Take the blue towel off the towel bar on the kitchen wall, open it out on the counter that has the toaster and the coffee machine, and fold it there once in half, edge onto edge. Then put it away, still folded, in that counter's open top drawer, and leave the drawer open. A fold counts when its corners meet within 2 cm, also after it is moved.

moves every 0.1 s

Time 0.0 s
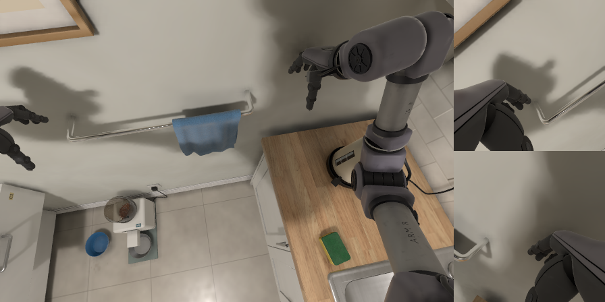C567 R548604335500600500482500598096t515488623i526605624m505606625r484606622l460602603e588618277 L390604297500600500518500402096t515512623i526395624m505394625r484394622l460398603e371530197 E490568

hold
E508492
E526474
E541457
E542457
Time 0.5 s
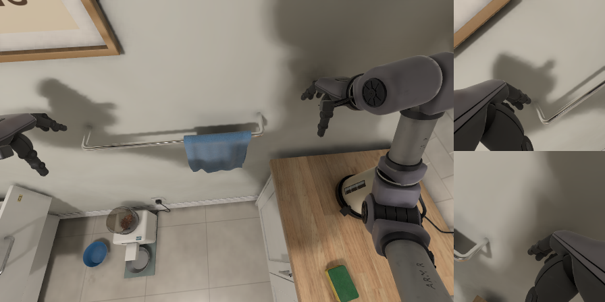C561 R559606328500600500493500600096t515488623i526605624m505606625r484606622l460602603e593620265 L397606307500600500507500400096t515512623i526395624m505394625r484394622l460398603e368532209 E496561

hold
hold
hold
hold
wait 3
B498501499
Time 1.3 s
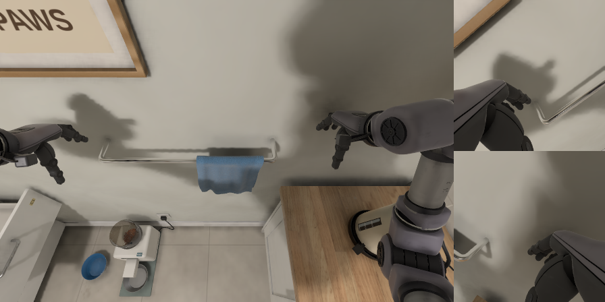C557 R565607322500600500500500600096t515488623i526605624m505606625r484606622l460602603e595622257 L403607312500600500500500400096t515512623i526395624m505394625r484394622l460398603e367533217 E500557

B490506493
B478513486
B467521478
B458527473
B452530469
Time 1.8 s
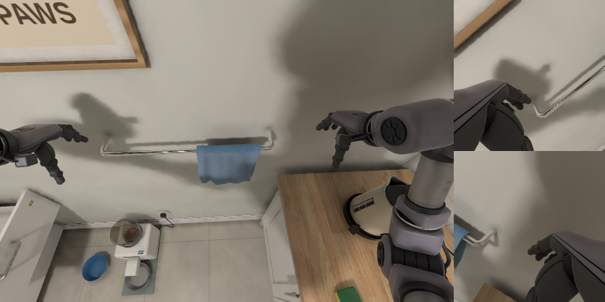C557 R565607322500600500500500600096t515488623i526605624m505606625r484606622l460602603e595622257 L403607312500600500500500400096t515512623i526395624m505394625r484394622l460398603e367533217 E500557

B450531467
B450532466
B453531468
B459527473
B467521478
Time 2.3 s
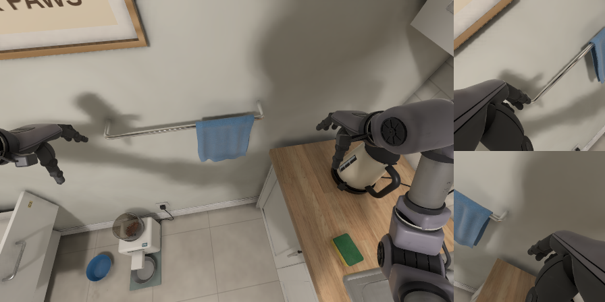C557 R565607322500600500500500600096t515488623i526605624m505606625r484606622l460602603e594621254 L403607312500600500500500400096t515512623i526395624m505394625r484394622l460398603e366533216 E500557

B477514485
B490506493
hold
hold
hold
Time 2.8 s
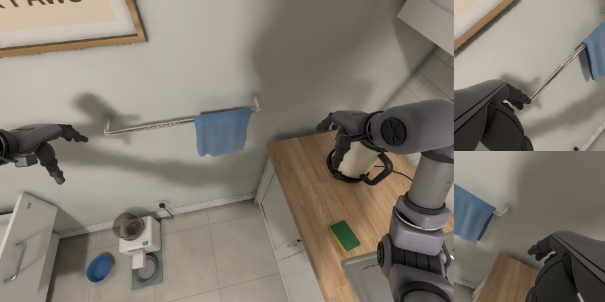C557 R565607322500600500500500600096t515488623i526605624m505606625r484606622l460602603e595622257 L403607312500600500500500400096t515512623i526395624m505394625r484394622l460398603e367533217 E500557

hold
hold
R500501500
R500504500e500504500 L500503500e500504500
R500508500e500509500 L500509500e500509500
R500513500e500514500 L500514500e500514500
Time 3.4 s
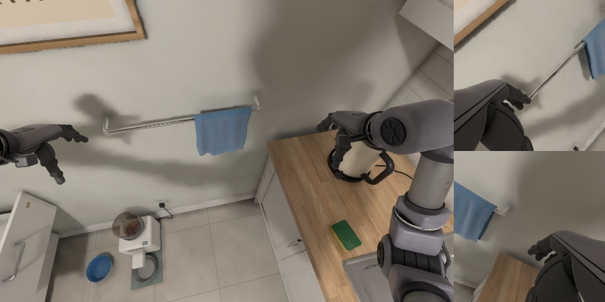C557 R565607322500600500500500600096t515488623i526605624m505606625r484606622l460602603e595621257 L403607312500600500500500400096t515512623i526395624m505394625r484394622l460398603e367533217 E500557

R500518500e500518500 L500518500e500518500
R500523500e500522498 L500523500e499522500
R500525500e501523497 L500525500e499524501
R500524500e501523497 L500524500e499523501
R500522500e500521499 L500522500e500522500
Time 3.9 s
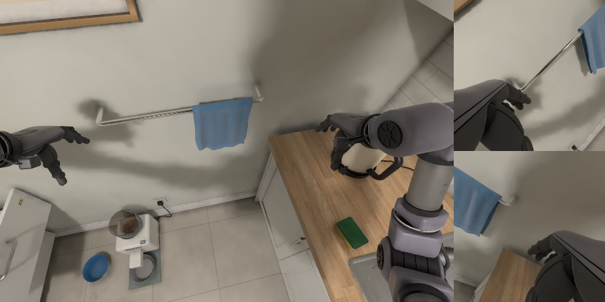C557 R565609322500600500500500600096t515488623i526605624m505606625r484606622l460602603e595622256 L403609312500600500500500400096t515512623i526395624m505394625r484394622l460398603e366534217 E500557

R500520500e500520500 L500520500e500521500
R500518500e500519501 L500519500e500519500
R500520500e500520500 L500520500e500520500
R500519500e500520500 L500519500e500520500
R500520500e500520500 L500520500e500520500
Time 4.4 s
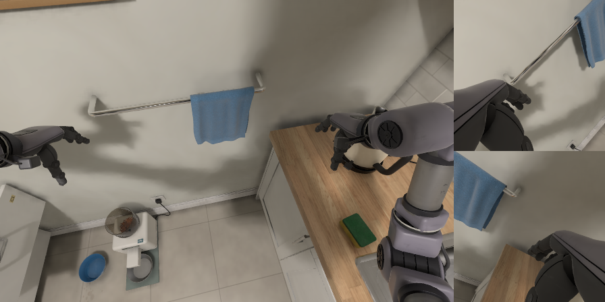C557 R565609322500600500500500600096t515488623i526605624m505606625r484606622l460602603e595623256 L403609312500600500500500400096t515512623i526395624m505394625r484394622l460398603e366535217 E500557

R500519500e500520501 L500520500e500520500
R500520500e500520500 L500520500e500520500
R500519500e500519500 L500518500e500519500
R500519500e500519500 L500519500e500519500
R500519500e500520500 L500520500e500519500
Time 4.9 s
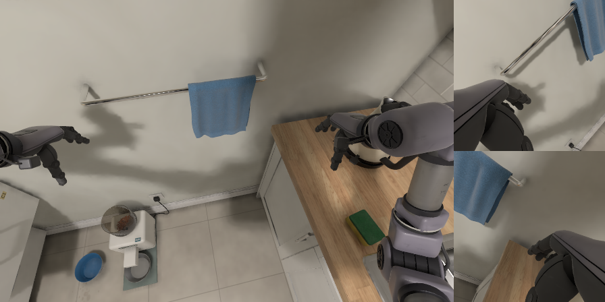C557 R565609322500600500500500600096t515488623i526605624m505606625r484606622l460602603e595621256 L403609312500600500500500400096t515512623i526395624m505394625r484394622l460398603e366533217 E500557

R500520500e500520500 L500520500e500520500
R500520500e500520500 L500519500e500519500
R500519500e500519500 L500519500e500519500
R500519500e500519500 L500519500e500519500
R500519500e500519501 L500519500e500519500
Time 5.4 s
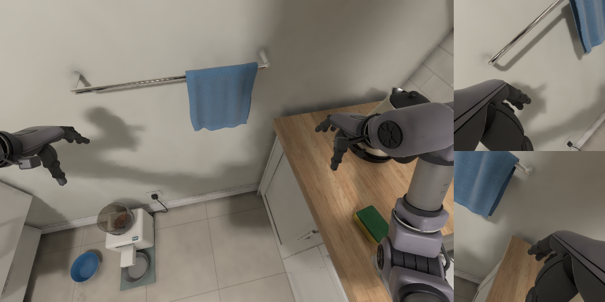C557 R565609322500600500500500600096t515488623i526605624m505606625r484606622l460602603e595621256 L403609312500600500500500400096t515512623i526395624m505394625r484394622l460398603e366533217 E500557

R500517500e500519502 L500517500e501519499
R500513500e500516504 L500513500e502515498
R500508500e500510503 L500508500e501509499
hold
hold
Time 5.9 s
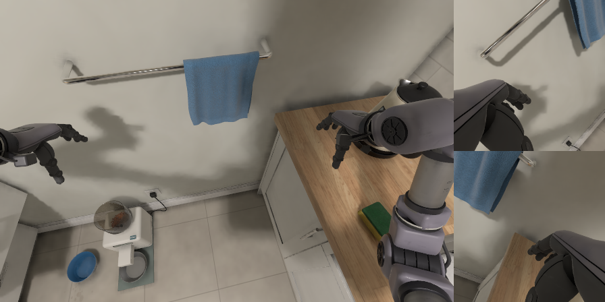C557 R565607322500600500500500600096t515488623i526605624m505606625r484606622l460602603e595621257 L403607312500600500500500400096t515512623i526395624m505394625r484394622l460398603e367533217 E500557

hold
hold
hold
R496506503498502506500t500502501i500498501m500498500r500498500l500499501 L502503500501501497500t500498501i500502501m500502500r500502500l500501501
R492511506495504513500t500505501i499495501m500494500r500495500l501496502 L505505500503501493500t500495501i499505501m500506500r501506500l501504502
R488515508492507520500t500508501i499492501m500491500r501491500l501494503 L507508500504502489500t500492501i499508501m500509500r501509500l501506503
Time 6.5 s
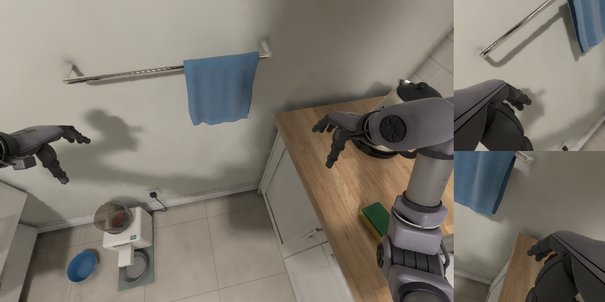C557 R563609323491599497503504600096t515490624i526603625m505604625r484604622l461600604e595622257 L404608312505600502499502400096t515510624i526397625m505396625r484396622l461400604e365538215 E500557

R485516511490509525500t500510501i499490500m500490500r501490500l502493503 L509510501505502486500t500490501i499510500m500510500r501510500l502507503
R483511512489510528500t500511500i499490500m500489500r501489500l501494503 L510510501506502485500t500489500i499510500m500511500r501510500l501506503
R483506512488511530500t500511500i499490500m500489500r501489500l501494502 L512508501506502485500t500489500i499510500m500511500r501511500l501506502
R484503512489512529500t500511500i499490500m500489500r501489500l501494502 L513507502506502486500t500489500i499510500m500511500r501511500l501506502
R485501512489512528500t500511500i499489500m500489500r501489500l502492502 L513507503506502486500t500489500i499511500m500511500r501511500l502508502
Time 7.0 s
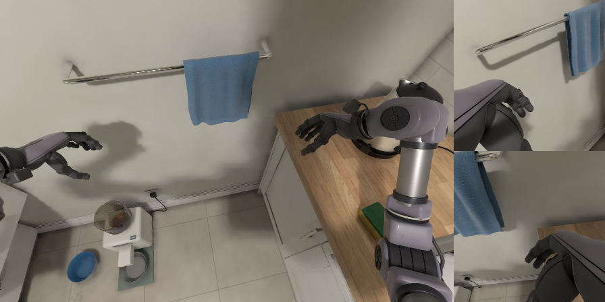C557 R552614329440578484514530595066t515506624i524587626m505587625r486587622l463590608e594623256 L411613313532594512497513401066t515494624i524413626m505413625r486413622l463410608e358564209 E500557

R487499512488512528500t500511500i499489500m500489500r501489500l502491501 L513506503506502487500t500489500i499511500m500511500r501511500l502509501
R489496512488513528500t500511500i499489500m500489500r501489500l502490501 L513504502506501488500t500490500i499511500m500511500r501511500l502510501e500541495
R491491513488513528500t500509500i500495500m500495500r500495500l502490500 L513504503506501488500t500491500i500505500m500505500r500505500l502510500e505556493
R493487514488513528500t500502500i500495500m500495500r500495500l502491500 L515503503506501488500t500498500i500505500m500505500r500505500l502509500
R496483515488513528500t500502500i500497500m500497500l501497500 L515502504506501488500t500497500i500503500m500503500r500503500l501503500
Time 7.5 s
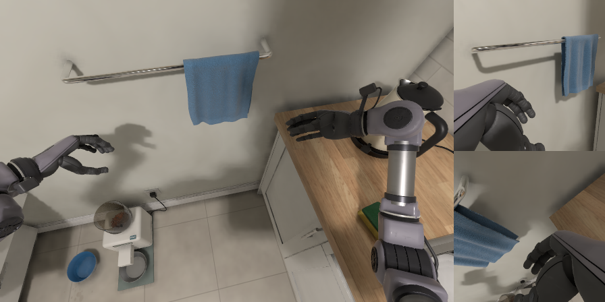C557 R545608337406532490511558581039t515520625i523574626m505575625r487574622l466575610e593625255 L419614315554582521499525403039t515480625i523426626m505425625r487425622l466425610e359590206 E500557

R498481515487512528500m500499500l501497500 L514501504505501489500t500499500m500501500l501503500
R500481515487511528500t500510498i500494499m500498499 L513501503505500490500t500491498i500505499m500502499
R502478516487511529500t500502500i500499500m500499500 L513500504505500489500t500498500i500501500m500501500
R505476516487511529500t500504500i500498500m500498500 L513499504505500489500t500496500i500502500m500502500
R508476516487510529500t500497500i500502500 L512499504505500490500t500503501i500498501m500500501
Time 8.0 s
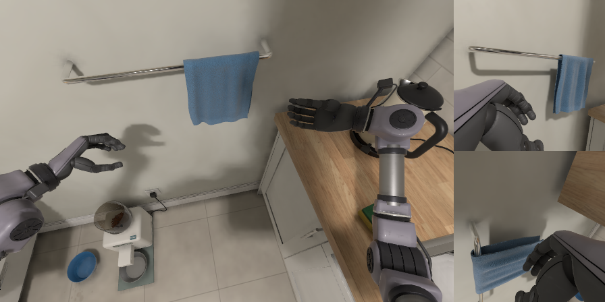C557 R546592347404473512486578562031t515524624i522570625m505571625r487572622l467573610e591626255 L428613318571565528505535407031t515476624i523430625m505429625r487428622l467427610e367609206 E500557

R512475515488509530500t500498500 L512499504504500491500i500499500
R514475514488508529500 L511499504504499491500
R516474514487508530500i500501500m500501500 L511498504504499491500
R518475514488507530500 L510498503503500491500
R520476513488505531500 L509498504503500492500
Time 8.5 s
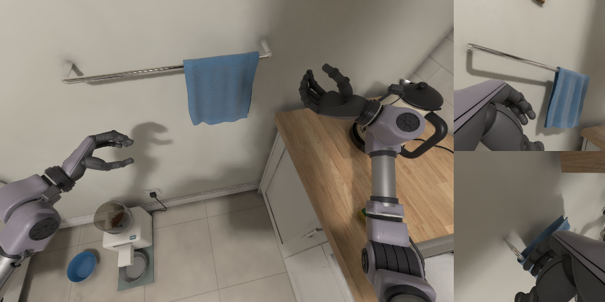C557 R556577356436432535450572547034t515522624i523571625m505572625r487572622l467573610e589628255 L435612320580550533512540409034t515478625i523429625m505428626r487428622l467427610e376623207 E500557

R522476512488503532500 L509498504503499492500
R524477510489503531500 L509498504503499492500
R524479509489502531500 L509498504502499492500
R524481508489501532500 L507498504502499493500
R525482508490500532500 L507499505502499493500
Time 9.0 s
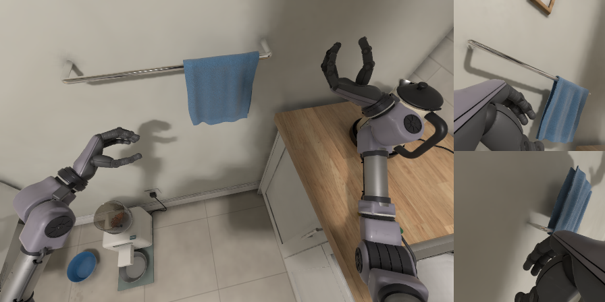C557 R571564362484417554416540536034t515522624i523571625m505572625r487572622l467573610e586629256 L439610323586537536520542411034t515478625i523429625m505428626r487428622l467427610e385633209 E500557

R526484507490498532500 L506500505501499493500
R525486506491497531500 L506500504500499494500
R524489506491497532500 L505499504500499494500
R522492506492496532500 L504499505501499494500
R522494505492494532500 L504500506500499494500
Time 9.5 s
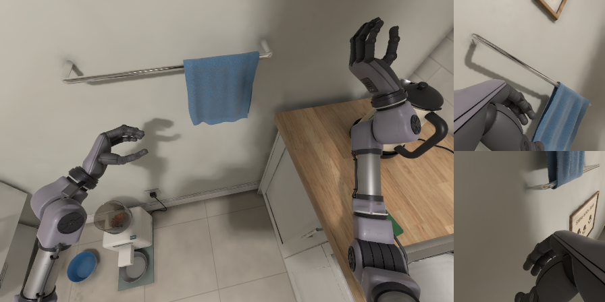C557 R585558366523430567404494528034t515522624i523571625m505572625r487572622l467573610e582629257 L442610325589527538526541412034t515478625i523429625m505428626r487428622l467427610e394640211 E500557

R520495505492494531500 L504501506499499495500
R517497505492493531500 L504501505499499495500
R515500505493491531500 L503501505500500495500
R512502505493491531500 L502502506499500496500
R509504506492490531500 L502502507499499496500
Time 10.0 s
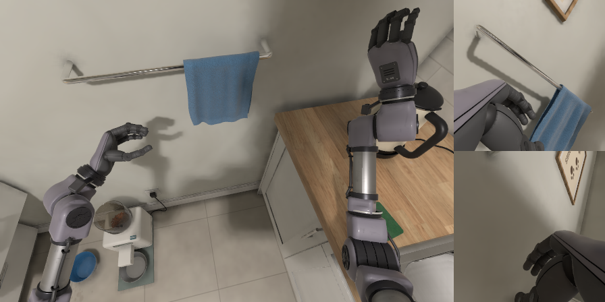C557 R596559369545466583423439517034t515522624i523571625m505572625r487572622l467573610e579630258 L444610329590518539530536412034t515478625i523429625m505428626r487428622l467427610e400644213 E500557

R505506506492489531500 L501503507498499495500
R503507506493489530500 L501503507498499495500
R499509507493488529500 L501503507498500496500
R496510508492487528500 L501503508498500497500
R492512508491486528500 L501504509497499497500
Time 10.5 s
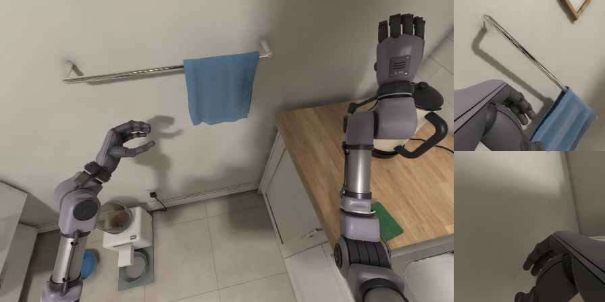C557 R596566374532503595464408515034t515522624i523571625m505572625r487572622l467573610e575630259 L445611333591512539534530411034t515478625i523429625m505428626r487428622l467427610e405646216 E500557

R488512508491485528500 L500505509497499497500
R485514509491485528500 L500505509497500496500
R481516509490485527500 L500504510497500496500
R477517508489484526500 L500505511497500497500
R475519507489483526500 L501505511497500497500
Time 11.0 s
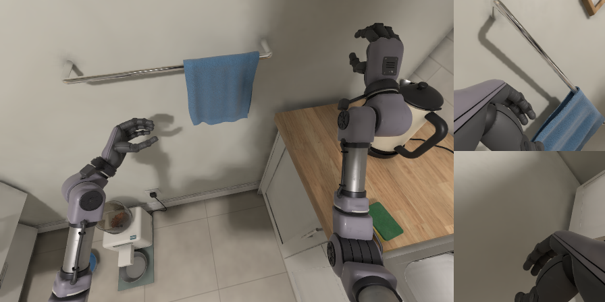C557 R584576379494529596507405529034t515522624i523571625m505572625r487572622l467573610e571630260 L445614338592508538536523409034t515478625i523429625m505428626r487428622l467427610e410647220 E500557

R472520506488482526500 L501505512496500497500
R470521505488482525500 L500505512496500497500
R467522505487482525500 L501505513497500497500
R466523504486481524500 L502505513496501497500
R466524502485481523500 L503504514496501497500
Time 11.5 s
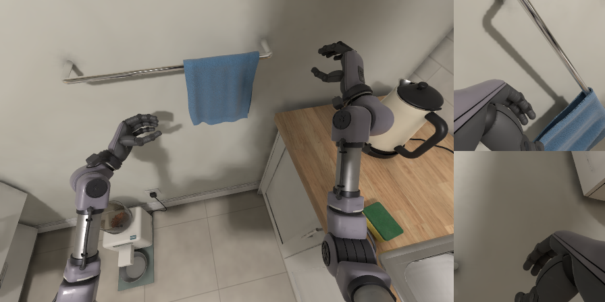C557 R564588381447536577534426558034t515522624i523571625m505572625r487572622l467573610e568630261 L446617345593505537536514408034t515478625i523429625m505428626r487428622l467427610e414647227 E500557

R466526500485482523500 L504504515496501497500
R467528499484483523500 L505504515496501497500
R467530498483482524500 L506503516496501498500
R470530497483483523500 L509502516497502498500
R472532496483484522500 L511501516497502497500
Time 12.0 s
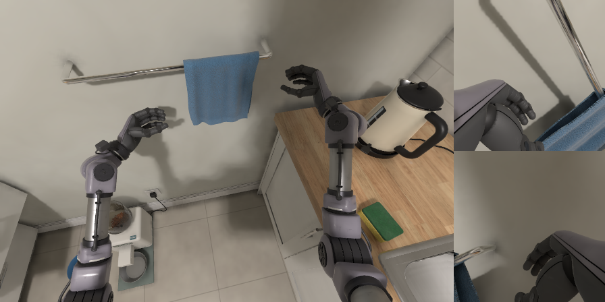C557 R544604378413523543534465587034t515522624i523571625m505572625r487572622l467573610e567631260 L450618354594503534533506406034t515478625i523429625m505428626r487428622l467427610e420645235 E500557

R474535496482486523500 L513500516497503497500
R479534496483488522500 L514499515497503497500
R485527496486490517500 L512499512497502498500
R491520497490493512500 L509499508498502498500
R496511498495497506500 L505499504
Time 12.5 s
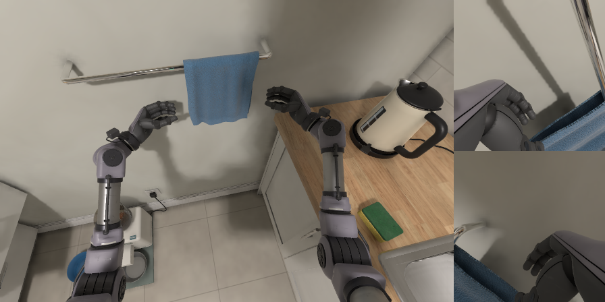C557 R535617375403500523523499597034t515522624i523571625m505572625r487572622l467573610e566632260 L456618360596499529529500404034t515478625i523429625m505428626r487428622l467427610e426643244 E500557

R499504499498499502500
hold
hold
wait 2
R500500501
hold
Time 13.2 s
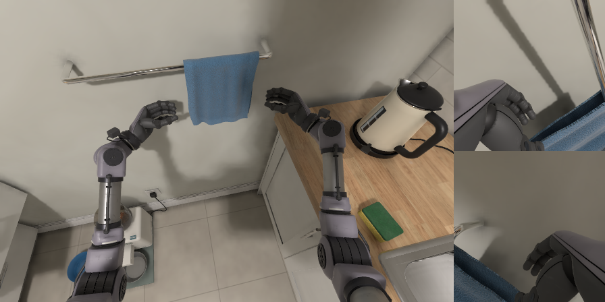C557 R535618375403500522522500597034t515522624i523571625m505572625r487572622l467573610e566632260 L456617360596500529529500404034t515478625i523429625m505428626r487428622l467427610e426643244 E500557

hold
hold
R493497497 L506498499
R485495494 L513495499
R479495492 L519495500500500501500
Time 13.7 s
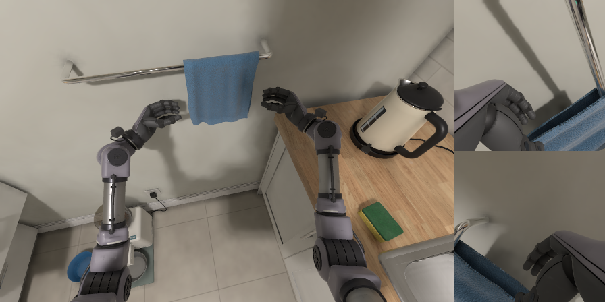C557 R530616374403500522522500597034t515522624i523571625m505572625r487572622l467573610e564633259 L460616360596500529529500404034t515478625i523429625m505428626r487428622l467427610e429643244 E500557

R477497492 L521496502
R476499494 L522499503
R477501495 L521501504
R479504495 L520504504
R480507496 L519507504
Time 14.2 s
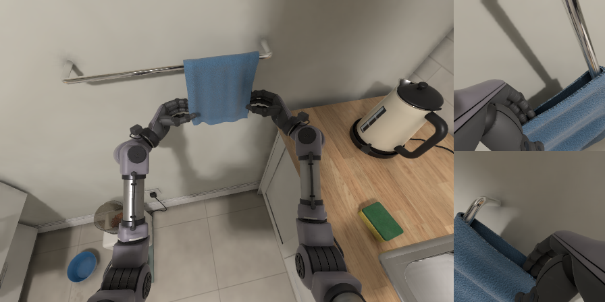C557 R518617371403500523523500597034t515522624i523571625m505572625r487572622l467573610e554636256 L471617362596500529529500404034t515478625i523429625m505428626r487428622l467427610e441643246 E500557

R486514498 L514514503
R493521499 L508521503
R497525500 L505526502
R499526501 L502525501
R499523501 L500522501
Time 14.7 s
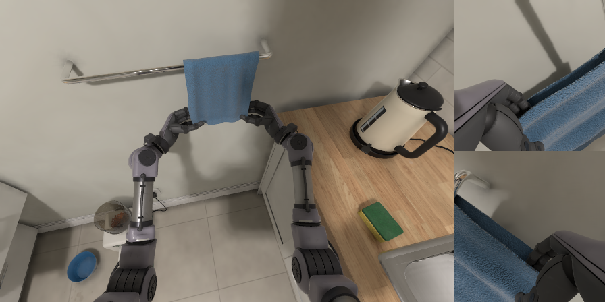C557 R515629371403500522522500597034t515522624i523571625m505572625r487572622l467573610e551638254 L475629363596500529529500404034t515478625i523429625m505428626r487428622l467427610e444644245 E500557

R499519501 L500519501
R500510500 L500511500
R501503500
hold
Rt500501500i500499500m500499500r500498500l500499500 L500500500t500498500i500502500m500503500r500502500l500501500
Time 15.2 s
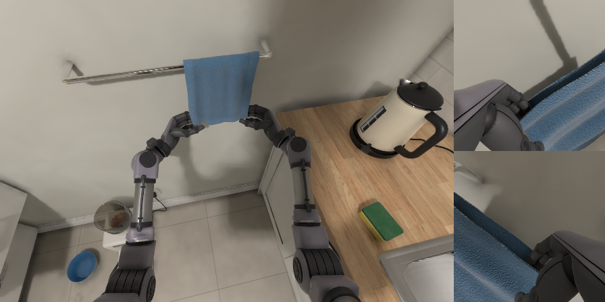C557 R515633371403500522522500597034t515522624i523571625m505572625r487572622l467573610e552638254 L475633363596500529529500404034t515478625i523429625m505428626r487428622l467427610e443644244 E500557

Rt500504500i500496500m500495500r500495500l501495500 Lt500494500i500505500m500506500r500505500l501505500
Rr500495500
Rt500504500i500496500m500495500r500495500l501496500 Lt500495500i499505500m500506500r500505500l501504500
Rt500503500i500496500m500495500r500495500l501495500 Lt500495500i499505500m500506500r500505500l501505500
Rt500503500i500496500m500495500r500495500l501494500 Lt500495500i499505500m500506500r500505500l501506500
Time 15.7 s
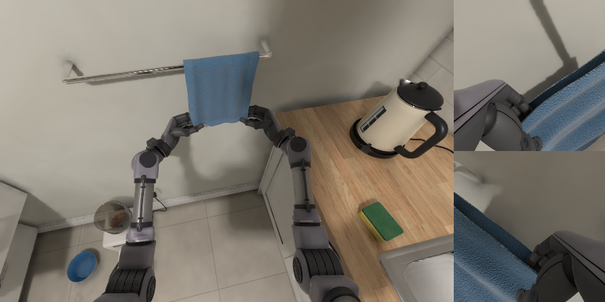C557 R515633371403500522522500597023t515527624i522565625m505565625r488565622l468566610e552638254 L475633363596500529529500404018t515470625i522436626m505437626r488436622l468434610e443645244 E500557

Rt500503500i500496500m500495500r500495500l501494500 Li499506500m500506500r500505500l501506500
Rt500504500i500496500m500495500r500495500l501494500 Lt500495500i499506500m500506500r500505500l501506500
Rt500504500i500496500m500495500r500495500l501494500 Lt500495500i499506500m500506500r500505500l501506500
Rt500504500i500495500m500495500r500494500l501494500 Lt500495500i499506500m500506500r500505500l501506500
Rt500504500i500495500m500495500r500494500l501494500 Lt500495500i499506500m500506500r500505500l501506500
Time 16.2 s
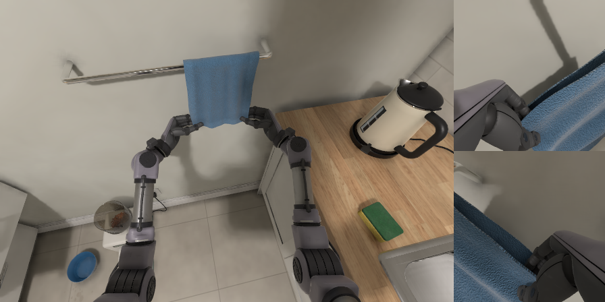C557 R515633371403500522522500597010t515533624i522559625m505557625r488557622l470556610e552638254 L475633363596500529529500404003t515463625i521445626m505446626r488443622l470444610e443645244 E500557

Rt500504500i500495500m500495500r501494500l501494500 Lt500495499i499507499m500506499r500505500l501506500
Rt500504500i500495500m500495500r501494500l501494500 Lt500494500i499507499m500507499r500506500l501506500
Rt500504500i500495500m500495500r501494500l501494499 Lt500492499r501506500l501506499
Rt500504500i500495500m500495500r500495500 Lt500490497i500506498m500504498r501506500
Rt500505500i499494500m500494500 Lt502478491i499513495m500508495
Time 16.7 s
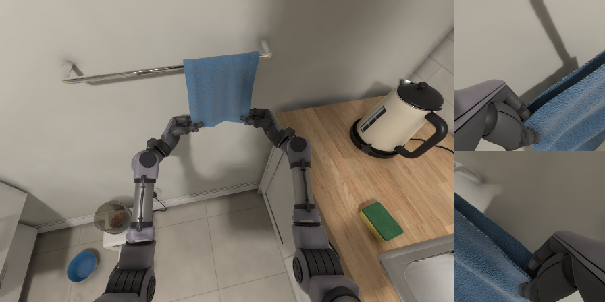C557 R515633371403500522522500597002t515535625i521554626m505551626r489549622l472549609e552638254 L475633363596500529529500404000t515463626i521448626m505449627r489451622l472451609e443645244 E500557

Rt500507499i499493498 Lt504467485i498519492m500511494
Rt501510497m500496498 Lt504466484i498519492m500512494
Rt502523492i499488495m500493496
Rt504534486i499484493m500489494
Rt504537484i499482492m500488494
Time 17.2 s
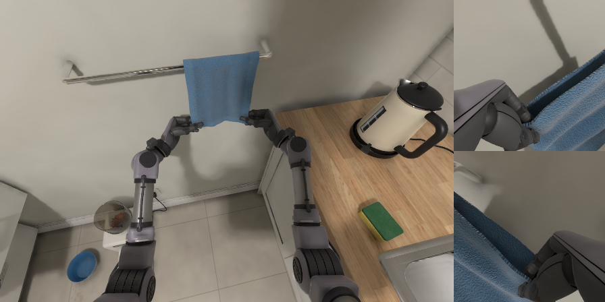C557 R515633371403500522522500597001t515534626i521550625m505550627r489547622l472548609e552638254 L475633363596500529529500404000t514462625i521450625m505450627r489453622l472452609e443645244 E500557

hold
hold
hold
hold
hold
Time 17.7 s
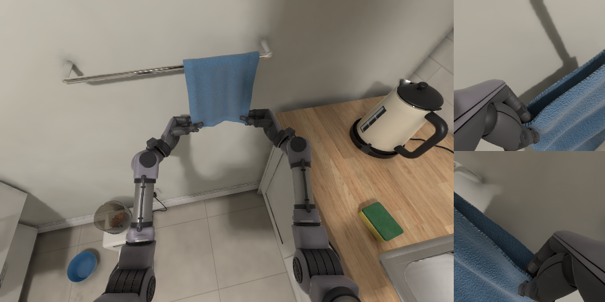C557 R515633371403500522522500597000t515536626i521552626m505550627r489547622l472548609e552638254 L475633363596500529529500404000t514462625i521450625m505450627r489453622l472452609e443645244 E500557

hold
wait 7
R501492495 L501493495
R503483489500499500500 L502483489
R504473482500498500500 L504473482
R506465479500498500500 L506465479
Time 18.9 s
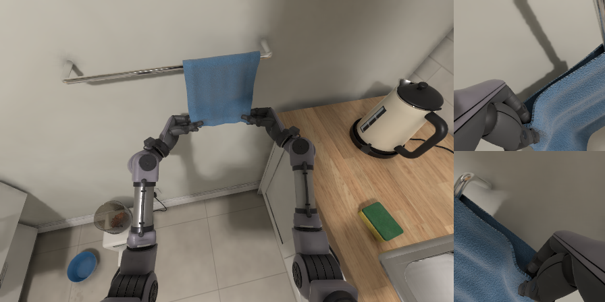C557 R516628367402500522522500598000t515536626i521552626m505550627r489547622l472548609e552640251 L476628360596501529529500404000t514462625i521450625m505450627r489453622l472452609e445646241 E500557

R506458478500498500500 L506458479
R506455480499497500500 L505455482
R505453483497496500500 L503453488497502499500
R505451486494496501500 L502451494493505498500
R505450488491496501500 L501449499491508498500
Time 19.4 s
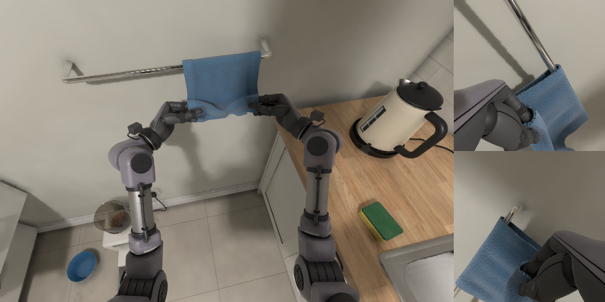C557 R519604356401501517517504598000t515536626i521552626m505550627r489547622l472548609e553640251 L478604351596501528528496404000t514462625i521450625m505450627r489453622l472452609e450644245 E500557

R504451489489496501500 L501450500490509499500
R504450490489496502500 L501451499489509499500
R504450491489496502500 L502450499488509499500
R503451492489496501500 L502450501489508499500
R503449493489496501500 L502449501489508498500
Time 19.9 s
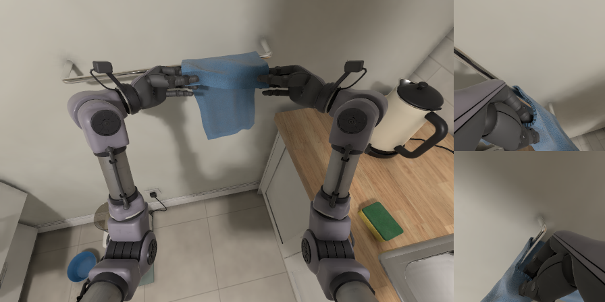C557 R521574350400501509509527596000t515536625i521552626m505550627r489547622l472548609e557628265 L479574349599502510510474404000t514462625i521450625m505450627r489453622l472452609e444628265 E500557

R503452495490496501500 L502453501490508498500
R502455497490497501500 L503455501490508499500
R502465499492498501500 L502465501492506500500
R501474499495498501500 L501475501495504499500
R501488499498498500500 L500489500498502499500
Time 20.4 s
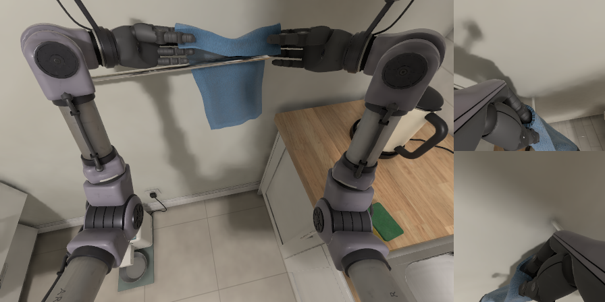C557 R522552348400500504504542591000t514536625i521552626m505550627r489547622l472548609e561611276 L480553349600500498498458409000t514462625i521450625m505450627r489453622l472452609e440609277 E500557

L500496500
hold
hold
hold
hold
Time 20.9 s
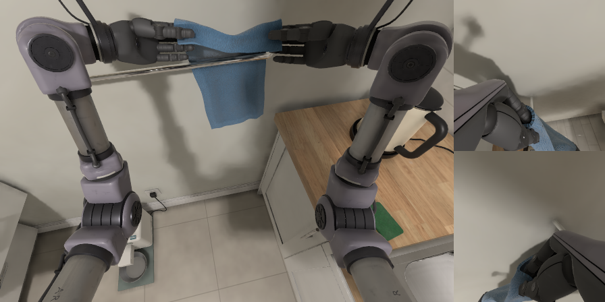C557 R522551348400500503503542591000t514536625i521552626m505550627r489547622l472548609e561610277 L480551350600500497497458409000t514462625i521450625m505450627r489453622l472452609e440608278 E500557

hold
hold
hold
hold
hold
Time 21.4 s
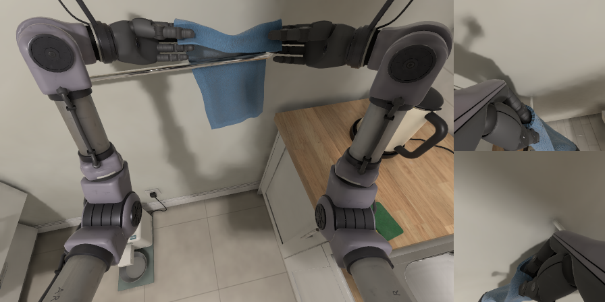C557 R522552348400500503503542591000t514536625i521552626m505550627r489547622l472548609e561610277 L480552350600500497497458409000t514462625i521450625m505450627r489453622l472452609e440608278 E500557

hold
hold
hold
hold
hold
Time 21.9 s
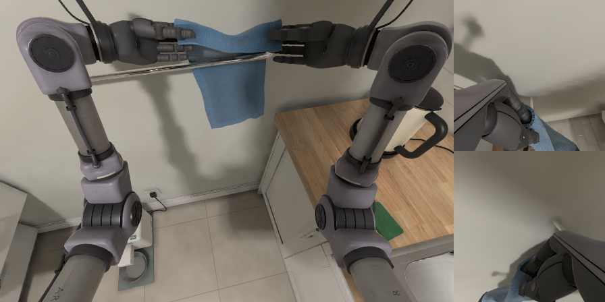C557 R522552348400500503503542591000t514536625i521552626m505550627r489547622l472548609e561610277 L480552350600500497497458409000t514462625i521450625m505450627r489453622l472452609e440608278 E500557

B499500502
B491502509
B477506522
B462509535
B452511545
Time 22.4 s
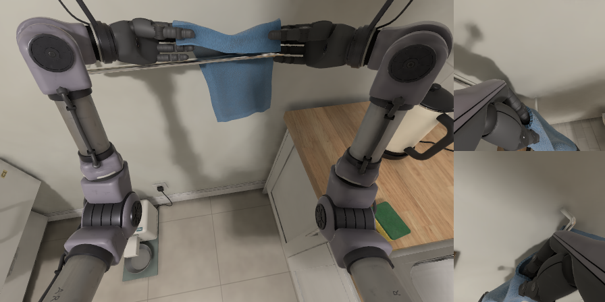C557 R522551348400500503503542591000t514536625i521552626m505550627r489547622l472548609e561610276 L480551350600500497497458409000t514462625i521450625m505450627r489453622l472452609e440608278 E500557

B446513551
B443513553
B446512550
B453511545
B462509537
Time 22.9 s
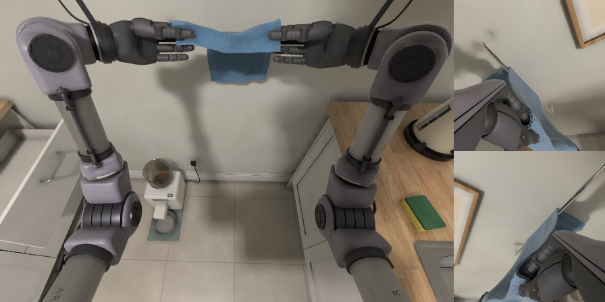C557 R522552348400500503503542591000t514536626i521552626m505550627r489547622l472548609e561610277 L480552349600500497497458409000t514462625i521451625m505450627r489453622l472452609e440608278 E500557

R500499501 B475506524
B489502511
B501501504
R501498502500500500500 B509502507
B514503515
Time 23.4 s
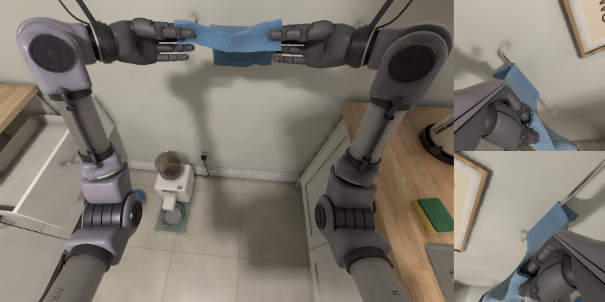C557 R522551348400500504503542591000t514536626i521552626m505550627r489547622l472548609e561610277 L481552350600500497497458409000t514462625i521451625m505450627r489453622l472452609e440608278 E500557

B519505524
R500500501 B524508531
B529510537
B533511542
B538513549
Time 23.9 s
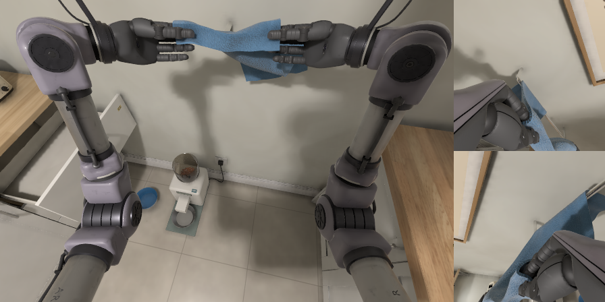C557 R522552348400500503503542590000t514536626i521552626m505550627r489547622l472548609e561610277 L480552350600500497497458409000t514462625i521451625m505450627r489453622l472452609e440608278 E500557

B541514554
B545515559
B550517565
B553519569
B556520572
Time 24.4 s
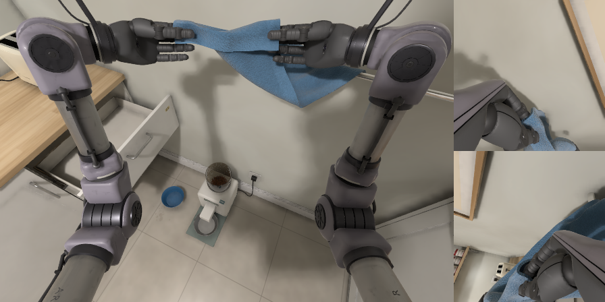C557 R522551348400500503503542591000t514535626i521552626m505550627r489547622l472548609e561610277 L480551350600500497497458409000t514462625i521451625m505450627r489453622l472452609e440608278 E500557

B559521576
B560522578
Rt505536484 B561522579
B563523582
B565524584
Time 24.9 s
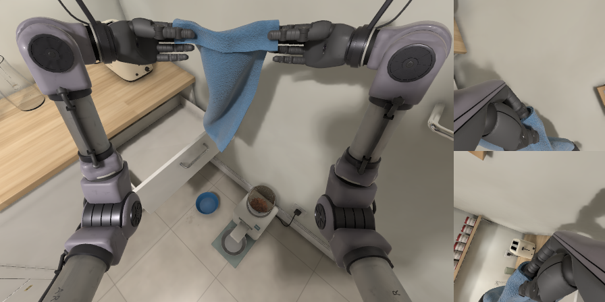C557 R522552348400500503503542590000t514536626i521552626m505550627r489547622l472548609e561610277 L480552350600500497497458409000t514462625i521451625m505450627r489453622l472452609e440608278 E500557

Ri498480491 B563523582
B563523583
L500500499 B562523582
B563523581
B562522579
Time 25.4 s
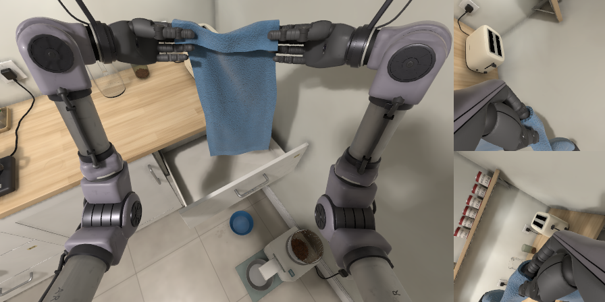C557 R522551348400500503503542591000t514535626i521551626m505550627r489547622l472548609e561610277 L480552349600500497497458409000t514462625i521451625m505450627r489453622l472452609e440608278 E500557

B559521576
B556520573
B552518568
B550518565
B546516559
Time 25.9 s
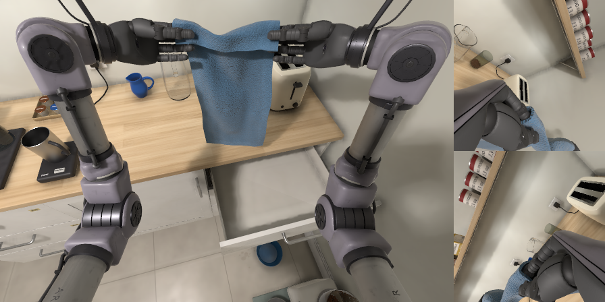C557 R522551348400500503503542591000t514535626i521551626m505550627r489547622l472548609e558610281 L480552349600500497497458409000t514462625i521451625m505450627r489453622l472452609e437608279 E500557

B542514554
B538512549
B534511544
B529509538
B524508531
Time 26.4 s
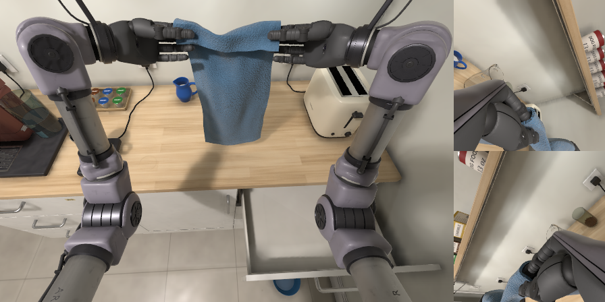C557 R522551348400500503503542591000t514535626i521551626m505550627r489547622l472548609e561610277 L480551349600500497497458409000t514462625i521451625m505450627r489453622l472452609e440608278 E500557

B519506523
B513504516
B508502510
hold
hold
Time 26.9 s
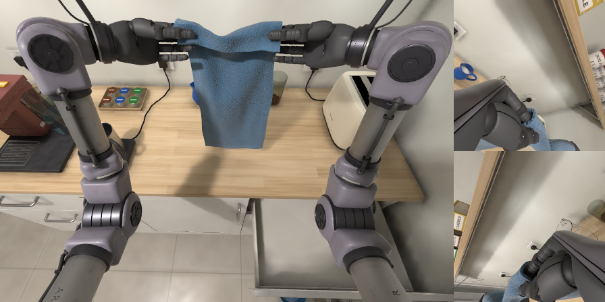C557 R522551348400500503503542591000t514535626i521551626m505550627r489547622l472548609e561610277 L480551349600500497497458409000t514462625i521451625m505450627r489453622l472452609e440608278 E500557

hold
hold
hold
hold
hold
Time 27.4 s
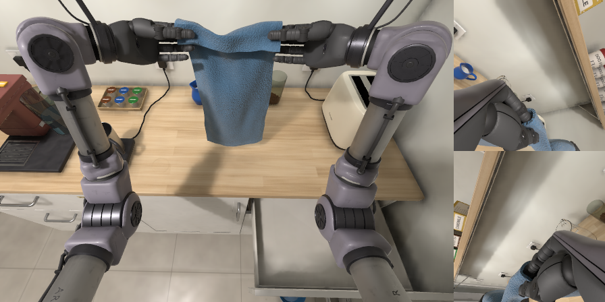C557 R522551348400500504503542591000t514535626i521551626m505550627r489547622l472548609e561610277 L480551349600500497497458409000t514462625i521451625m505450627r489453622l472452609e440608278 E500557

hold
hold
hold
hold
hold
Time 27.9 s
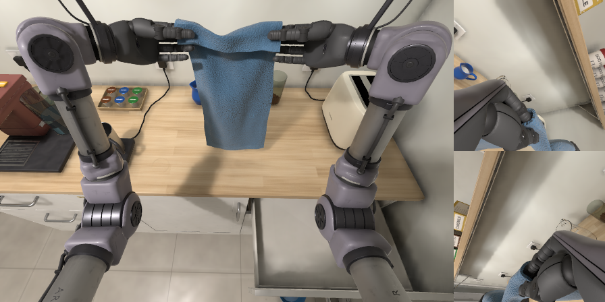C557 R522551348400500504503542591000t514535626i521551626m505550627r489547622l472548609e561610277 L480551349600500497497458409000t514462625i521451625m505450627r489453622l472452609e440608278 E500557

hold
hold
hold
hold
hold
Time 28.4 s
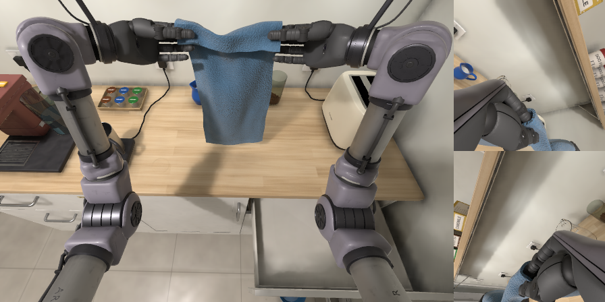C557 R522551348400500504503542591000t514535626i521551626m505550627r489547622l472548609e561610277 L480551349600500497497458409000t514462625i521451625m505450627r489453622l472452609e440608278 E500557

hold
hold
hold
hold
hold
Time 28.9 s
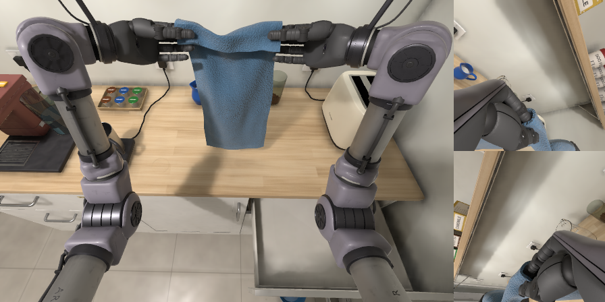C557 R522551348400500504503542591000t514535626i521551626m505550627r489547622l472548609e561610277 L480551349600500497497458409000t514462625i521451625m505450627r489453622l472452609e440608278 E500557

R509500500500501500500 L509500504500502500500
R519500499500502501500 L520500508500503500500
R530500498500503501500 L532500512500505500500
R537501497500504501500 L540501514500507500500
R540502496501505502500 L544501514500509500500
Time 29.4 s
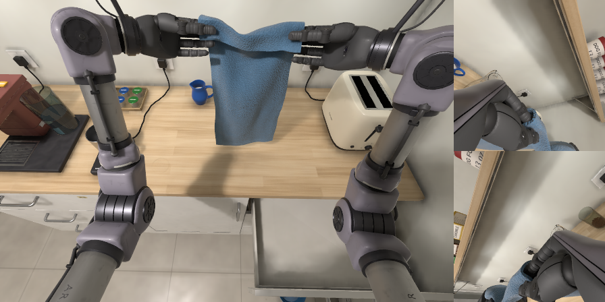C557 R534552347400499508507542590000t514535626i521551626m505550627r489547622l472548609e573611274 L493552354599500489490458410000t514462625i521451625m505450627r489453622l472452609e449603280 E500557

R542503494501506502500 L545503513500510500500
R539505492500508502500 L542505510500512500500
R535508490500508502500 L538507507500513500500
R521514487501506502500 L524513501500511500500
R507521484501504502500 L508520495500508500500
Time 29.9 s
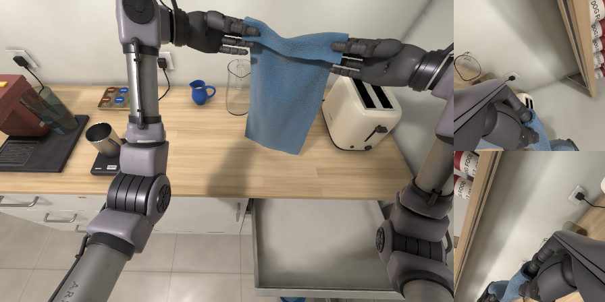C557 R553555343402495521517542589000t514535626i521551626m505550627r489547622l472548609e594617262 L514555357594500467470458414000t514461625i521451625m505450627r489453622l472452609e459593282 E500557

R496530481500501502500 L496530486
R492537479500499502500 L492537480
R491539477500498501500 L491539475
R490538475501497501500 L490538474
R490536474 L489536474500501501500
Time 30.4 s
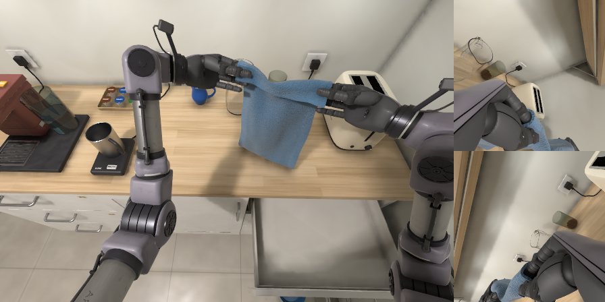C557 R549574331402492520515542590000t514535626i521551626m505550627r489547622l472548609e601630242 L510574346594500465468458415000t514462625i521451625m505450627r489453622l472452609e458613274 E500557

R490536473500498501500 L489536473
R489534472500497501500 L489535471
R488534470 L488534469
R488532469500498500500 L488532468
R488529470500497501500 L488529470
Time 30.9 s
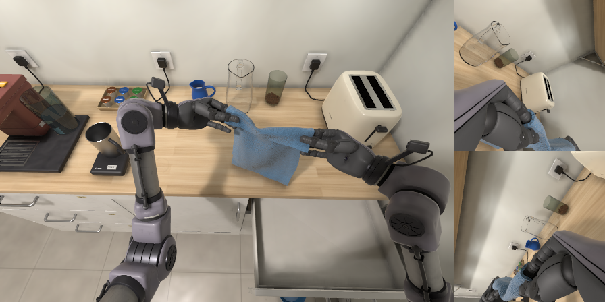C557 R544591317402491517512541590000t514535626i521551626m505550627r489547622l472548609e606637219 L504591332593501464468458415000t514462625i521451625m505450627r489453622l472452609e456632259 E500557

R491522476 L491522477
R493516482 L493516483
R496508491501499500500 L496507491
hold
hold
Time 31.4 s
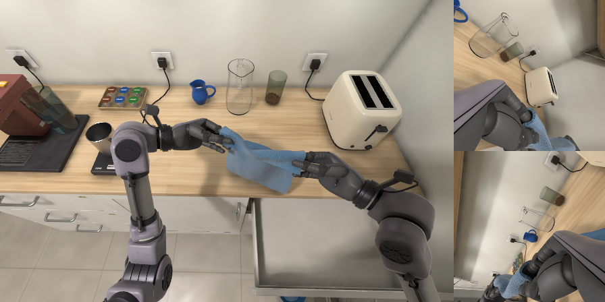C557 R540600307402490515509541591000t514535626i521551626m505550627r489547622l472548609e607639208 L500600322593500464468458415000t514462625i521451625m505450627r489453622l472452609e453639251 E500557

hold
hold
hold
hold
L499500501
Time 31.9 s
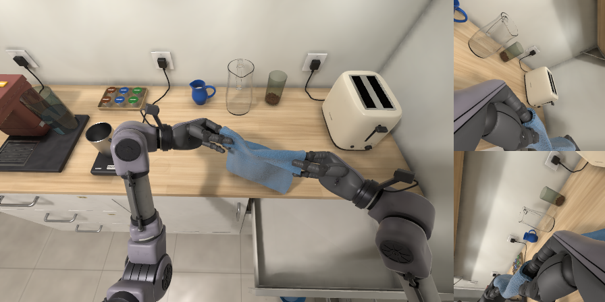C557 R540600307402490514509541591000t514535626i521551626m505550627r489547622l472548609e607639209 L500600322593500464467458415000t514461625i521451625m505450627r489453622l472452609e453639251 E500557

R499500500
L500500500
hold
hold
hold
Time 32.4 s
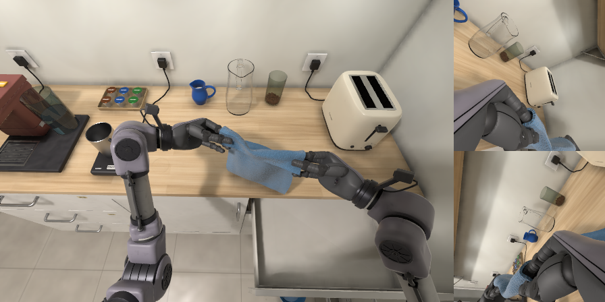C557 R540600307402490514509541591000t514535626i521551626m505550627r489547622l472548609e606639209 L500600322593501464467458415000t514461625i521451625m505450627r489453622l472452609e453639251 E500557

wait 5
Rt504526489i499490495m500496496r499506501l499506502
R501500500t502503497i501510501m500513499r499516501l496517502
Rt501484499i502522500m500524499r498525500l495526501
Rt501479500i502521500m500520500r498523499
Rt500479500i501515499m500513499r499514499l498510499
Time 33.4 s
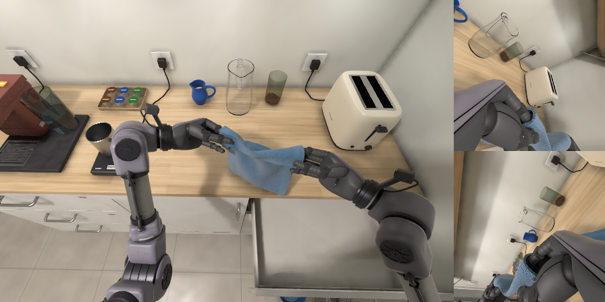C557 R540600307402490514509541591029t515526625i522569626m505570626r487570622l467571611e607639209 L500600322593500464467458415000t514461625i521451625m505450627r489453622l472452609e453639251 E500557

Rt500491500i501508499m500507499r499507499l499505499
Rl499503499
Ri500502500
Rt500501500
hold
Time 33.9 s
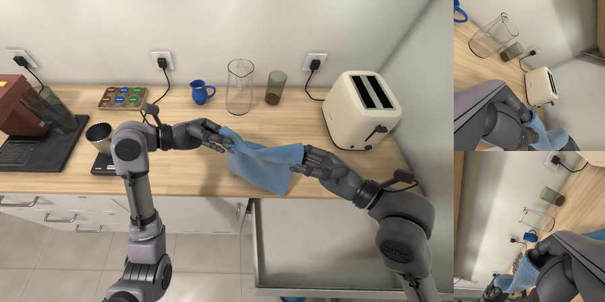C557 R540600307402490514509541591045t515517625i523577626m505576625r487577621l466577609e607639209 L500600322593500464467458415000t514461625i521451625m505450627r489453622l472452609e453639251 E500557

hold
R501500500
hold
R502500500
R502500500
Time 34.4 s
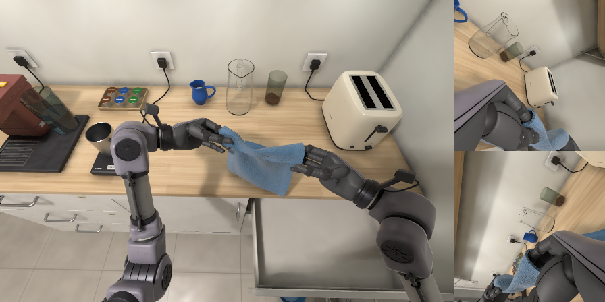C557 R540600307402490514509541591044t515517624i523577626m505577625r487577621l466577609e608638208 L500600322593501464467458415000t514461625i521451625m505450627r489453622l472452609e453639251 E500557

R503501501500499498500 L498500501
R506500506502497495500 L490498505502501502500
R510499512504495492500 L481496509505501504500
R510499519506494490500 L476495511506501506500
R509500523507493488500 L475497510506501506500
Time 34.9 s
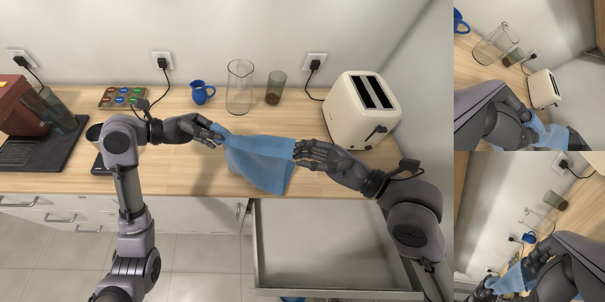C557 R544601311400500508507535593044t515517624i523577626m505577625r487577621l466577609e613633214 L493600325593508463469461414000t514461625i521451625m505450627r489453622l472452609e445637255 E500557

R505502527508491484500 L477499508506501506500
R502505529509489481500 L483501505506501506500
R501510531510488480500 L486502503506501506500
R501514532511487480500 L488504503507501507500
R500517533511487480500 L489505502507501507500
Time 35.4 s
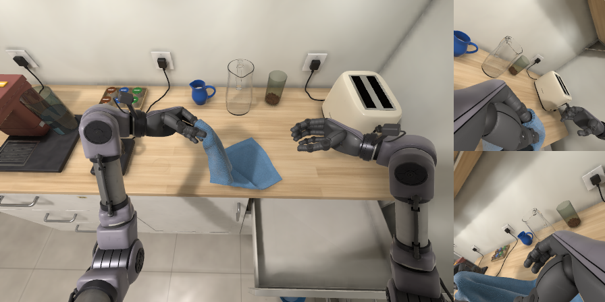C557 R546606327406534490495517598044t515517624i523577626m505577625r487577621l466577609e597634239 L484601328590523463471468410000t514461625i521451625m505450627r489453622l472452609e436634258 E500557

R499519534510488479500 L490506502506501506500
R498522534510488479500 L490506502506502507500
R498523533511488479500 L490505502507502507500
R498523531511488479500 L491505501507501507500
R497523530511488479500 L491505501507501507500
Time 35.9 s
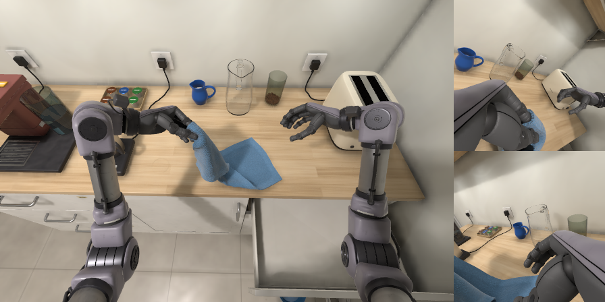C557 R546619345430569480475503597044t515517624i523577626m505577625r487577621l466577609e577628261 L478605329585539465472476407000t513461625i521451625m505450627r489453622l472452609e434633259 E500557

R493524529511489480500 L490504502507501507500
R488526529511488479500 L490503502507501507500
R482529528511488479500 L490503502507502507500
R478530527512488479500 L490503501507502507500
R476532526512488479500 L491504501507501507500
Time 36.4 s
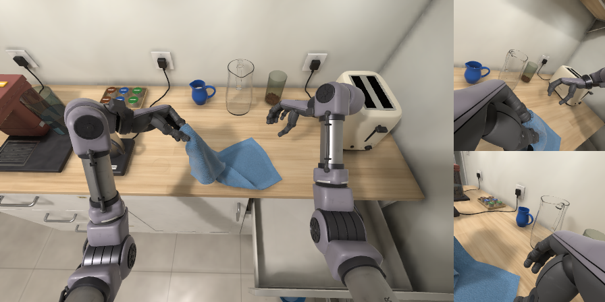C557 R540635360465592483453498588044t515517624i523577626m505577625r487577621l466577609e558618272 L472607330578554469472485405000t513461625i521451625m505450627r489453622l472452609e432632260 E500557

R476532525511489480500 L492503501507501507500
R480527520509492484500 L494502501506501506500
R485520514507494488500 L496501501504501504500
R493511508 L498501500
R498504503502499498500
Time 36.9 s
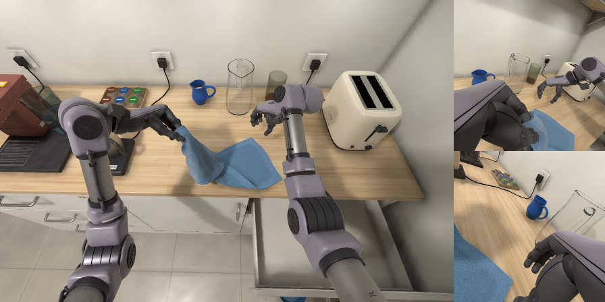C557 R531647369491599492440501580044t515517624i523577626m505577625r487577621l466577609e546611276 L469609331572564473472491404000t513461625i521451625m505450627r489453622l472452609e432632260 E500557

hold
hold
hold
hold
hold
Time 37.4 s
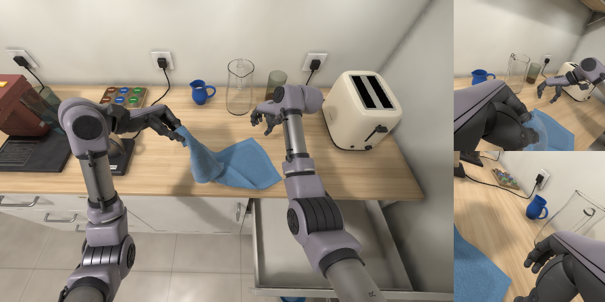C557 R531647369492599493440500580044t515517624i523577626m505577625r487577621l466577609e546611276 L469609331572564473472491404000t513461625i521451625m505450627r489453622l472452609e432632260 E500557

hold
hold
hold
hold
hold
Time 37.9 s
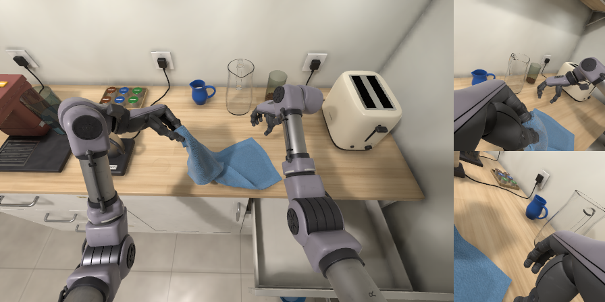C557 R531647369492599493440500580044t515517624i523577626m505577625r487577621l466577609e546611276 L469609331572564473472491404000t513461625i521451625m505450627r489453622l472452609e432632260 E500557

hold
hold
hold
hold
hold
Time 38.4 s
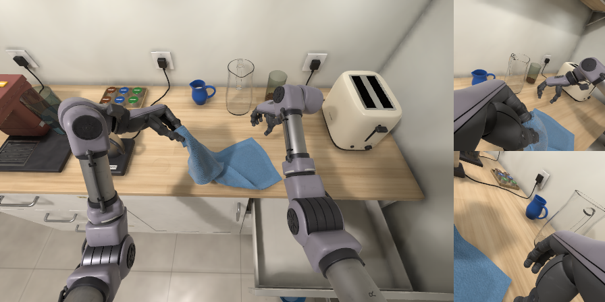C557 R531647369492599493440500580044t515517624i523577626m505577625r487577621l466577609e546611276 L469609331572564473472491404000t513461625i521451625m505450627r489453622l472452609e432632260 E500557

hold
hold
hold
hold
hold
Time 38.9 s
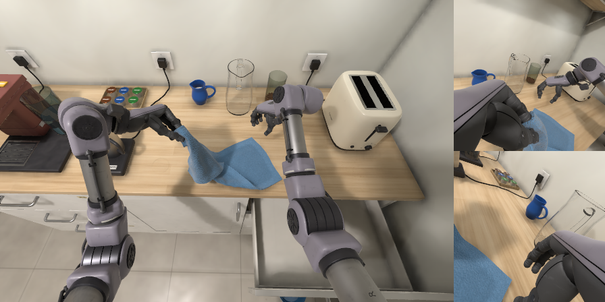C557 R531647369492599493440500580044t515517624i523577626m505577625r487577621l466577609e546611276 L469609331572564473472491404000t513461625i521451625m505450627r489453622l472452609e432632260 E500557

hold
hold
hold
R493506499500503500500
R485512498499506499500
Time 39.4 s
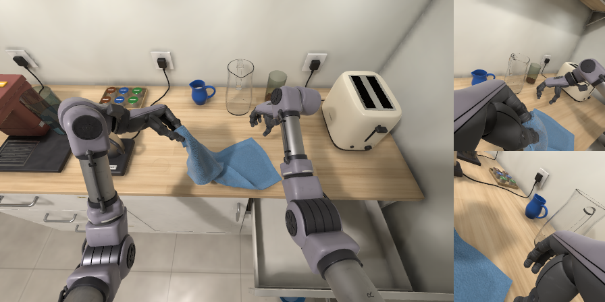C557 R529649369492599493442501582044t515517624i523577626m505577625r487577621l466577609e545612275 L469609331572564473472491404000t513461625i521451625m505450627r489453622l472452609e432632260 E500557

R477521496499510498500
R476525496499513498500
R482528496499511498500
R493525499500506498500
R499522500500503499500
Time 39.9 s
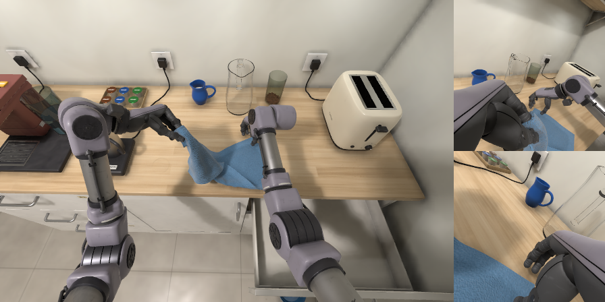C557 R521662368494600493457504590044t515517624i523577626m505577625r487577621l466577609e536617270 L469609331572564473472491404000t513461625i521451625m505450627r489453622l472452609e432632260 E500557

R500518500
R500511500
R500503500
Rm500501501
hold
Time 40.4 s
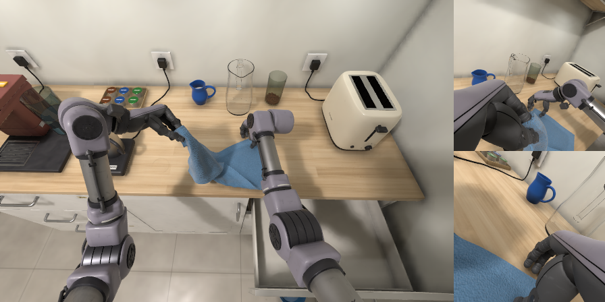C557 R521665368494600493457504590044t515517624i523577626m505575625r487577621l466577609e536617270 L469609331572564473472491404000t513461625i521451625m505450627r489453622l472452609e432632260 E500557

hold
R500503500t500502500i500498500m500500501r500499500l500498500
R500503501t500506500i499494500m500496501r500495500l501495500 L500500500
Rm500496501
Ri499494500m500496501r500495500l501495500
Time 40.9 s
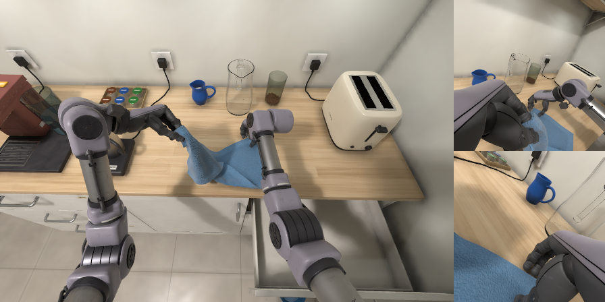C557 R521665369494600493457503590036t515520625i523571626m505572625r487572621l467572609e536617270 L469609331572564473472491404000t513461625i521451625m505450627r489453622l472452609e432632260 E500557

R501504498t500505500i499494500m500495500r500495500l501495500
Rt500505500i499494500m500495500l501495500
Rt500505500i499494500m500495500r500495500l501495500
R501504497t500506500i499494500m500495500r500496500l501495500
R502504497t500507499i499494499m500495500r500496500l501495500
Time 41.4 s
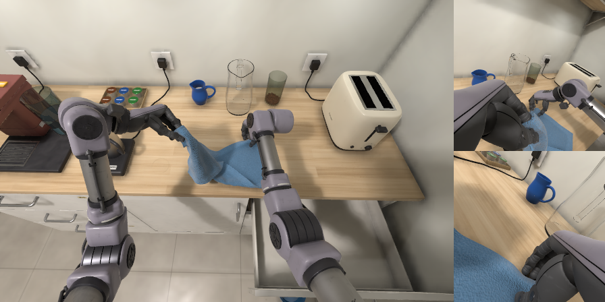C557 R521665368494600493457504590027t515523625i522563626m505566625r488566621l468565609e536617270 L469609331572564473472491404000t513461625i521451625m505450627r489453622l472452609e432632260 E500557

Rt500507499i499494499m500495500r500495500l501495500
R501504497t499507499i499494499m500495500l501495500
R501503496i500496500m500496500r500495500l501495500
R501503496t499505500i500497500m500496500r500495500l501495500
R501503496t500505500i500497500m500496500r500495500l501495500
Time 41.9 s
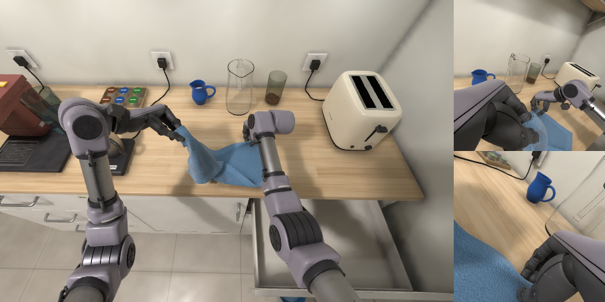C557 R522666367494600493457504590013t515530624i521556625m505559625r488560621l470558609e536618269 L469609331572564473472491404000t513461625i521451625m505450627r489453622l472452609e432632260 E500557

R502503495t500505500i500496500m500496500r500495500l501495500
R502503495t500505500i500496500m500495500r500495500l501495500
R501503496t500505500i500496500m500495500r500495500l501494500
Rt500505500i500495499m500495500r500495500l501495500
Rt500506500i499494499m500494500r500495500
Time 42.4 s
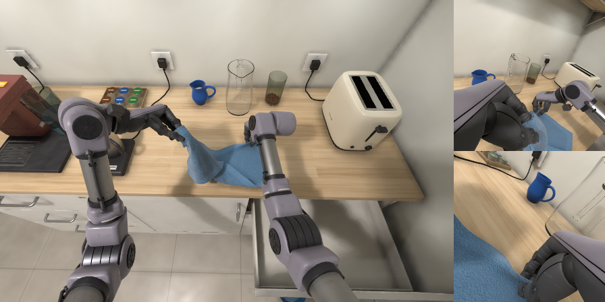C557 R522665366494600493458504590004t515534625i521553626m505554626r489552622l471550610e536620268 L469609331572564473472491404000t513461625i521451625m505450627r489453622l472452609e432632260 E500557

Rt500502499i500497499m500494499r500495500
Rt500505499i500496499m500497499
Rt501517495i499490497m500494497
Rt503529489i499486494m500492495
Rt504536484i499482492m500490494
Rr500498499
R501503498 L499500500501500501500
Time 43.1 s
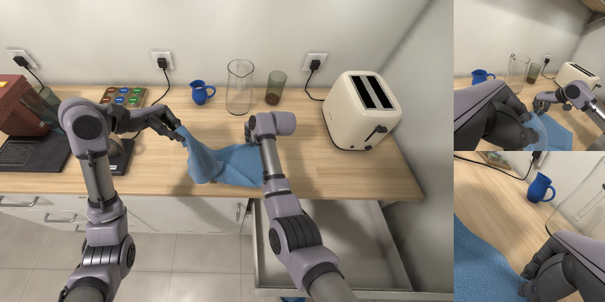C557 R522665366494600493457504590002t515535625i521552626m505552626r489549622l472548610e536620268 L469609331572564473472491404000t513461625i521451625m505450627r489453622l472452609e432632260 E500557

R502494497501500501500t504534485 L497499502503501502500
R503483495503499503500 L495498505505502504500
R506468495505499505500 L491497511508503507500
R510457496506499506500 L488496516512504509500
R513453497507499506500 L486496520513504510500
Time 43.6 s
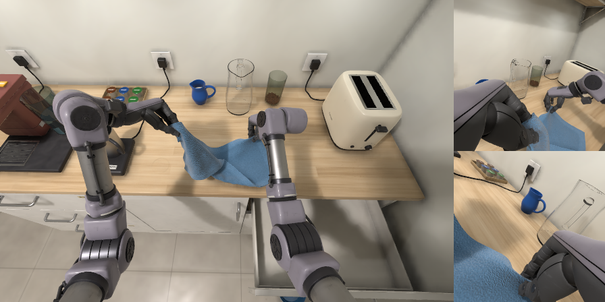C557 R524653364488599500457495590002t515536625i521552626m505553626r489549622l472548610e538624265 L465608336564574479468500405000t513461625i521451625m505450627r489453622l472452609e432628263 E500557

R517453498508499507500 L485497524514504511500
R521456502507501505500 L486499528514501512500
R525458507506504502500 L486500532514498513500
R529460512506505501500 L487501535513497513500
R533464516506505501500 L486501539513497513500
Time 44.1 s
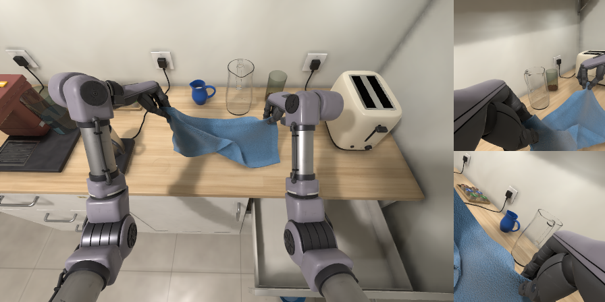C557 R536629367481597514461480590002t515536625i521552626m505553626r489549623l472548610e547623268 L456608353545589499465516408000t513461625i521451625m505450627r489453622l472452609e435621270 E500557

R535467519506505501500 L486502542513497513500
R534471521505505501500 L486503544513496513500
R531476521505504501500 L487505544512496511500
R529480521505503500500 L488507543510496510500
R522486517503503500500 L491506535508497508500
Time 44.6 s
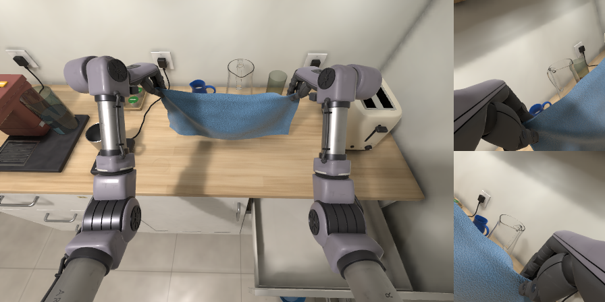C557 R554614378481595524468471590002t515536625i521553626m505553627r489550623l472548610e559612276 L448610377524595520465528411000t513461625i521451625m505450627r489453622l472452609e439610277 E500557

R514492512502502500500 L494504524506498505500
R507497506 L496503512503498503500
hold
L499500501
hold
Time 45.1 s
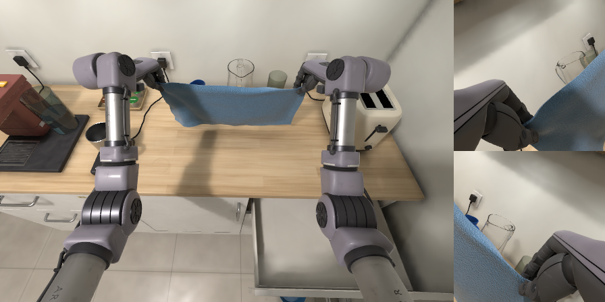C557 R558611382481595526470469590002t515536625i521553626m505553627r489550623l472548610e561609277 L446611384519595525466531411000t513461625i521451625m505450627r489453622l472452609e440606279 E500557

hold
hold
hold
hold
hold
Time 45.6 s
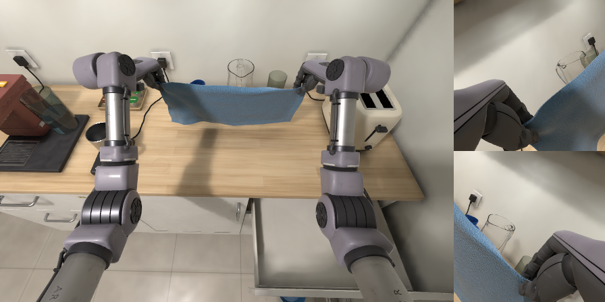C557 R558611382481595527470469590002t515536625i521553626m505553627r489550623l472548610e561609277 L446611384519595526466531411000t513461625i521451625m505450627r489453622l472452609e440606279 E500557

hold
hold
hold
hold
hold
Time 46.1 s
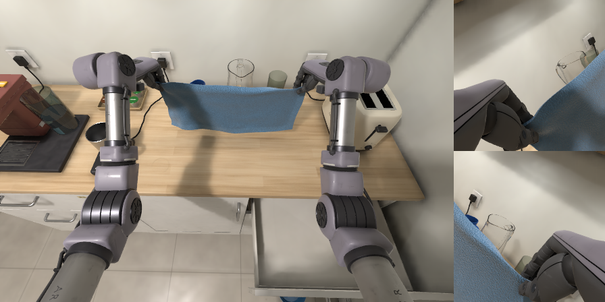C557 R558611382481595527470469590002t515536625i521553626m505553627r489550623l472548610e561609277 L446611384519595526466531411000t513461625i521451625m505450627r489453622l472452609e440606279 E500557

hold
R501510497499500499500 L500510497
R501520493498500499500 L500520493498500500500
R500529485497500499500 L499529484497500501500
R499532477496500498500 L499532477496500501500
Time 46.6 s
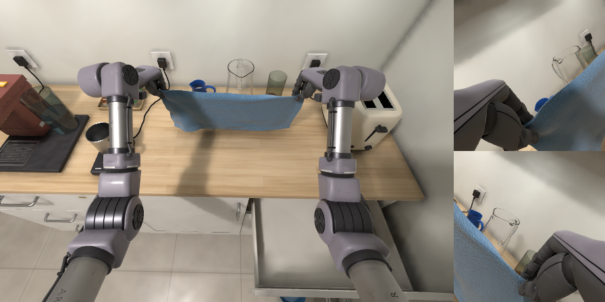C557 R558617380482595525470471591002t515536625i521553626m505553627r489550623l472548610e561614274 L446617382518595524466529411000t513461625i521451625m505450627r489453622l472452609e440612276 E500557

R499531469496500498500 L499531469496500501500
R499527464496500498500 L499527464496500501500
R500525463496500499500 L499525462496500502500
R500526464497500499500 L499525464497500502500
R500529464 L500529465
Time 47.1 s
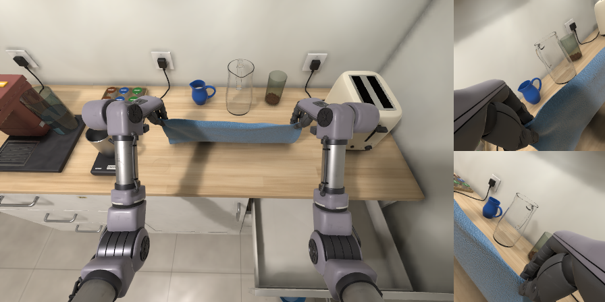C557 R558634360485597518469478593002t515536625i521553626m505553627r489550623l472548610e561632261 L445634362515597518465522409000t513461625i521451625m505450627r489453622l472452609e440630262 E500557

R499532466499499499500 L499532466
R499534469 L499534468
R500534471500500499500 L499534471499500501500
R500531474 L500530474
R500528476500500499500 L500528477500500501500
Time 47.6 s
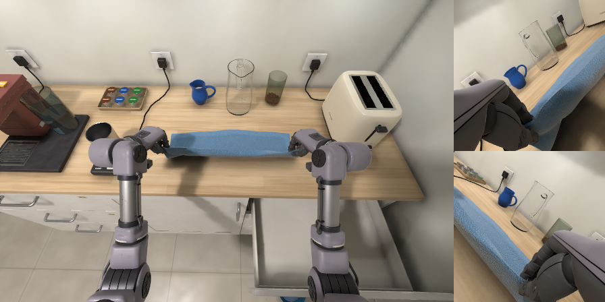C557 R557651344487597518469479593002t515536625i521553626m505553627r489550623l472548610e561645242 L445651346514597517465521409000t513461625i521451625m505450627r489453622l472452609e440644245 E500557

R500525479500500498500 L499525480
R500524481500501498500 L499524481500500502500
R499521484500501498500 L499521484
R500517487500500498500t504532485r500498499 L500518487500500501500m500511494l500499500
R500511490t503521491i499492497m500497497r500505500l499507501 L500510490501500501500t504479491i500505498m500502497r499493501l498493502
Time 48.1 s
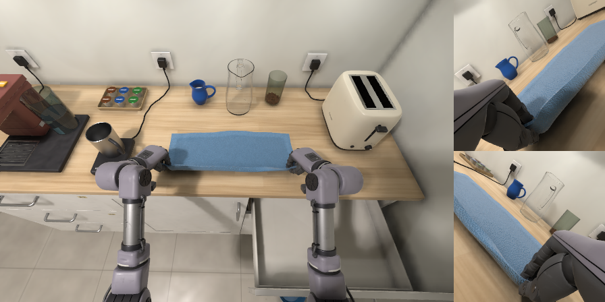C557 R557663334490598519469479593002t515536625i521553626m505553626r489550623l472548610e559651230 L445663337511598518465521409000t513461625i521451625m505450627r489453622l472452609e441650233 E500557

R500504491t501499498i501509500m500512499r499515500l497516501 L500503491t502503498i501488501m500486499r498482501l496481502
R500501492t500483500i502520500m500519501r498523499l495525501 L500500492t501521500i502478501m500474501r497471501l494473500
R500500494500500500500t500479500i502521499m500517499r498520500l495522499 L499500494t501525500i502476499m500479500r498481499l496479499
R500500495t500480500m500513499r499510499 L500500495m500487499r499491498l498489499
R500500497t500492500i501508499m500507499r499506499 L500500497t500508500m500495499r500495499l499496499
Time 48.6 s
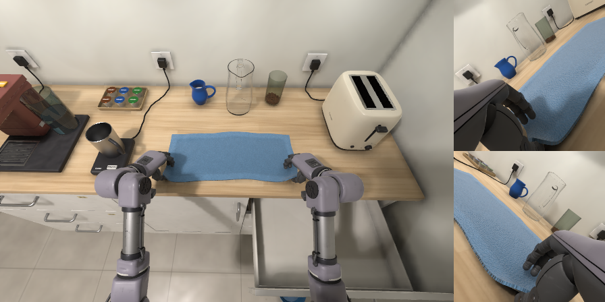C557 R557664331490598519469479593039t515519624i523574626m505572625r487573622l466575610e559652226 L445664333511598519465522409041t515482624i523426626m505426626r487427622l466425610e441652229 E500557

R500500498 L501500498t500501500i500498500
R500499499t500501500r500503500l500501500 L500500499
R500499499t500501500 L500499499
R500497499 L500497499499499500500
R500490501499501500500 L500490501498499500500
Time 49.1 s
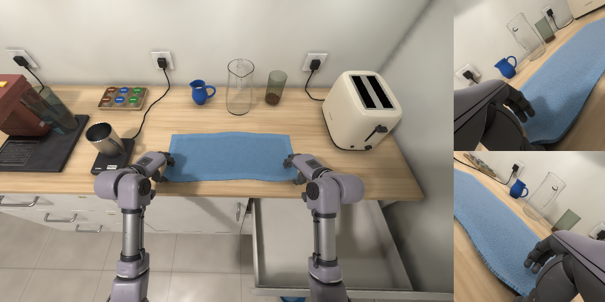C557 R557663330490598519469479593044t515517624i523577625m505576625r487577622l466577609e560652226 L445663332511598518465521409044t515483624i523424626m505424626r487423622l466423609e441652228 E500557

R500481503498502500500 L500481504498498500500
R500474508497503500500 L500474508497497500500
R501472513496503500500 L500472512496497500500
R503474525495503500500 L498474525495497500500
R504477537494503500500 L497477538494497500500
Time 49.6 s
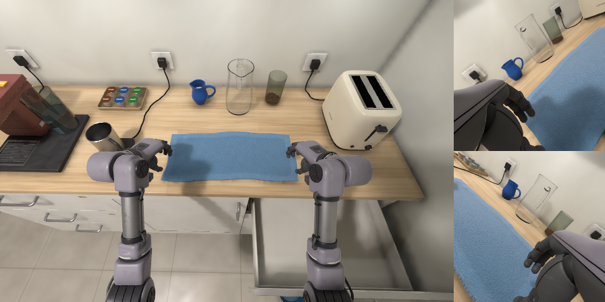C557 R558651336491599513474485595044t515517624i523577625m505576625r487577622l466577609e558647239 L444651338510599512470515406044t515483624i523424626m505424626r487423622l466423609e443646242 E500557

R505484546494503500500 L496483547494497501500
R506491550494504499500 L496491550494497501500
R507497549494504499500 L496498548495497501500
R506501547495503499500 L496502546495496502500
R504504537497503498500 L497504537496497502500
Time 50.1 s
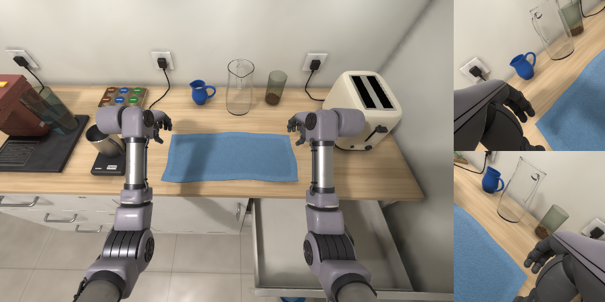C557 R561646361492600501479497598044t515517624i523577625m505576625r487577622l466577609e558628264 L442646363508600501476503403044t515483624i523424626m505424626r487423622l466423609e443627266 E500557

R503505525498502498500 L499504526498498501500
R501504511499501499500 L498504511
L500503502
hold
hold
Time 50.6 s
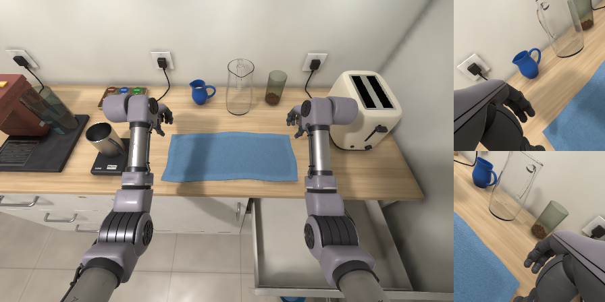C557 R562648368494600499481500598044t515517624i523577625m505576625r487577622l466577609e557622269 L442648370507600499477501403044t515483624i523424626m505424626r487423622l466423609e444620271 E500557

R497505505500501500500 L504505504499499501500
R494512509499502499500 L508512508498498502500
R492519513498503498500 L512519511497498503500
R491525515497505498500 L514525512497497503500
R493526510497504498500 L511526509498497502500
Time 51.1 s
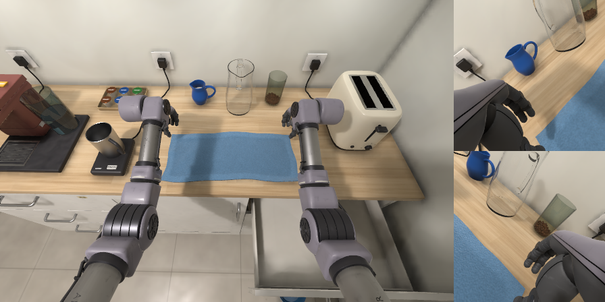C557 R559654372495600496485503599044t515517624i523577625m505576625r487577622l466577609e554617273 L445654374504600495480496402044t515483624i523424626m505424626r487423622l466423609e448615274 E500557

R497527504498503498500 L505526504498498502500
R499523501 L501523500
R499517500 L500517500
R500509501 L500509501
R500503500t500502500i500498500m500498500r500498500l500499500 L500502500t500497500i500502500m500502500r500502500l501503500
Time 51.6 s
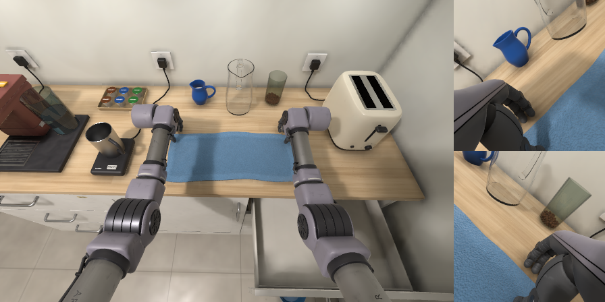C557 R558666374497600494489505599044t515517624i523577625m505575625r487577622l466577609e552616274 L448665376502600493483494402044t515483624i523424626m505425625r487423622l466423609e449613275 E500557

Rt500505500i500495500m500496500r500495500l501496500 L500502498t500494500i499506500m500505500r500505500l501506500
R500502497 L500502497r500505500l501506500
R500502496t500505500i500495500m500495500r500495500l501496500 L500502496t500495500i499506500m500505500r501506500l501506500
R500502496t500504500i500495500m500496500r500495500l501496500 L499502496t500495500i499506500m500505500r501506500l501505500
R500502497t500504500i500495500m500496500r500495500l501496500 L499502496t500495500i499506500m500505500r501506500l501505500
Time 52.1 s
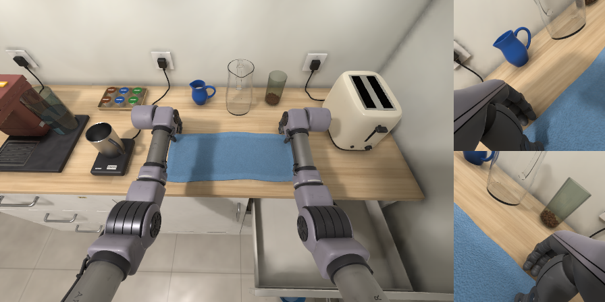C557 R558666374497600494489505599034t515521624i523571625m505571625r487571622l467573609e552617273 L447665375502600494483494402032t515478624i523430626m505430625r487430622l467430609e449614274 E500557

R500502497t500504500i500495500m500496500r500495500l501495500 Lt500495500i499506500m500505500r501506500l501504500
R500502496t500505500i500495500m500496500r500495500l501495500 L500502497t500495500i499506500m500505500r501506500l501504500
R500501496t500505500i500495500m500496500r500495500l501495500 L500502496t500494500i499506500m500505500r501506500l501504500
R500501497t500505500i500495500m500496500r500495500l501495500 L499502496t500494499i499507499m500505500r501506500l501504500
R500502497t500505500i500495500m500496500r500495500l501494500 L499502497t500494499i499507499m500505500r501506500l501504500
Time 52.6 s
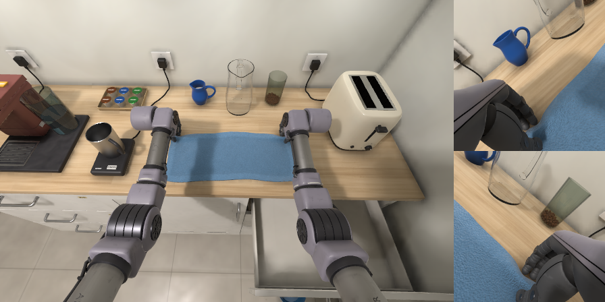C557 R558665372497600494489506599023t515526625i522564625m505564625r488563622l468565609e552619272 L447665374502600493483494402018t515472625i522439626m505438625r488439622l469437609e449616273 E500557

R501502497t500505500i500495500m500496500r500495500l501495500 L500502497t500494500i499506500m500505500r501506500l501504500
R501502497t500506500i500495500m500496501r500495500l501494500 L500502497i500505500m500505500r501506499l501504500
R500502497t500506500i499495500m500496501r500495500l501494500 L500502496t500495500i499505500m500505500r501506499l501504500
R500502497t500507500i499494500m500495500r500495500l501494500 L499502496t500493500i499507499m500506500r501506500l501504500
R500502496t500507500i499494500m500494500r500495500l501494500 L499503496t500493500i499507499m500506500l501504500
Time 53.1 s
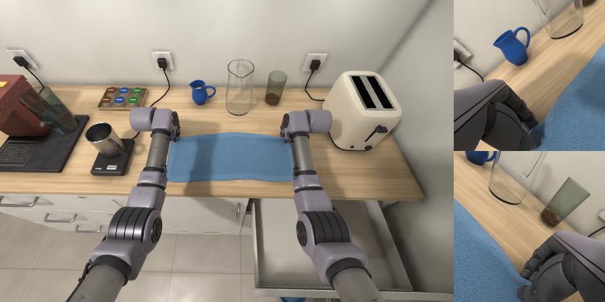C557 R558665371497600494489505599010t515532625i521556626m505558626r489555622l470556610e552620271 L447665373502600494483494402006t515467625i521447626m505445626r489449622l470444609e449618272 E500557

Rt500508499i499493499m500494499r500495500l501494500 Lt500498499m500507499r500504500l501504500
R500503497t500509499i499493499m500494500r500495500l501494500 Lm500508499l501504500
Rt500504499i499493498m500494499r500495500 L500504497t501484495i499509497m500505497l501506500
Ri500497499m500494500 Lt503472491i499514495m500506496
Rt501512497i499494498m500497498 L500503497t504464485i499518492m500507494
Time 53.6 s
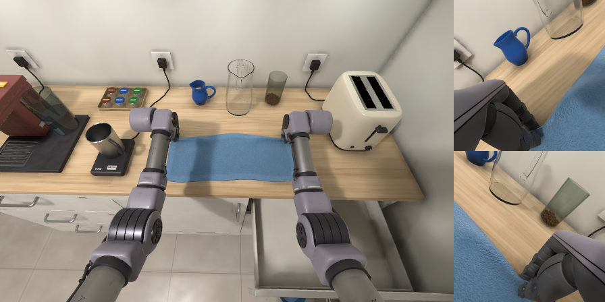C557 R558665371497600494489505599003t514533626i521551626m505551626r489548622l472548610e552621270 L447665372502600494483494402001t515465625i521449626m505450626r489453622l471451609e449618272 E500557

Rt502524492i499489496m500495497 Lm500508495
Rt504535486i499483493m500493495
Rt505537484i498481492m500491495
hold
Rm500490495
hold
R500501498 L500502498
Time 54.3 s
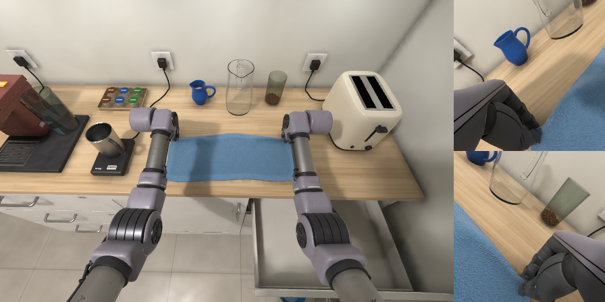C557 R558665371497600494489505599000t514536626i521551626m505552626r489547622l472548610e552621270 L447665372502600494483494402000t515464625i521449626m505450625r489453622l472452609e449618272 E500557

R500494497502498501500 L499495496502502499500
R500486494505495503500 L499487493505503497500
R500479488508494504500 L498479488507504496500
R500476481509494504500 L497476481508505495500
R500479472508494504500 L496479472508505496500
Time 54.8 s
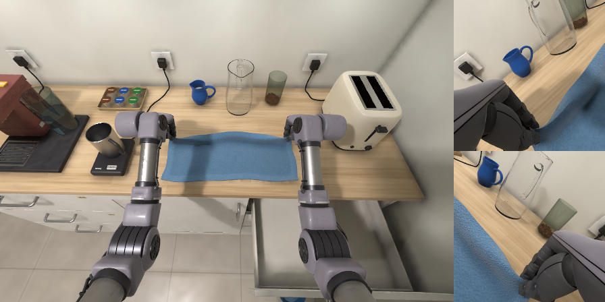C557 R558655364492599506480492598000t515536626i521551626m505552626r489547622l472548610e555629263 L446655366508600505476507403000t515463625i521449626m505450625r489453622l472452609e447628265 E500557

R499485465506495503500 L496484465506504497500
R499493462505496503500 L497492461505504497500
R499500461505496503500 L496500460505504497500
R499508461505496502500 L496508460505504498500
R498512464504497501500 L496512463504504498500
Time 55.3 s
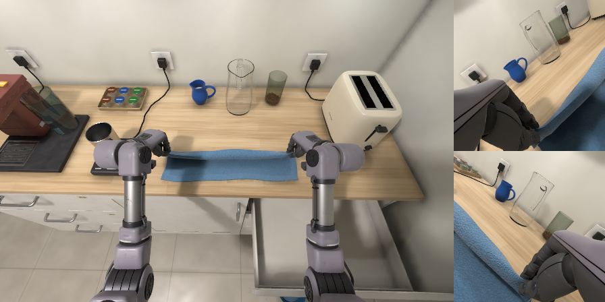C557 R557654346487598516474481595000t515537626i521551626m505552626r489547622l472548610e559644244 L445653347513598515470518406000t515463625i521448626m505450625r489453622l472452609e442644246 E500557

R499514471503498501500 L497515470
R499515478 L497515477501501499500
R500515484500499501500 L499515484
R499513489 L498513489
R500508495 L499508494
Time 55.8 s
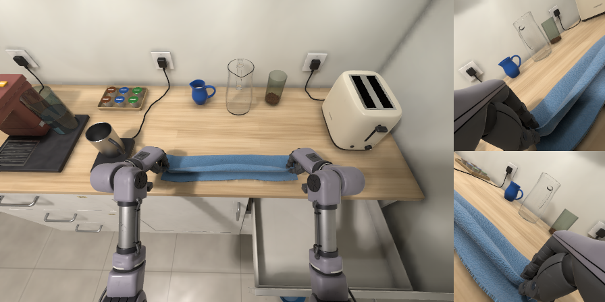C557 R556662334485597518472478593000t515537626i521551626m505552626r489547622l472548610e560651230 L443661335515597517468521407000t515463625i521448626m505450625r489453622l472452609e439650232 E500557

hold
hold
R500500500
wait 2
R500500500499500499500 L498500500500501500500
Rt504534485i498482492m500491495r500501500l500501500 L497500499t504469486i498518492m500507496r500499500l500499500
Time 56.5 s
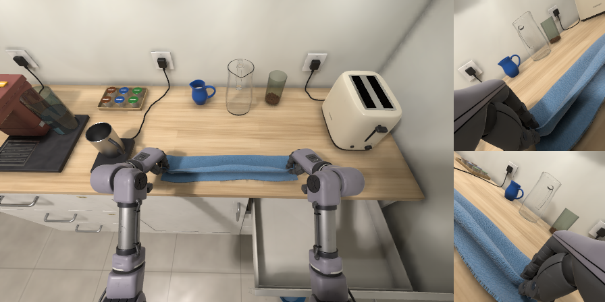C557 R556662334486597517472479594000t515537626i521551626m505552626r489547622l472548610e560651230 L443662335515598517468521408000t515463625i521448626m505450625r489453622l472452609e438650232 E500557

R500499498t502519492i500494497m500501498r499508501l498507501 L497500497t502483493i500506497m500497499r499491502l498490502
R500499496t500492499i501516501m500516500r498527503l495524502 L499500496t500508499i501485501m500480501r498474503l495475502
R500500496t500477499i503527500m500525500r497532501l493531500 L500500496t500526500i503474500m500475501r497467500l494473501
R500500497t501471499i502525499m500523500r498523499 L500500497t500531500i502475499m500472500r498473499l495475498
R500500497m500513499 L500500497t500522500i501485498m500484499r499488498
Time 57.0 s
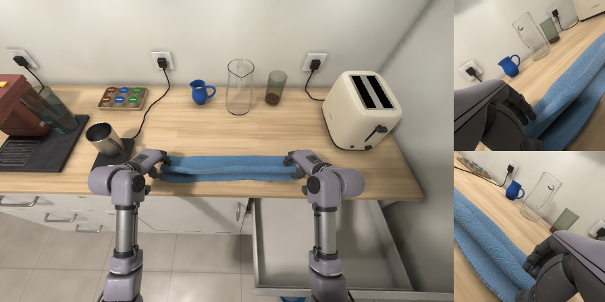C557 R556662333486598517472480594039t515520625i523575626m505574626r487577623l466577611e560651229 L443662333515597517468521408041t515482625i523426627m505425626r486422623l466424611e437651230 E500557

Rt500491500i501508499m500509499r499506498l499506499 L500500497t500508500i501492499r500496499
R500500498m500505500 Lt500501500r500499499
R500499499i500502500 L500499499t500499500
R500499499t500501500r500501500
R500498500 L500498499t500499500
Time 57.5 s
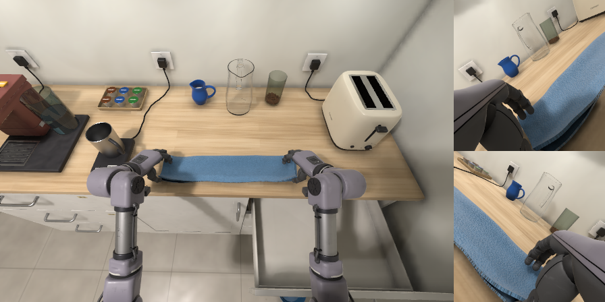C557 R556661332486598517472479594057t515511625i524582626m505582625r486583621l464583610e560652228 L443661332515598517468521408056t515489624i524418626m505418625r486417622l464417609e437651229 E500557

R500495500500500499500 L500495500
R500490500 L501491500500500501500
R499487501499500499500 L502487501499500502500
R500485501499500498500 L503485501
R500484502498499498500 L503484501498501502500
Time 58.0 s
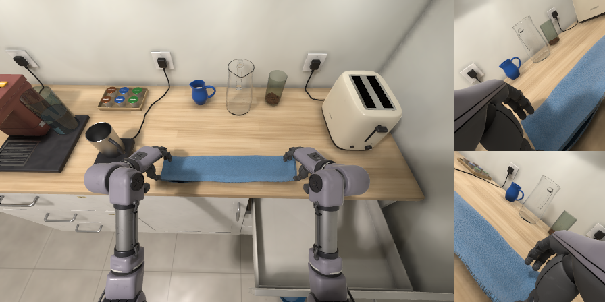C557 R556657332488598516471481594056t515511624i524582626m505582625r486583622l464583610e559651231 L443657332513598516467519407056t515489624i524418626m505418625r486417622l464417609e439650232 E500557

R500486502496498498500 L503485501497502503500
R500486502495497498500 L504485502496503502500
R500485502495496498500 L504485502495503502500
R499486502496497498500 L504486501496503503500
R500488502497498498500 L504488501497503502500
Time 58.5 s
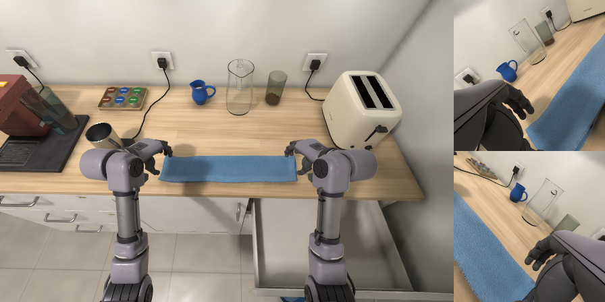C557 R556648332491599508466489593056t515511624i524582626m505582625r486583622l464583610e559647240 L445648332509599508462511408056t515489624i524418626m505418625r486417622l464417609e442646241 E500557

R500493501498498498500 L502494500498502501500
R500498500499499499500
L500500500
hold
R499501499 L501501499
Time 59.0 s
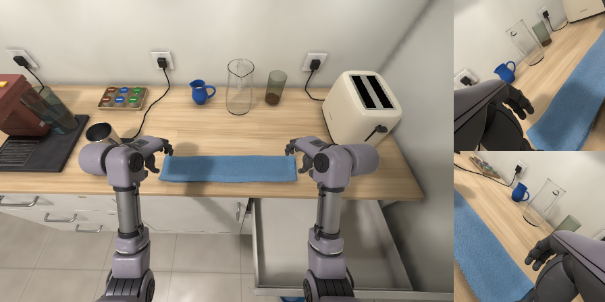C557 R556646333493600506464492593056t515511624i524582626m505582625r486583622l464583610e558645243 L446646333508599506460509409056t515489624i524418626m505418625r486417622l464417609e443645243 E500557

R496506496500501500500 L503507495499499501500
R493513491499501499500 L506514490
R490521486499502498500 L509521486499498502500
R489527486499503497500 L509526486498497503500
R493528491498502498500 L506527491498498503500
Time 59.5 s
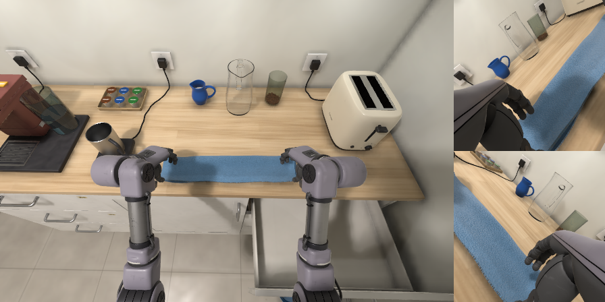C557 R552655327496600505467494594056t515511624i524582626m505582625r486583622l464583610e550649235 L449655327505600504463506407056t515489624i524418626m505418625r486417622l464417609e450649236 E500557

R497524498498501499500 L502524497498499502500
R499521501498500499500 L501521501
R499516500498500499500 L501516501499500501500
R500509500 L500509500
R500503499 L500503499
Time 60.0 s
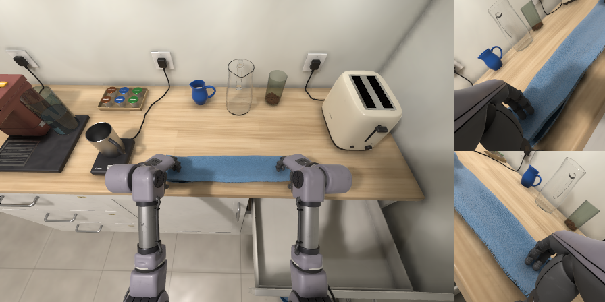C557 R552665327497600502468497595056t515511624i524582626m505582625r486583622l464583610e549650232 L450665327502600502464503407055t515489624i524418625m505418625r486417622l464417609e452650232 E500557

R500502492500500500500 L500502494
R500502486501500500500 L500502489500500499500
R500502483 L499502485500500499500
R500502482500500501500i500499500 L499501484501500500500
R500502482500500501500 L499501485501500500500
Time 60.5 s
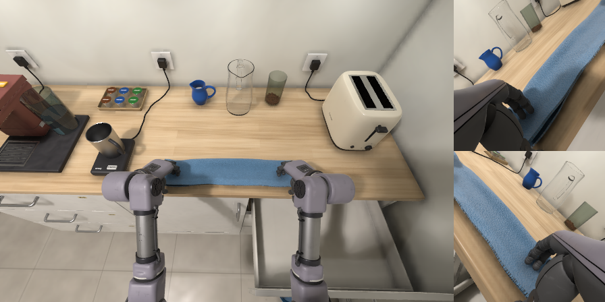C557 R551665321496600504468495595057t515511624i524583626m505583625r486583622l464583610e548652226 L449665322503600504464505407057t515489624i524417626m505417625r486417622l464417609e452652227 E500557

R501502481501500500500i500498500m500499500 L500502485
R500502482501500500500 L499502484501500499500m500501501
R500502482503500501500 L499502484503500498500
R500503484508500503500i500498499 L499503486508500497500
R500505486513500505500m500499500 L499504488513500495500
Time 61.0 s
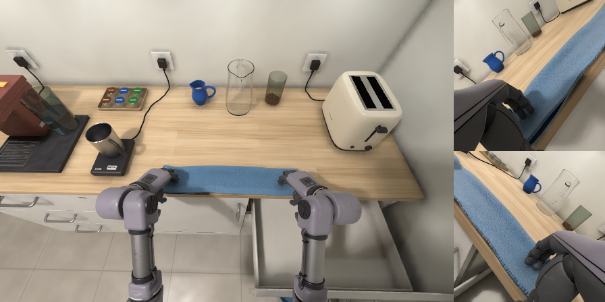C557 R551665312494599512468487594056t515511624i524582625m505583625r486583622l464583610e548655214 L449665314506599511464513407057t515489624i524417626m505417626r486417622l464417609e451655216 E500557

R501505487515500506500 L500505488515500494500i500502500m500502500
R500505488516500506500i500499500m500499500 L499506489516500494500
R500506490517500506500 L500506490517500493500i500501500m500502499
R500507491517500506500 L499507491517500493500m500501499
R500508492517500506500i500501501m500499500 L500508491517500493500
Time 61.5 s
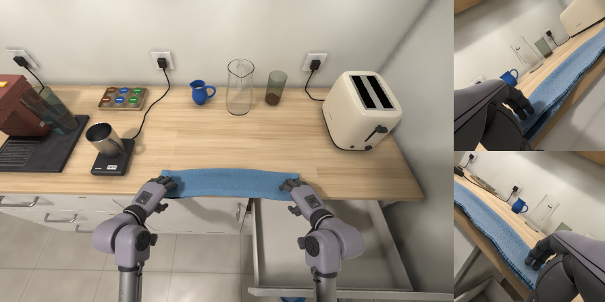C557 R551668308484590540471457585056t515511624i524581625m505582625r486583622l464583610e556656191 L449668310517590540468543416055t515489624i524418626m505418625r486417622l464417609e443656195 E500557

R500508493517500506500 L500508493516500494500
R500508495514500505500 L499508495514500495500
R500507497511500504500 L499507496511500495500
R500504498507500502500 L499504498506500497500
Li500501500
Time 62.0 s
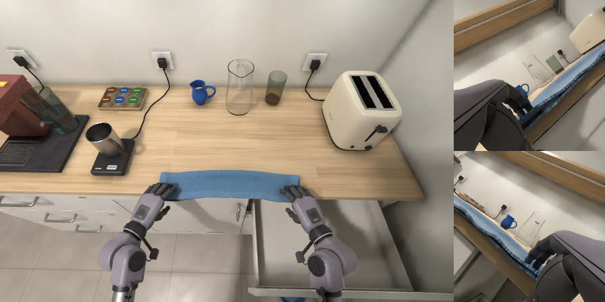C557 R551671307478577560475436573057t515511624i524583626m505583625r486583622l464583610e561654180 L450671308525577558472563428057t515489624i524417626m505417625r486417622l464417609e437654183 E500557

Ri500498500
R500501500m500497499 L500501500500500500500
Ri500498499
Rt500502500m500497500r500498500l500499500 Lt500498500i500502500m500502500r500502500l501503500
R501500499499500500500t500505500i500496500m500495500r500495500l501496500 L500499499t500495500i500505500m500505500r500505500l501506500
R501498499i499494500 L500497499l501506500
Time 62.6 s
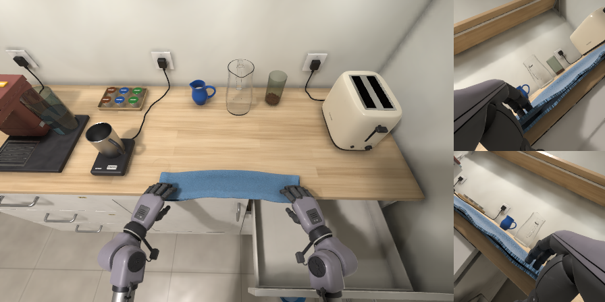C557 R551671306477576561476435572055t515513624i524583625m505582625r486581622l465581610e561654180 L450670308525577559473564429054t515487624i524418626m505418625r486419622l465420609e437654183 E500557

R501498500499499500500t500504500m500495500r500495500l501496500 L500497500t500495500m500505500r500505500l501506500
R500498501t500504500i500495500m500495500r500495500l501497500 L501497501t500496500i500505500m500505500r500505500l501506500
R500498501499500500500t500504500i500495500m500495500r500495500l501496500 L501497501t500496500i500505500m500505500r500505500l501506500
R499498501t500504500i500495500m500495500r500495500 L500498501499500500500t500496500i499505500m500505500r500505500l501505500
R499499502499500499500t500504500i500495500m500495500r500495500l501496500 L501498502t500496500i499506500m500505500r500505500l501505500
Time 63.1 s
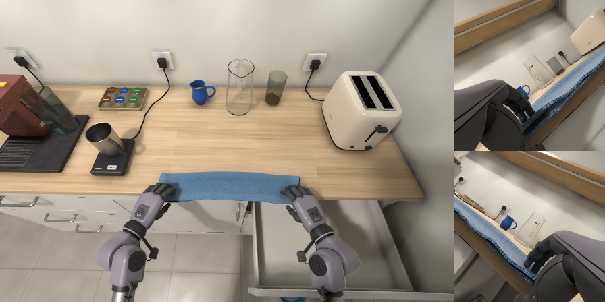C557 R551669307477577560475436573042t515519624i523576625m505576625r487574622l466575610e562654181 L450669309525577559472564428041t515481624i523425626m505425625r487426622l467429609e437655184 E500557

R499499502t500504500i500495500m500495500r500495500l501496500 L501498503t500496500i499506500m500505500r500505500l501505500
R499499502499500500500t500504500i500495500m500495500r500495500 L501498503t500496500i499506500m500505500r500505500l501505500
R499499503t500504500i500495500m500495500r500495500l501496500 L501499502499500501500t500496500i499506500m500505500r500505500l501504500
R499499503t500504500i500495500m500494500r500495500l501496500 L501499502t500496500i499506500m500505500r500505500l501504500
R499498503499500500500t500504500i500495500m500495500r500495500l501495500 L501498502t500496500i499507500m500505500r500505500l501504500
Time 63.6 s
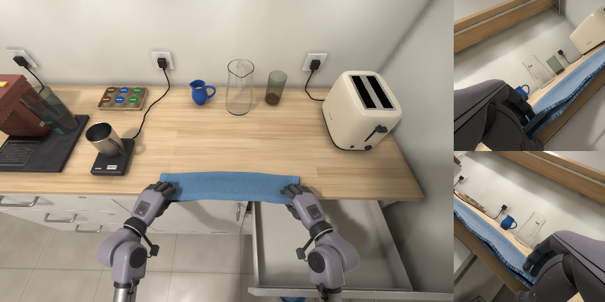C557 R551668308478578559475437574030t515525624i522569625m505569626r487567622l467570610e561654183 L450668310524578558472563427027t515475624i522433626m505432625r487433622l468436609e439655186 E500557

R498498502496500499500t500504500i500495500m500494500r500495500l501495500 L501498502497500501500t500495500i499507499m500505500r500505500l501504500
R499497502493500498500t500505500i499495500m500494500r500495500l501494500 L501497503493500502500t500495500i499508499m500505500r500505500l501504500
R499497503491500497500t500505500i499494500m500494500r501494500l501494500 L501496503491500503500t500495500i499508499m500505500r500505500l501504500
R499497503491500497500t500505500i499494500m500494500r501494500l501494500 L501497502491500504500t500495500m500505500r500505500l501504500
R499497502492500497500t500505500i499494500m500493500r501494500l501494500 L501497502492500503500t500495500i499506500m500505500r500505500l501504500
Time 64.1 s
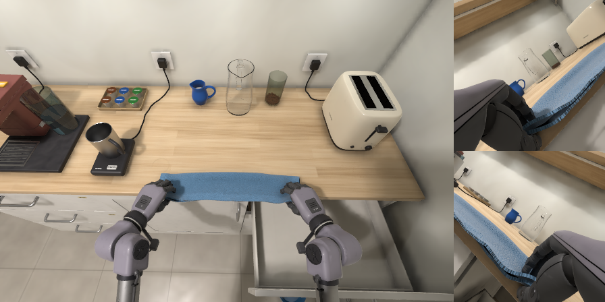C557 R550667309481585549473448581016t515531625i522563626m505563626r488560622l469561610e557656189 L451666311521585548469553421013t515468625i521441626m505439626r488441622l470442609e443656192 E500557

R499498502494500497500t500505500i499493499m500493499r501494499l501494500 L501497502494500502500t500495500i499506500m500506500r501506500l501504500
R499499502495500498500t500505500i499493500m500492499r501493499l501494500 L500498502496500502500t500495500i499507500m500506500r501506500l501504500
R499499502496500499500t499506500i499493500m500492499r501494499l501493500 L501498502497500502500t500494500i499508499m500506500r501506500l501505500
R500499502497500499500t499506500i499493500m500492499r500495500l501493499 L501499502497500501500t500493499i499509497m500507499r501506499l501505500
R500500502498500499500t499508499i499491498m500497498r500495500 L501500502497500501500t500493499i500505498m500507499r501506499l501505500
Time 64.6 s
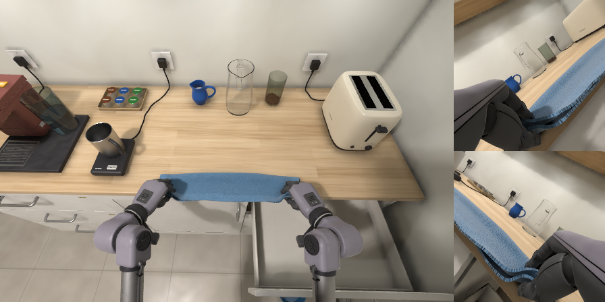C557 R550665311484590541471456585007t515535626i521556627m505556627r489552622l471551610e554656195 L451665313518589541468545417004t515465626i521446627m505446627r489449622l471449609e446656197 E500557

Rt500507498i499493498m500495498r500495500 Lt500496499m500508499
R500501500499500500500t501520494i499487496m500492497l500499500 Lt501488497i499508498m500504498
Rt503530488i499482493m500489496 Lt502476492i499514495m500507496
Rt504536483i498479491m500487494 Lt504466485i498520492m500509494
Ri498479491r501493497 Lt504464484i498521491m500510494
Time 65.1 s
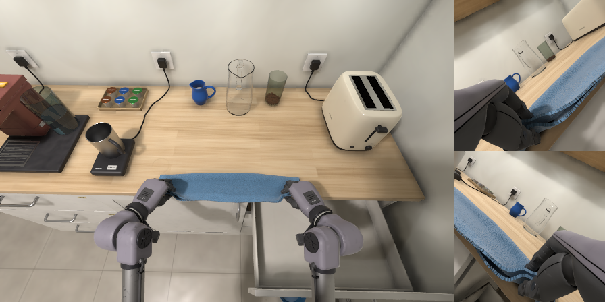C557 R550665311484590540471457585003t515536626i521554627m505555627r489550623l472549609e553656196 L451665313517590540468544416002t515464625i521447627m505447627r489452622l472452609e446656198 E500557

hold
Lm500511494
hold
R500501500t504536484i498479491 L500499500
R500495504499499500500 L500493501499500500500
R500486510498499499500 L500485503498500500500
R500476519498498499500 L501476505497501499500
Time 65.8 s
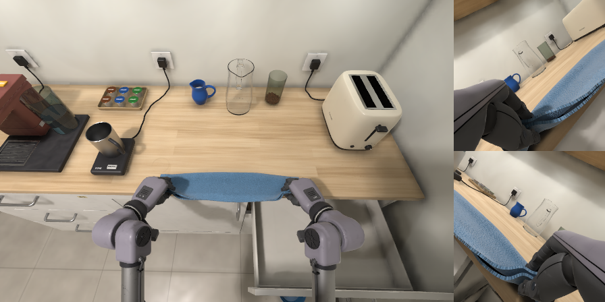C557 R550662313484591539470458586003t515536626i521554627m505553626r489548623l472549609e553656200 L451661314517591539468542415001t515463625i521446627m505447626r489453621l472452609e447656201 E500557

R498469527497497498500 L500470505495501499500
R497468532494495497500 L500467501493500499500
R496470536492494497500 L501470497491501499500
R496475538492494497500 L502476494490501499500
R494480541492493496500 L503481491489501499500
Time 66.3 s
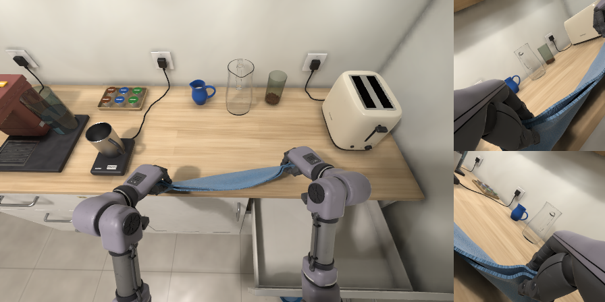C557 R548648328485595528461468587003t515536626i521554627m505553626r489548622l472549609e554651231 L452647313519594528467533411001t515463625i521447627m505447626r489453621l472452609e447655215 E500557

R491488542491492496500 L505488489488501498500
R489493541490492496500 L506493488487501498500
R490497531493494496500 L506498490490501498500
R493498520496496497500 L505499493493501499500i498521491
R496500509498498499500
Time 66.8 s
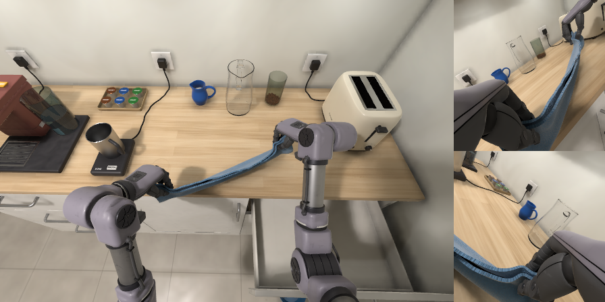C557 R543643348490599510447486584003t516536626i521554627m505553626r489547622l472549609e551637255 L455643306523597507467514407001t515463626i521447626m505448626r489453621l472452609e450653223 E500557

L501500499
hold
hold
hold
hold
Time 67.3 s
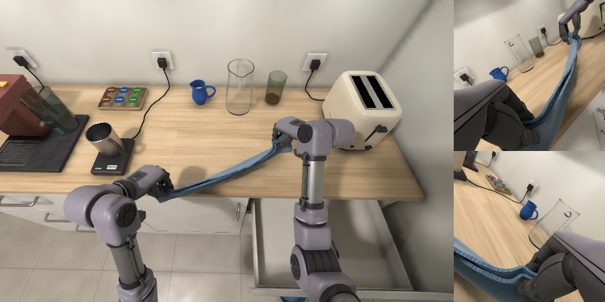C557 R543643349490599510447486584003t516536626i521554627m505553626r489547622l472549609e551636256 L455643306523597506466514407001t515463626i521447626m505448626r489453621l472452609e450653224 E500557

hold
B499496494
B496489480
B493481464
B490473451
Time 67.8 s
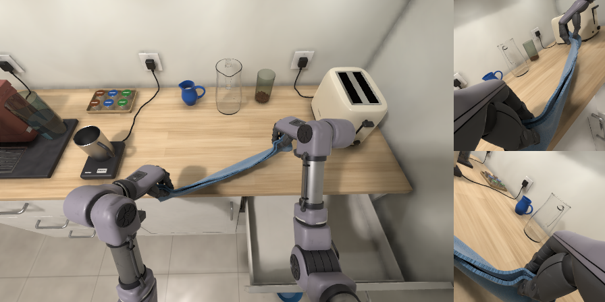C557 R543643349489599510447486584003t516536626i521554627m505553626r489547622l472549609e553636254 L455642306522597506466514407001t515463626i521447626m505448626r489453621l472452609e452653224 E500557

B487467440
B485463433
R502501499 B485463431
L499500499 B485463431
B486466436
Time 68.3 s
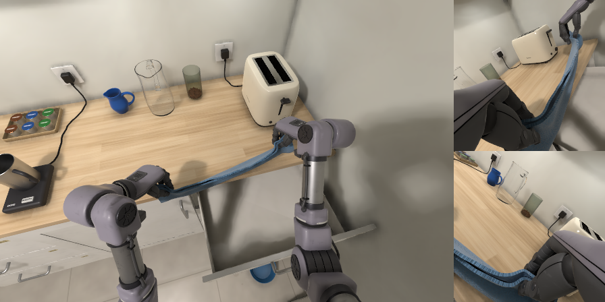C557 R543643349489599510447486584003t515536626i521554627m505553626r489547622l472549609e551636255 L455643306522597506466514407001t515463626i521447626m505448626r489453621l472452609e450653224 E500557

B487469442
B490475453
B493482467
B496490482
hold
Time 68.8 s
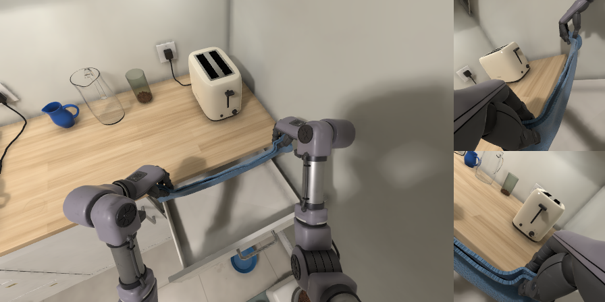C557 R543643349489599510447486584003t515536626i521554627m505553626r489547622l472549609e551636255 L455643306522597506466514407001t515463626i521447626m505448626r489453621l472452609e450653224 E500557

hold
hold
hold
hold
hold
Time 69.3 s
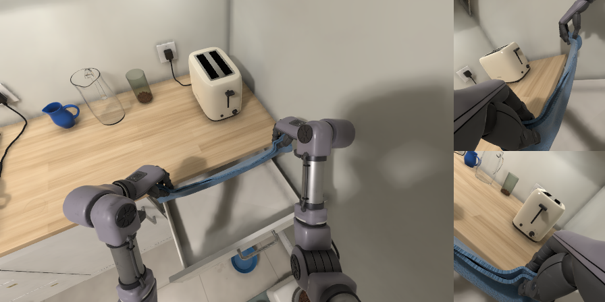C557 R543643349490599510447486584003t515536626i521554627m505553626r489547622l472549609e551636255 L455643306523597506466514407001t515463626i521447626m505448626r489453621l472452609e450653224 E500557

hold
R500500500
hold
hold
hold
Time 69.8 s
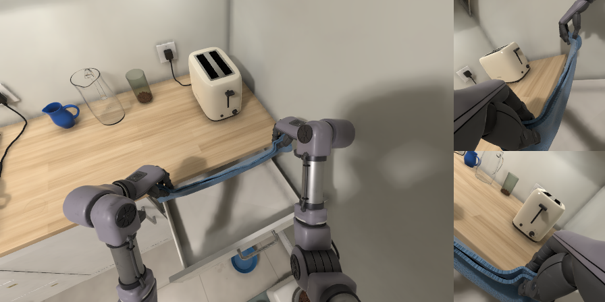C557 R543643349490599510447486584003t515536626i521554627m505553626r489547622l472549609e551636255 L455643306522597506466514407001t515463626i521447626m505448626r489453621l472452609e450653224 E500557

hold
hold
hold
hold
hold
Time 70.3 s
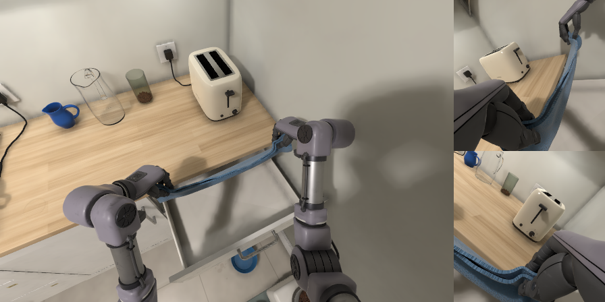C557 R543643349490599510447486584003t515536626i521554627m505553626r489547622l472549609e551636255 L455643306523597506466514407001t515463626i521447626m505448626r489453621l472452609e450653224 E500557

hold
hold
hold
hold
hold
R502508498 L502509498
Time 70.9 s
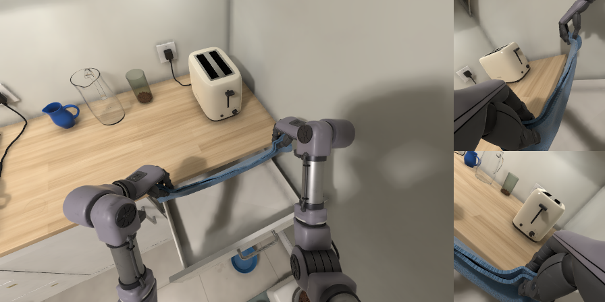C557 R543643349490599510447486584003t515536626i521554627m505553626r489547622l472549609e551636255 L455643306522597506466514407001t515463626i521447626m505448626r489453621l472452609e450653224 E500557

R504519497 L504519496499499500500
R506531495499501499500 L507532493499498499500
R507540495498501499500 L508541492499497499500
R506546496498501499500 L507546493498497499500
R506549498498502499500 L507550494498497499500
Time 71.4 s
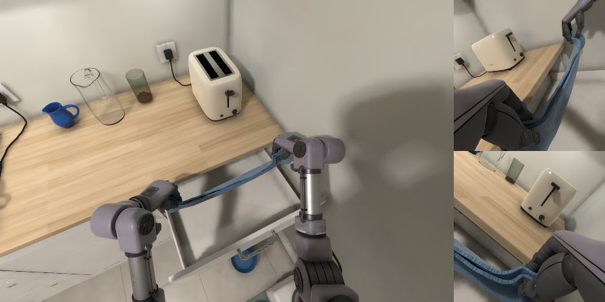C557 R546661347491599508448489585003t515536626i521554627m505553626r489547622l472549609e553641249 L459661303524597505470512405001t515463626i521447626m505448626r489453621l472452609e456655210 E500557

R504550500499502498500 L504551496499496499500
R502550501 L502551498499496500500
R499549503 L500550501500495500500
R497549507502501501500 L498549504501494499500
R496548509503501502500 L497549505501493499500
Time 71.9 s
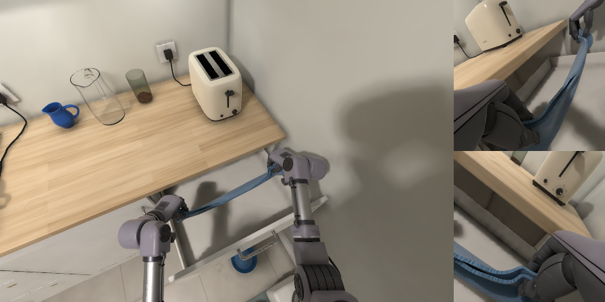C557 R546691349491599508450489586003t515536626i521554627m505553626r489547622l472549609e553644246 L459691303525597506480511403001t515463626i521447626m505448626r489453621l472452609e456655199 E500557

R496546508503500501500 L497546505500494499500
R499542504501499499500 L499543502498498499500
R501536498499499496500 L500537499495502499500
R504532491495498492500 L502532495491505500500
R506526486492496489500 L505526492489507501500
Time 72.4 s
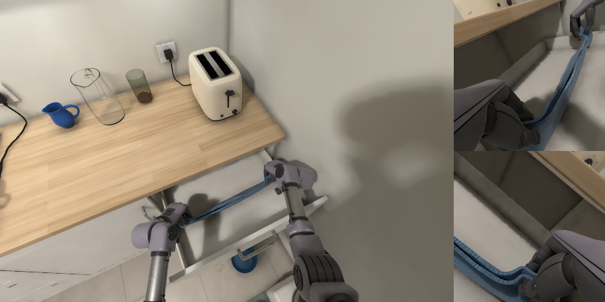C557 R546711348496600505447494585003t515536626i521554627m505553626r489547622l472549609e553641250 L460711302526596498480503402001t515463626i521447626m505448626r489453621l472452609e453656201 E500557

R507520483491496488500i498478491 L507521490488508502500
R508519481490496487500 L508519488487507502500
R508518481490496487500 L506517487488507502500
R507515482491496488500 L506515488490507501500
R506512485493496489500 L506512490491506501500
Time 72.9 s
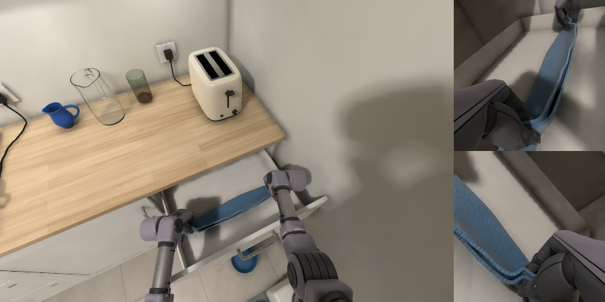C557 R552722337521597487442523578003t515535626i521552626m505552626r489547622l472549609e549639252 L464722294521594472466480408001t515464626i521447626m505448625r489453621l472452609e454656207 E500557

R505511487494496490500 L506510491492505501500
R504506493496498494500m500490495 L504506494494503501500
hold
R501500500
L499500500
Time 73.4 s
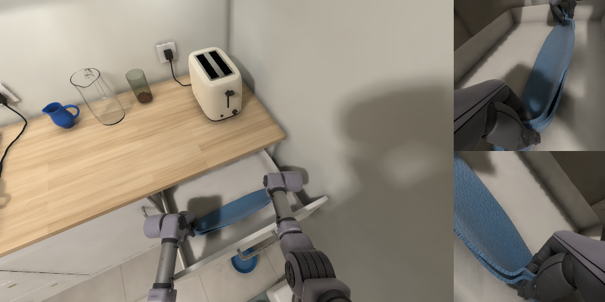C557 R553724334528594483442531576003t515534626i521552626m505552626r489547622l472549609e547639252 L465724292519592465463474411001t515464626i521447626m505448625r489453621l472452609e455655210 E500557

hold
hold
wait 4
R502500498 L499500498l500499500
R503500495t503526490i499490496m500498498r500504499l499506502 L499500496t502476490i499511496m500502498r499493502l499494501
R504500493t501501497i501510500m500514500r499515501l496518502 L499500495t500502498i501490501m500486500r499483502l496479502
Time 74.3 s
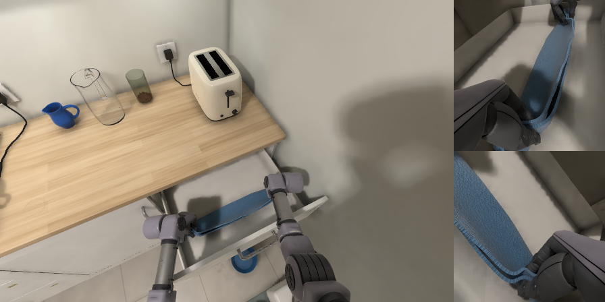C557 R554724332528595484442530576003t515535626i521553626m505554626r489550622l471552610e548640251 L465724291519592465463474411002t515464626i521446627m505447625r489450622l471449610e455655210 E500557

R504500494t500482499i502523501m500526501r498527501l495526501 L500500496t500520499i502474500m500474501r498473501l494470500
R504499495t500476499i503526499m500521500r497528500l494526499 L500499497t500525499i502476499m500479500r498474499
R502499496t500476500i502521499m500513499r498518499 L501499497t500523500i502482498m500486500
R502500496t500490499m500507498r499508498l499507499 L501499497t500510499i501492498m500492499r499489499l498493499
R502499496i500503499m500504499r500503499l500502499 L501499497t500502500i500497499m500495500r499492499l499497500
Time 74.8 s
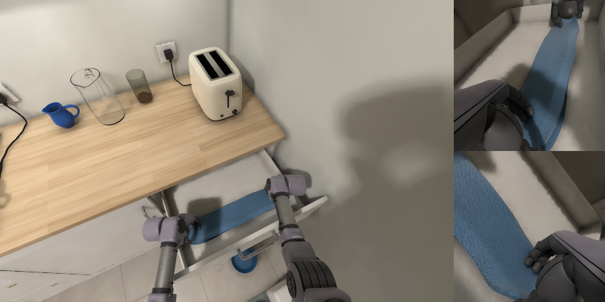C557 R555724330528594483442531576052t515512624i524581625m505579625r486579622l465580610e548642247 L465724289519592465463474411052t515487624i523420625m505421625r486421622l465420609e455655208 E500557

R501498497t500501500m500503500 L501499498
R501498498 L501499498r500495499
R501498498 L501498498
R501498499 L501498498r500499500
R500498499 L501498498r500501501
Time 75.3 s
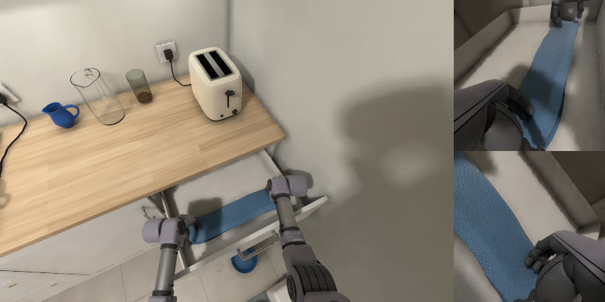C557 R556723329528594483442531576052t515513624i524580625m505580625r486581622l465581609e548644245 L465723288519592465463474411052t515487624i524420625m505419626r486415621l465419610e456655206 E500557

R500496500 L501497498501500500500r500503501
R498492499501501503500 L503492499502500499500r500503501
R497487498502503506500 L506486500503500497500r500503500
R496480498502503507500 L507479501504500497500
R495473500503503507500 L507474502505500497500
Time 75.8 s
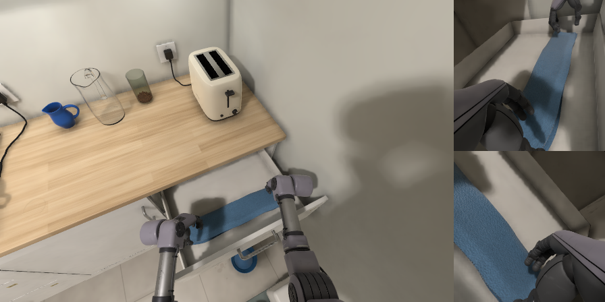C557 R554715328520597486443524579052t515513624i524580625m505580625r486581622l465581609e549646241 L468715288522593470462480410052t515487624i524420625m505419626r486419621l465419610e457655203 E500557

R496467503504503509500 L503467503507500496500
R498461505505502511500 L498461504509500495500
R497456509506502511500 L495456507510500494500
R496454512506502511500 L494454511509500495500
R494453514505502510500 L492452514509500495500
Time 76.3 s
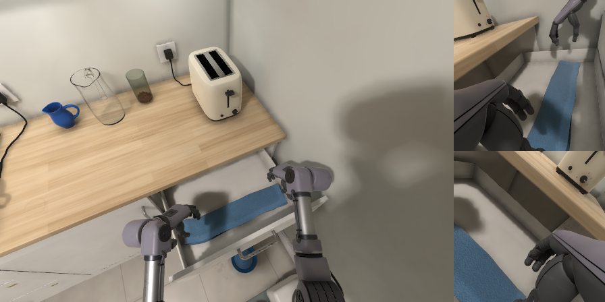C557 R551692333500600496444504583052t515513624i524580625m505580625r486581622l465581609e554648237 L466692293531594487462500408052t515487624i524420625m505419626r486419621l465419610e456655199 E500557

R496455513504502508500 L493455514508500496500
R496465510503501506500 L494466511505500497500
R497475507503500505500 L496475508504500497500
R498488504 L498487503
hold
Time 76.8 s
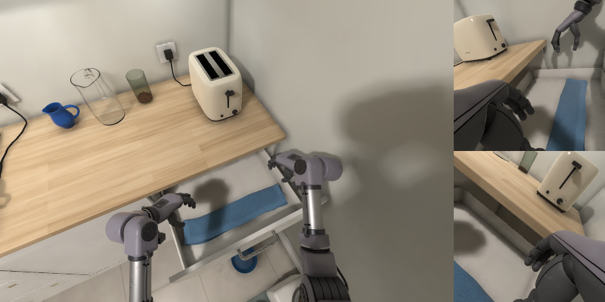C557 R549678337492600501445495583052t515513624i524580625m505580625r486581622l465581609e556647240 L464678297535594494462509408052t515487624i524420625m505419626r486419621l465419610e450656202 E500557

hold
hold
hold
hold
hold
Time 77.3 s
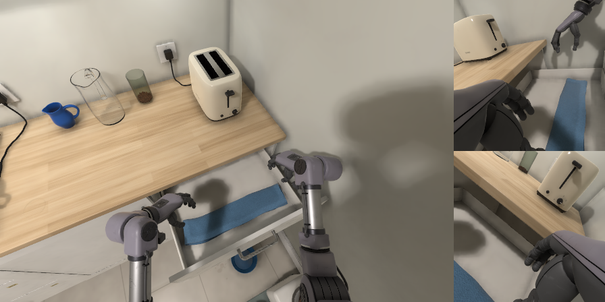C557 R549678337492600501445495583052t515513624i524580625m505580625r486581622l465581609e556646241 L464678297535593494462509408052t515487624i524420625m505419626r486419621l465419610e450656202 E500557

hold
hold
hold
hold
hold
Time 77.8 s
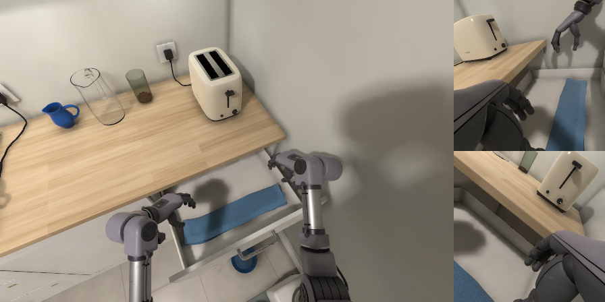C557 R549678337492600501445495583052t515513624i524580625m505580625r486581622l465581609e556646241 L464678297535593494462509408052t515487624i524420625m505419626r486419621l465419610e450656202 E500557

done
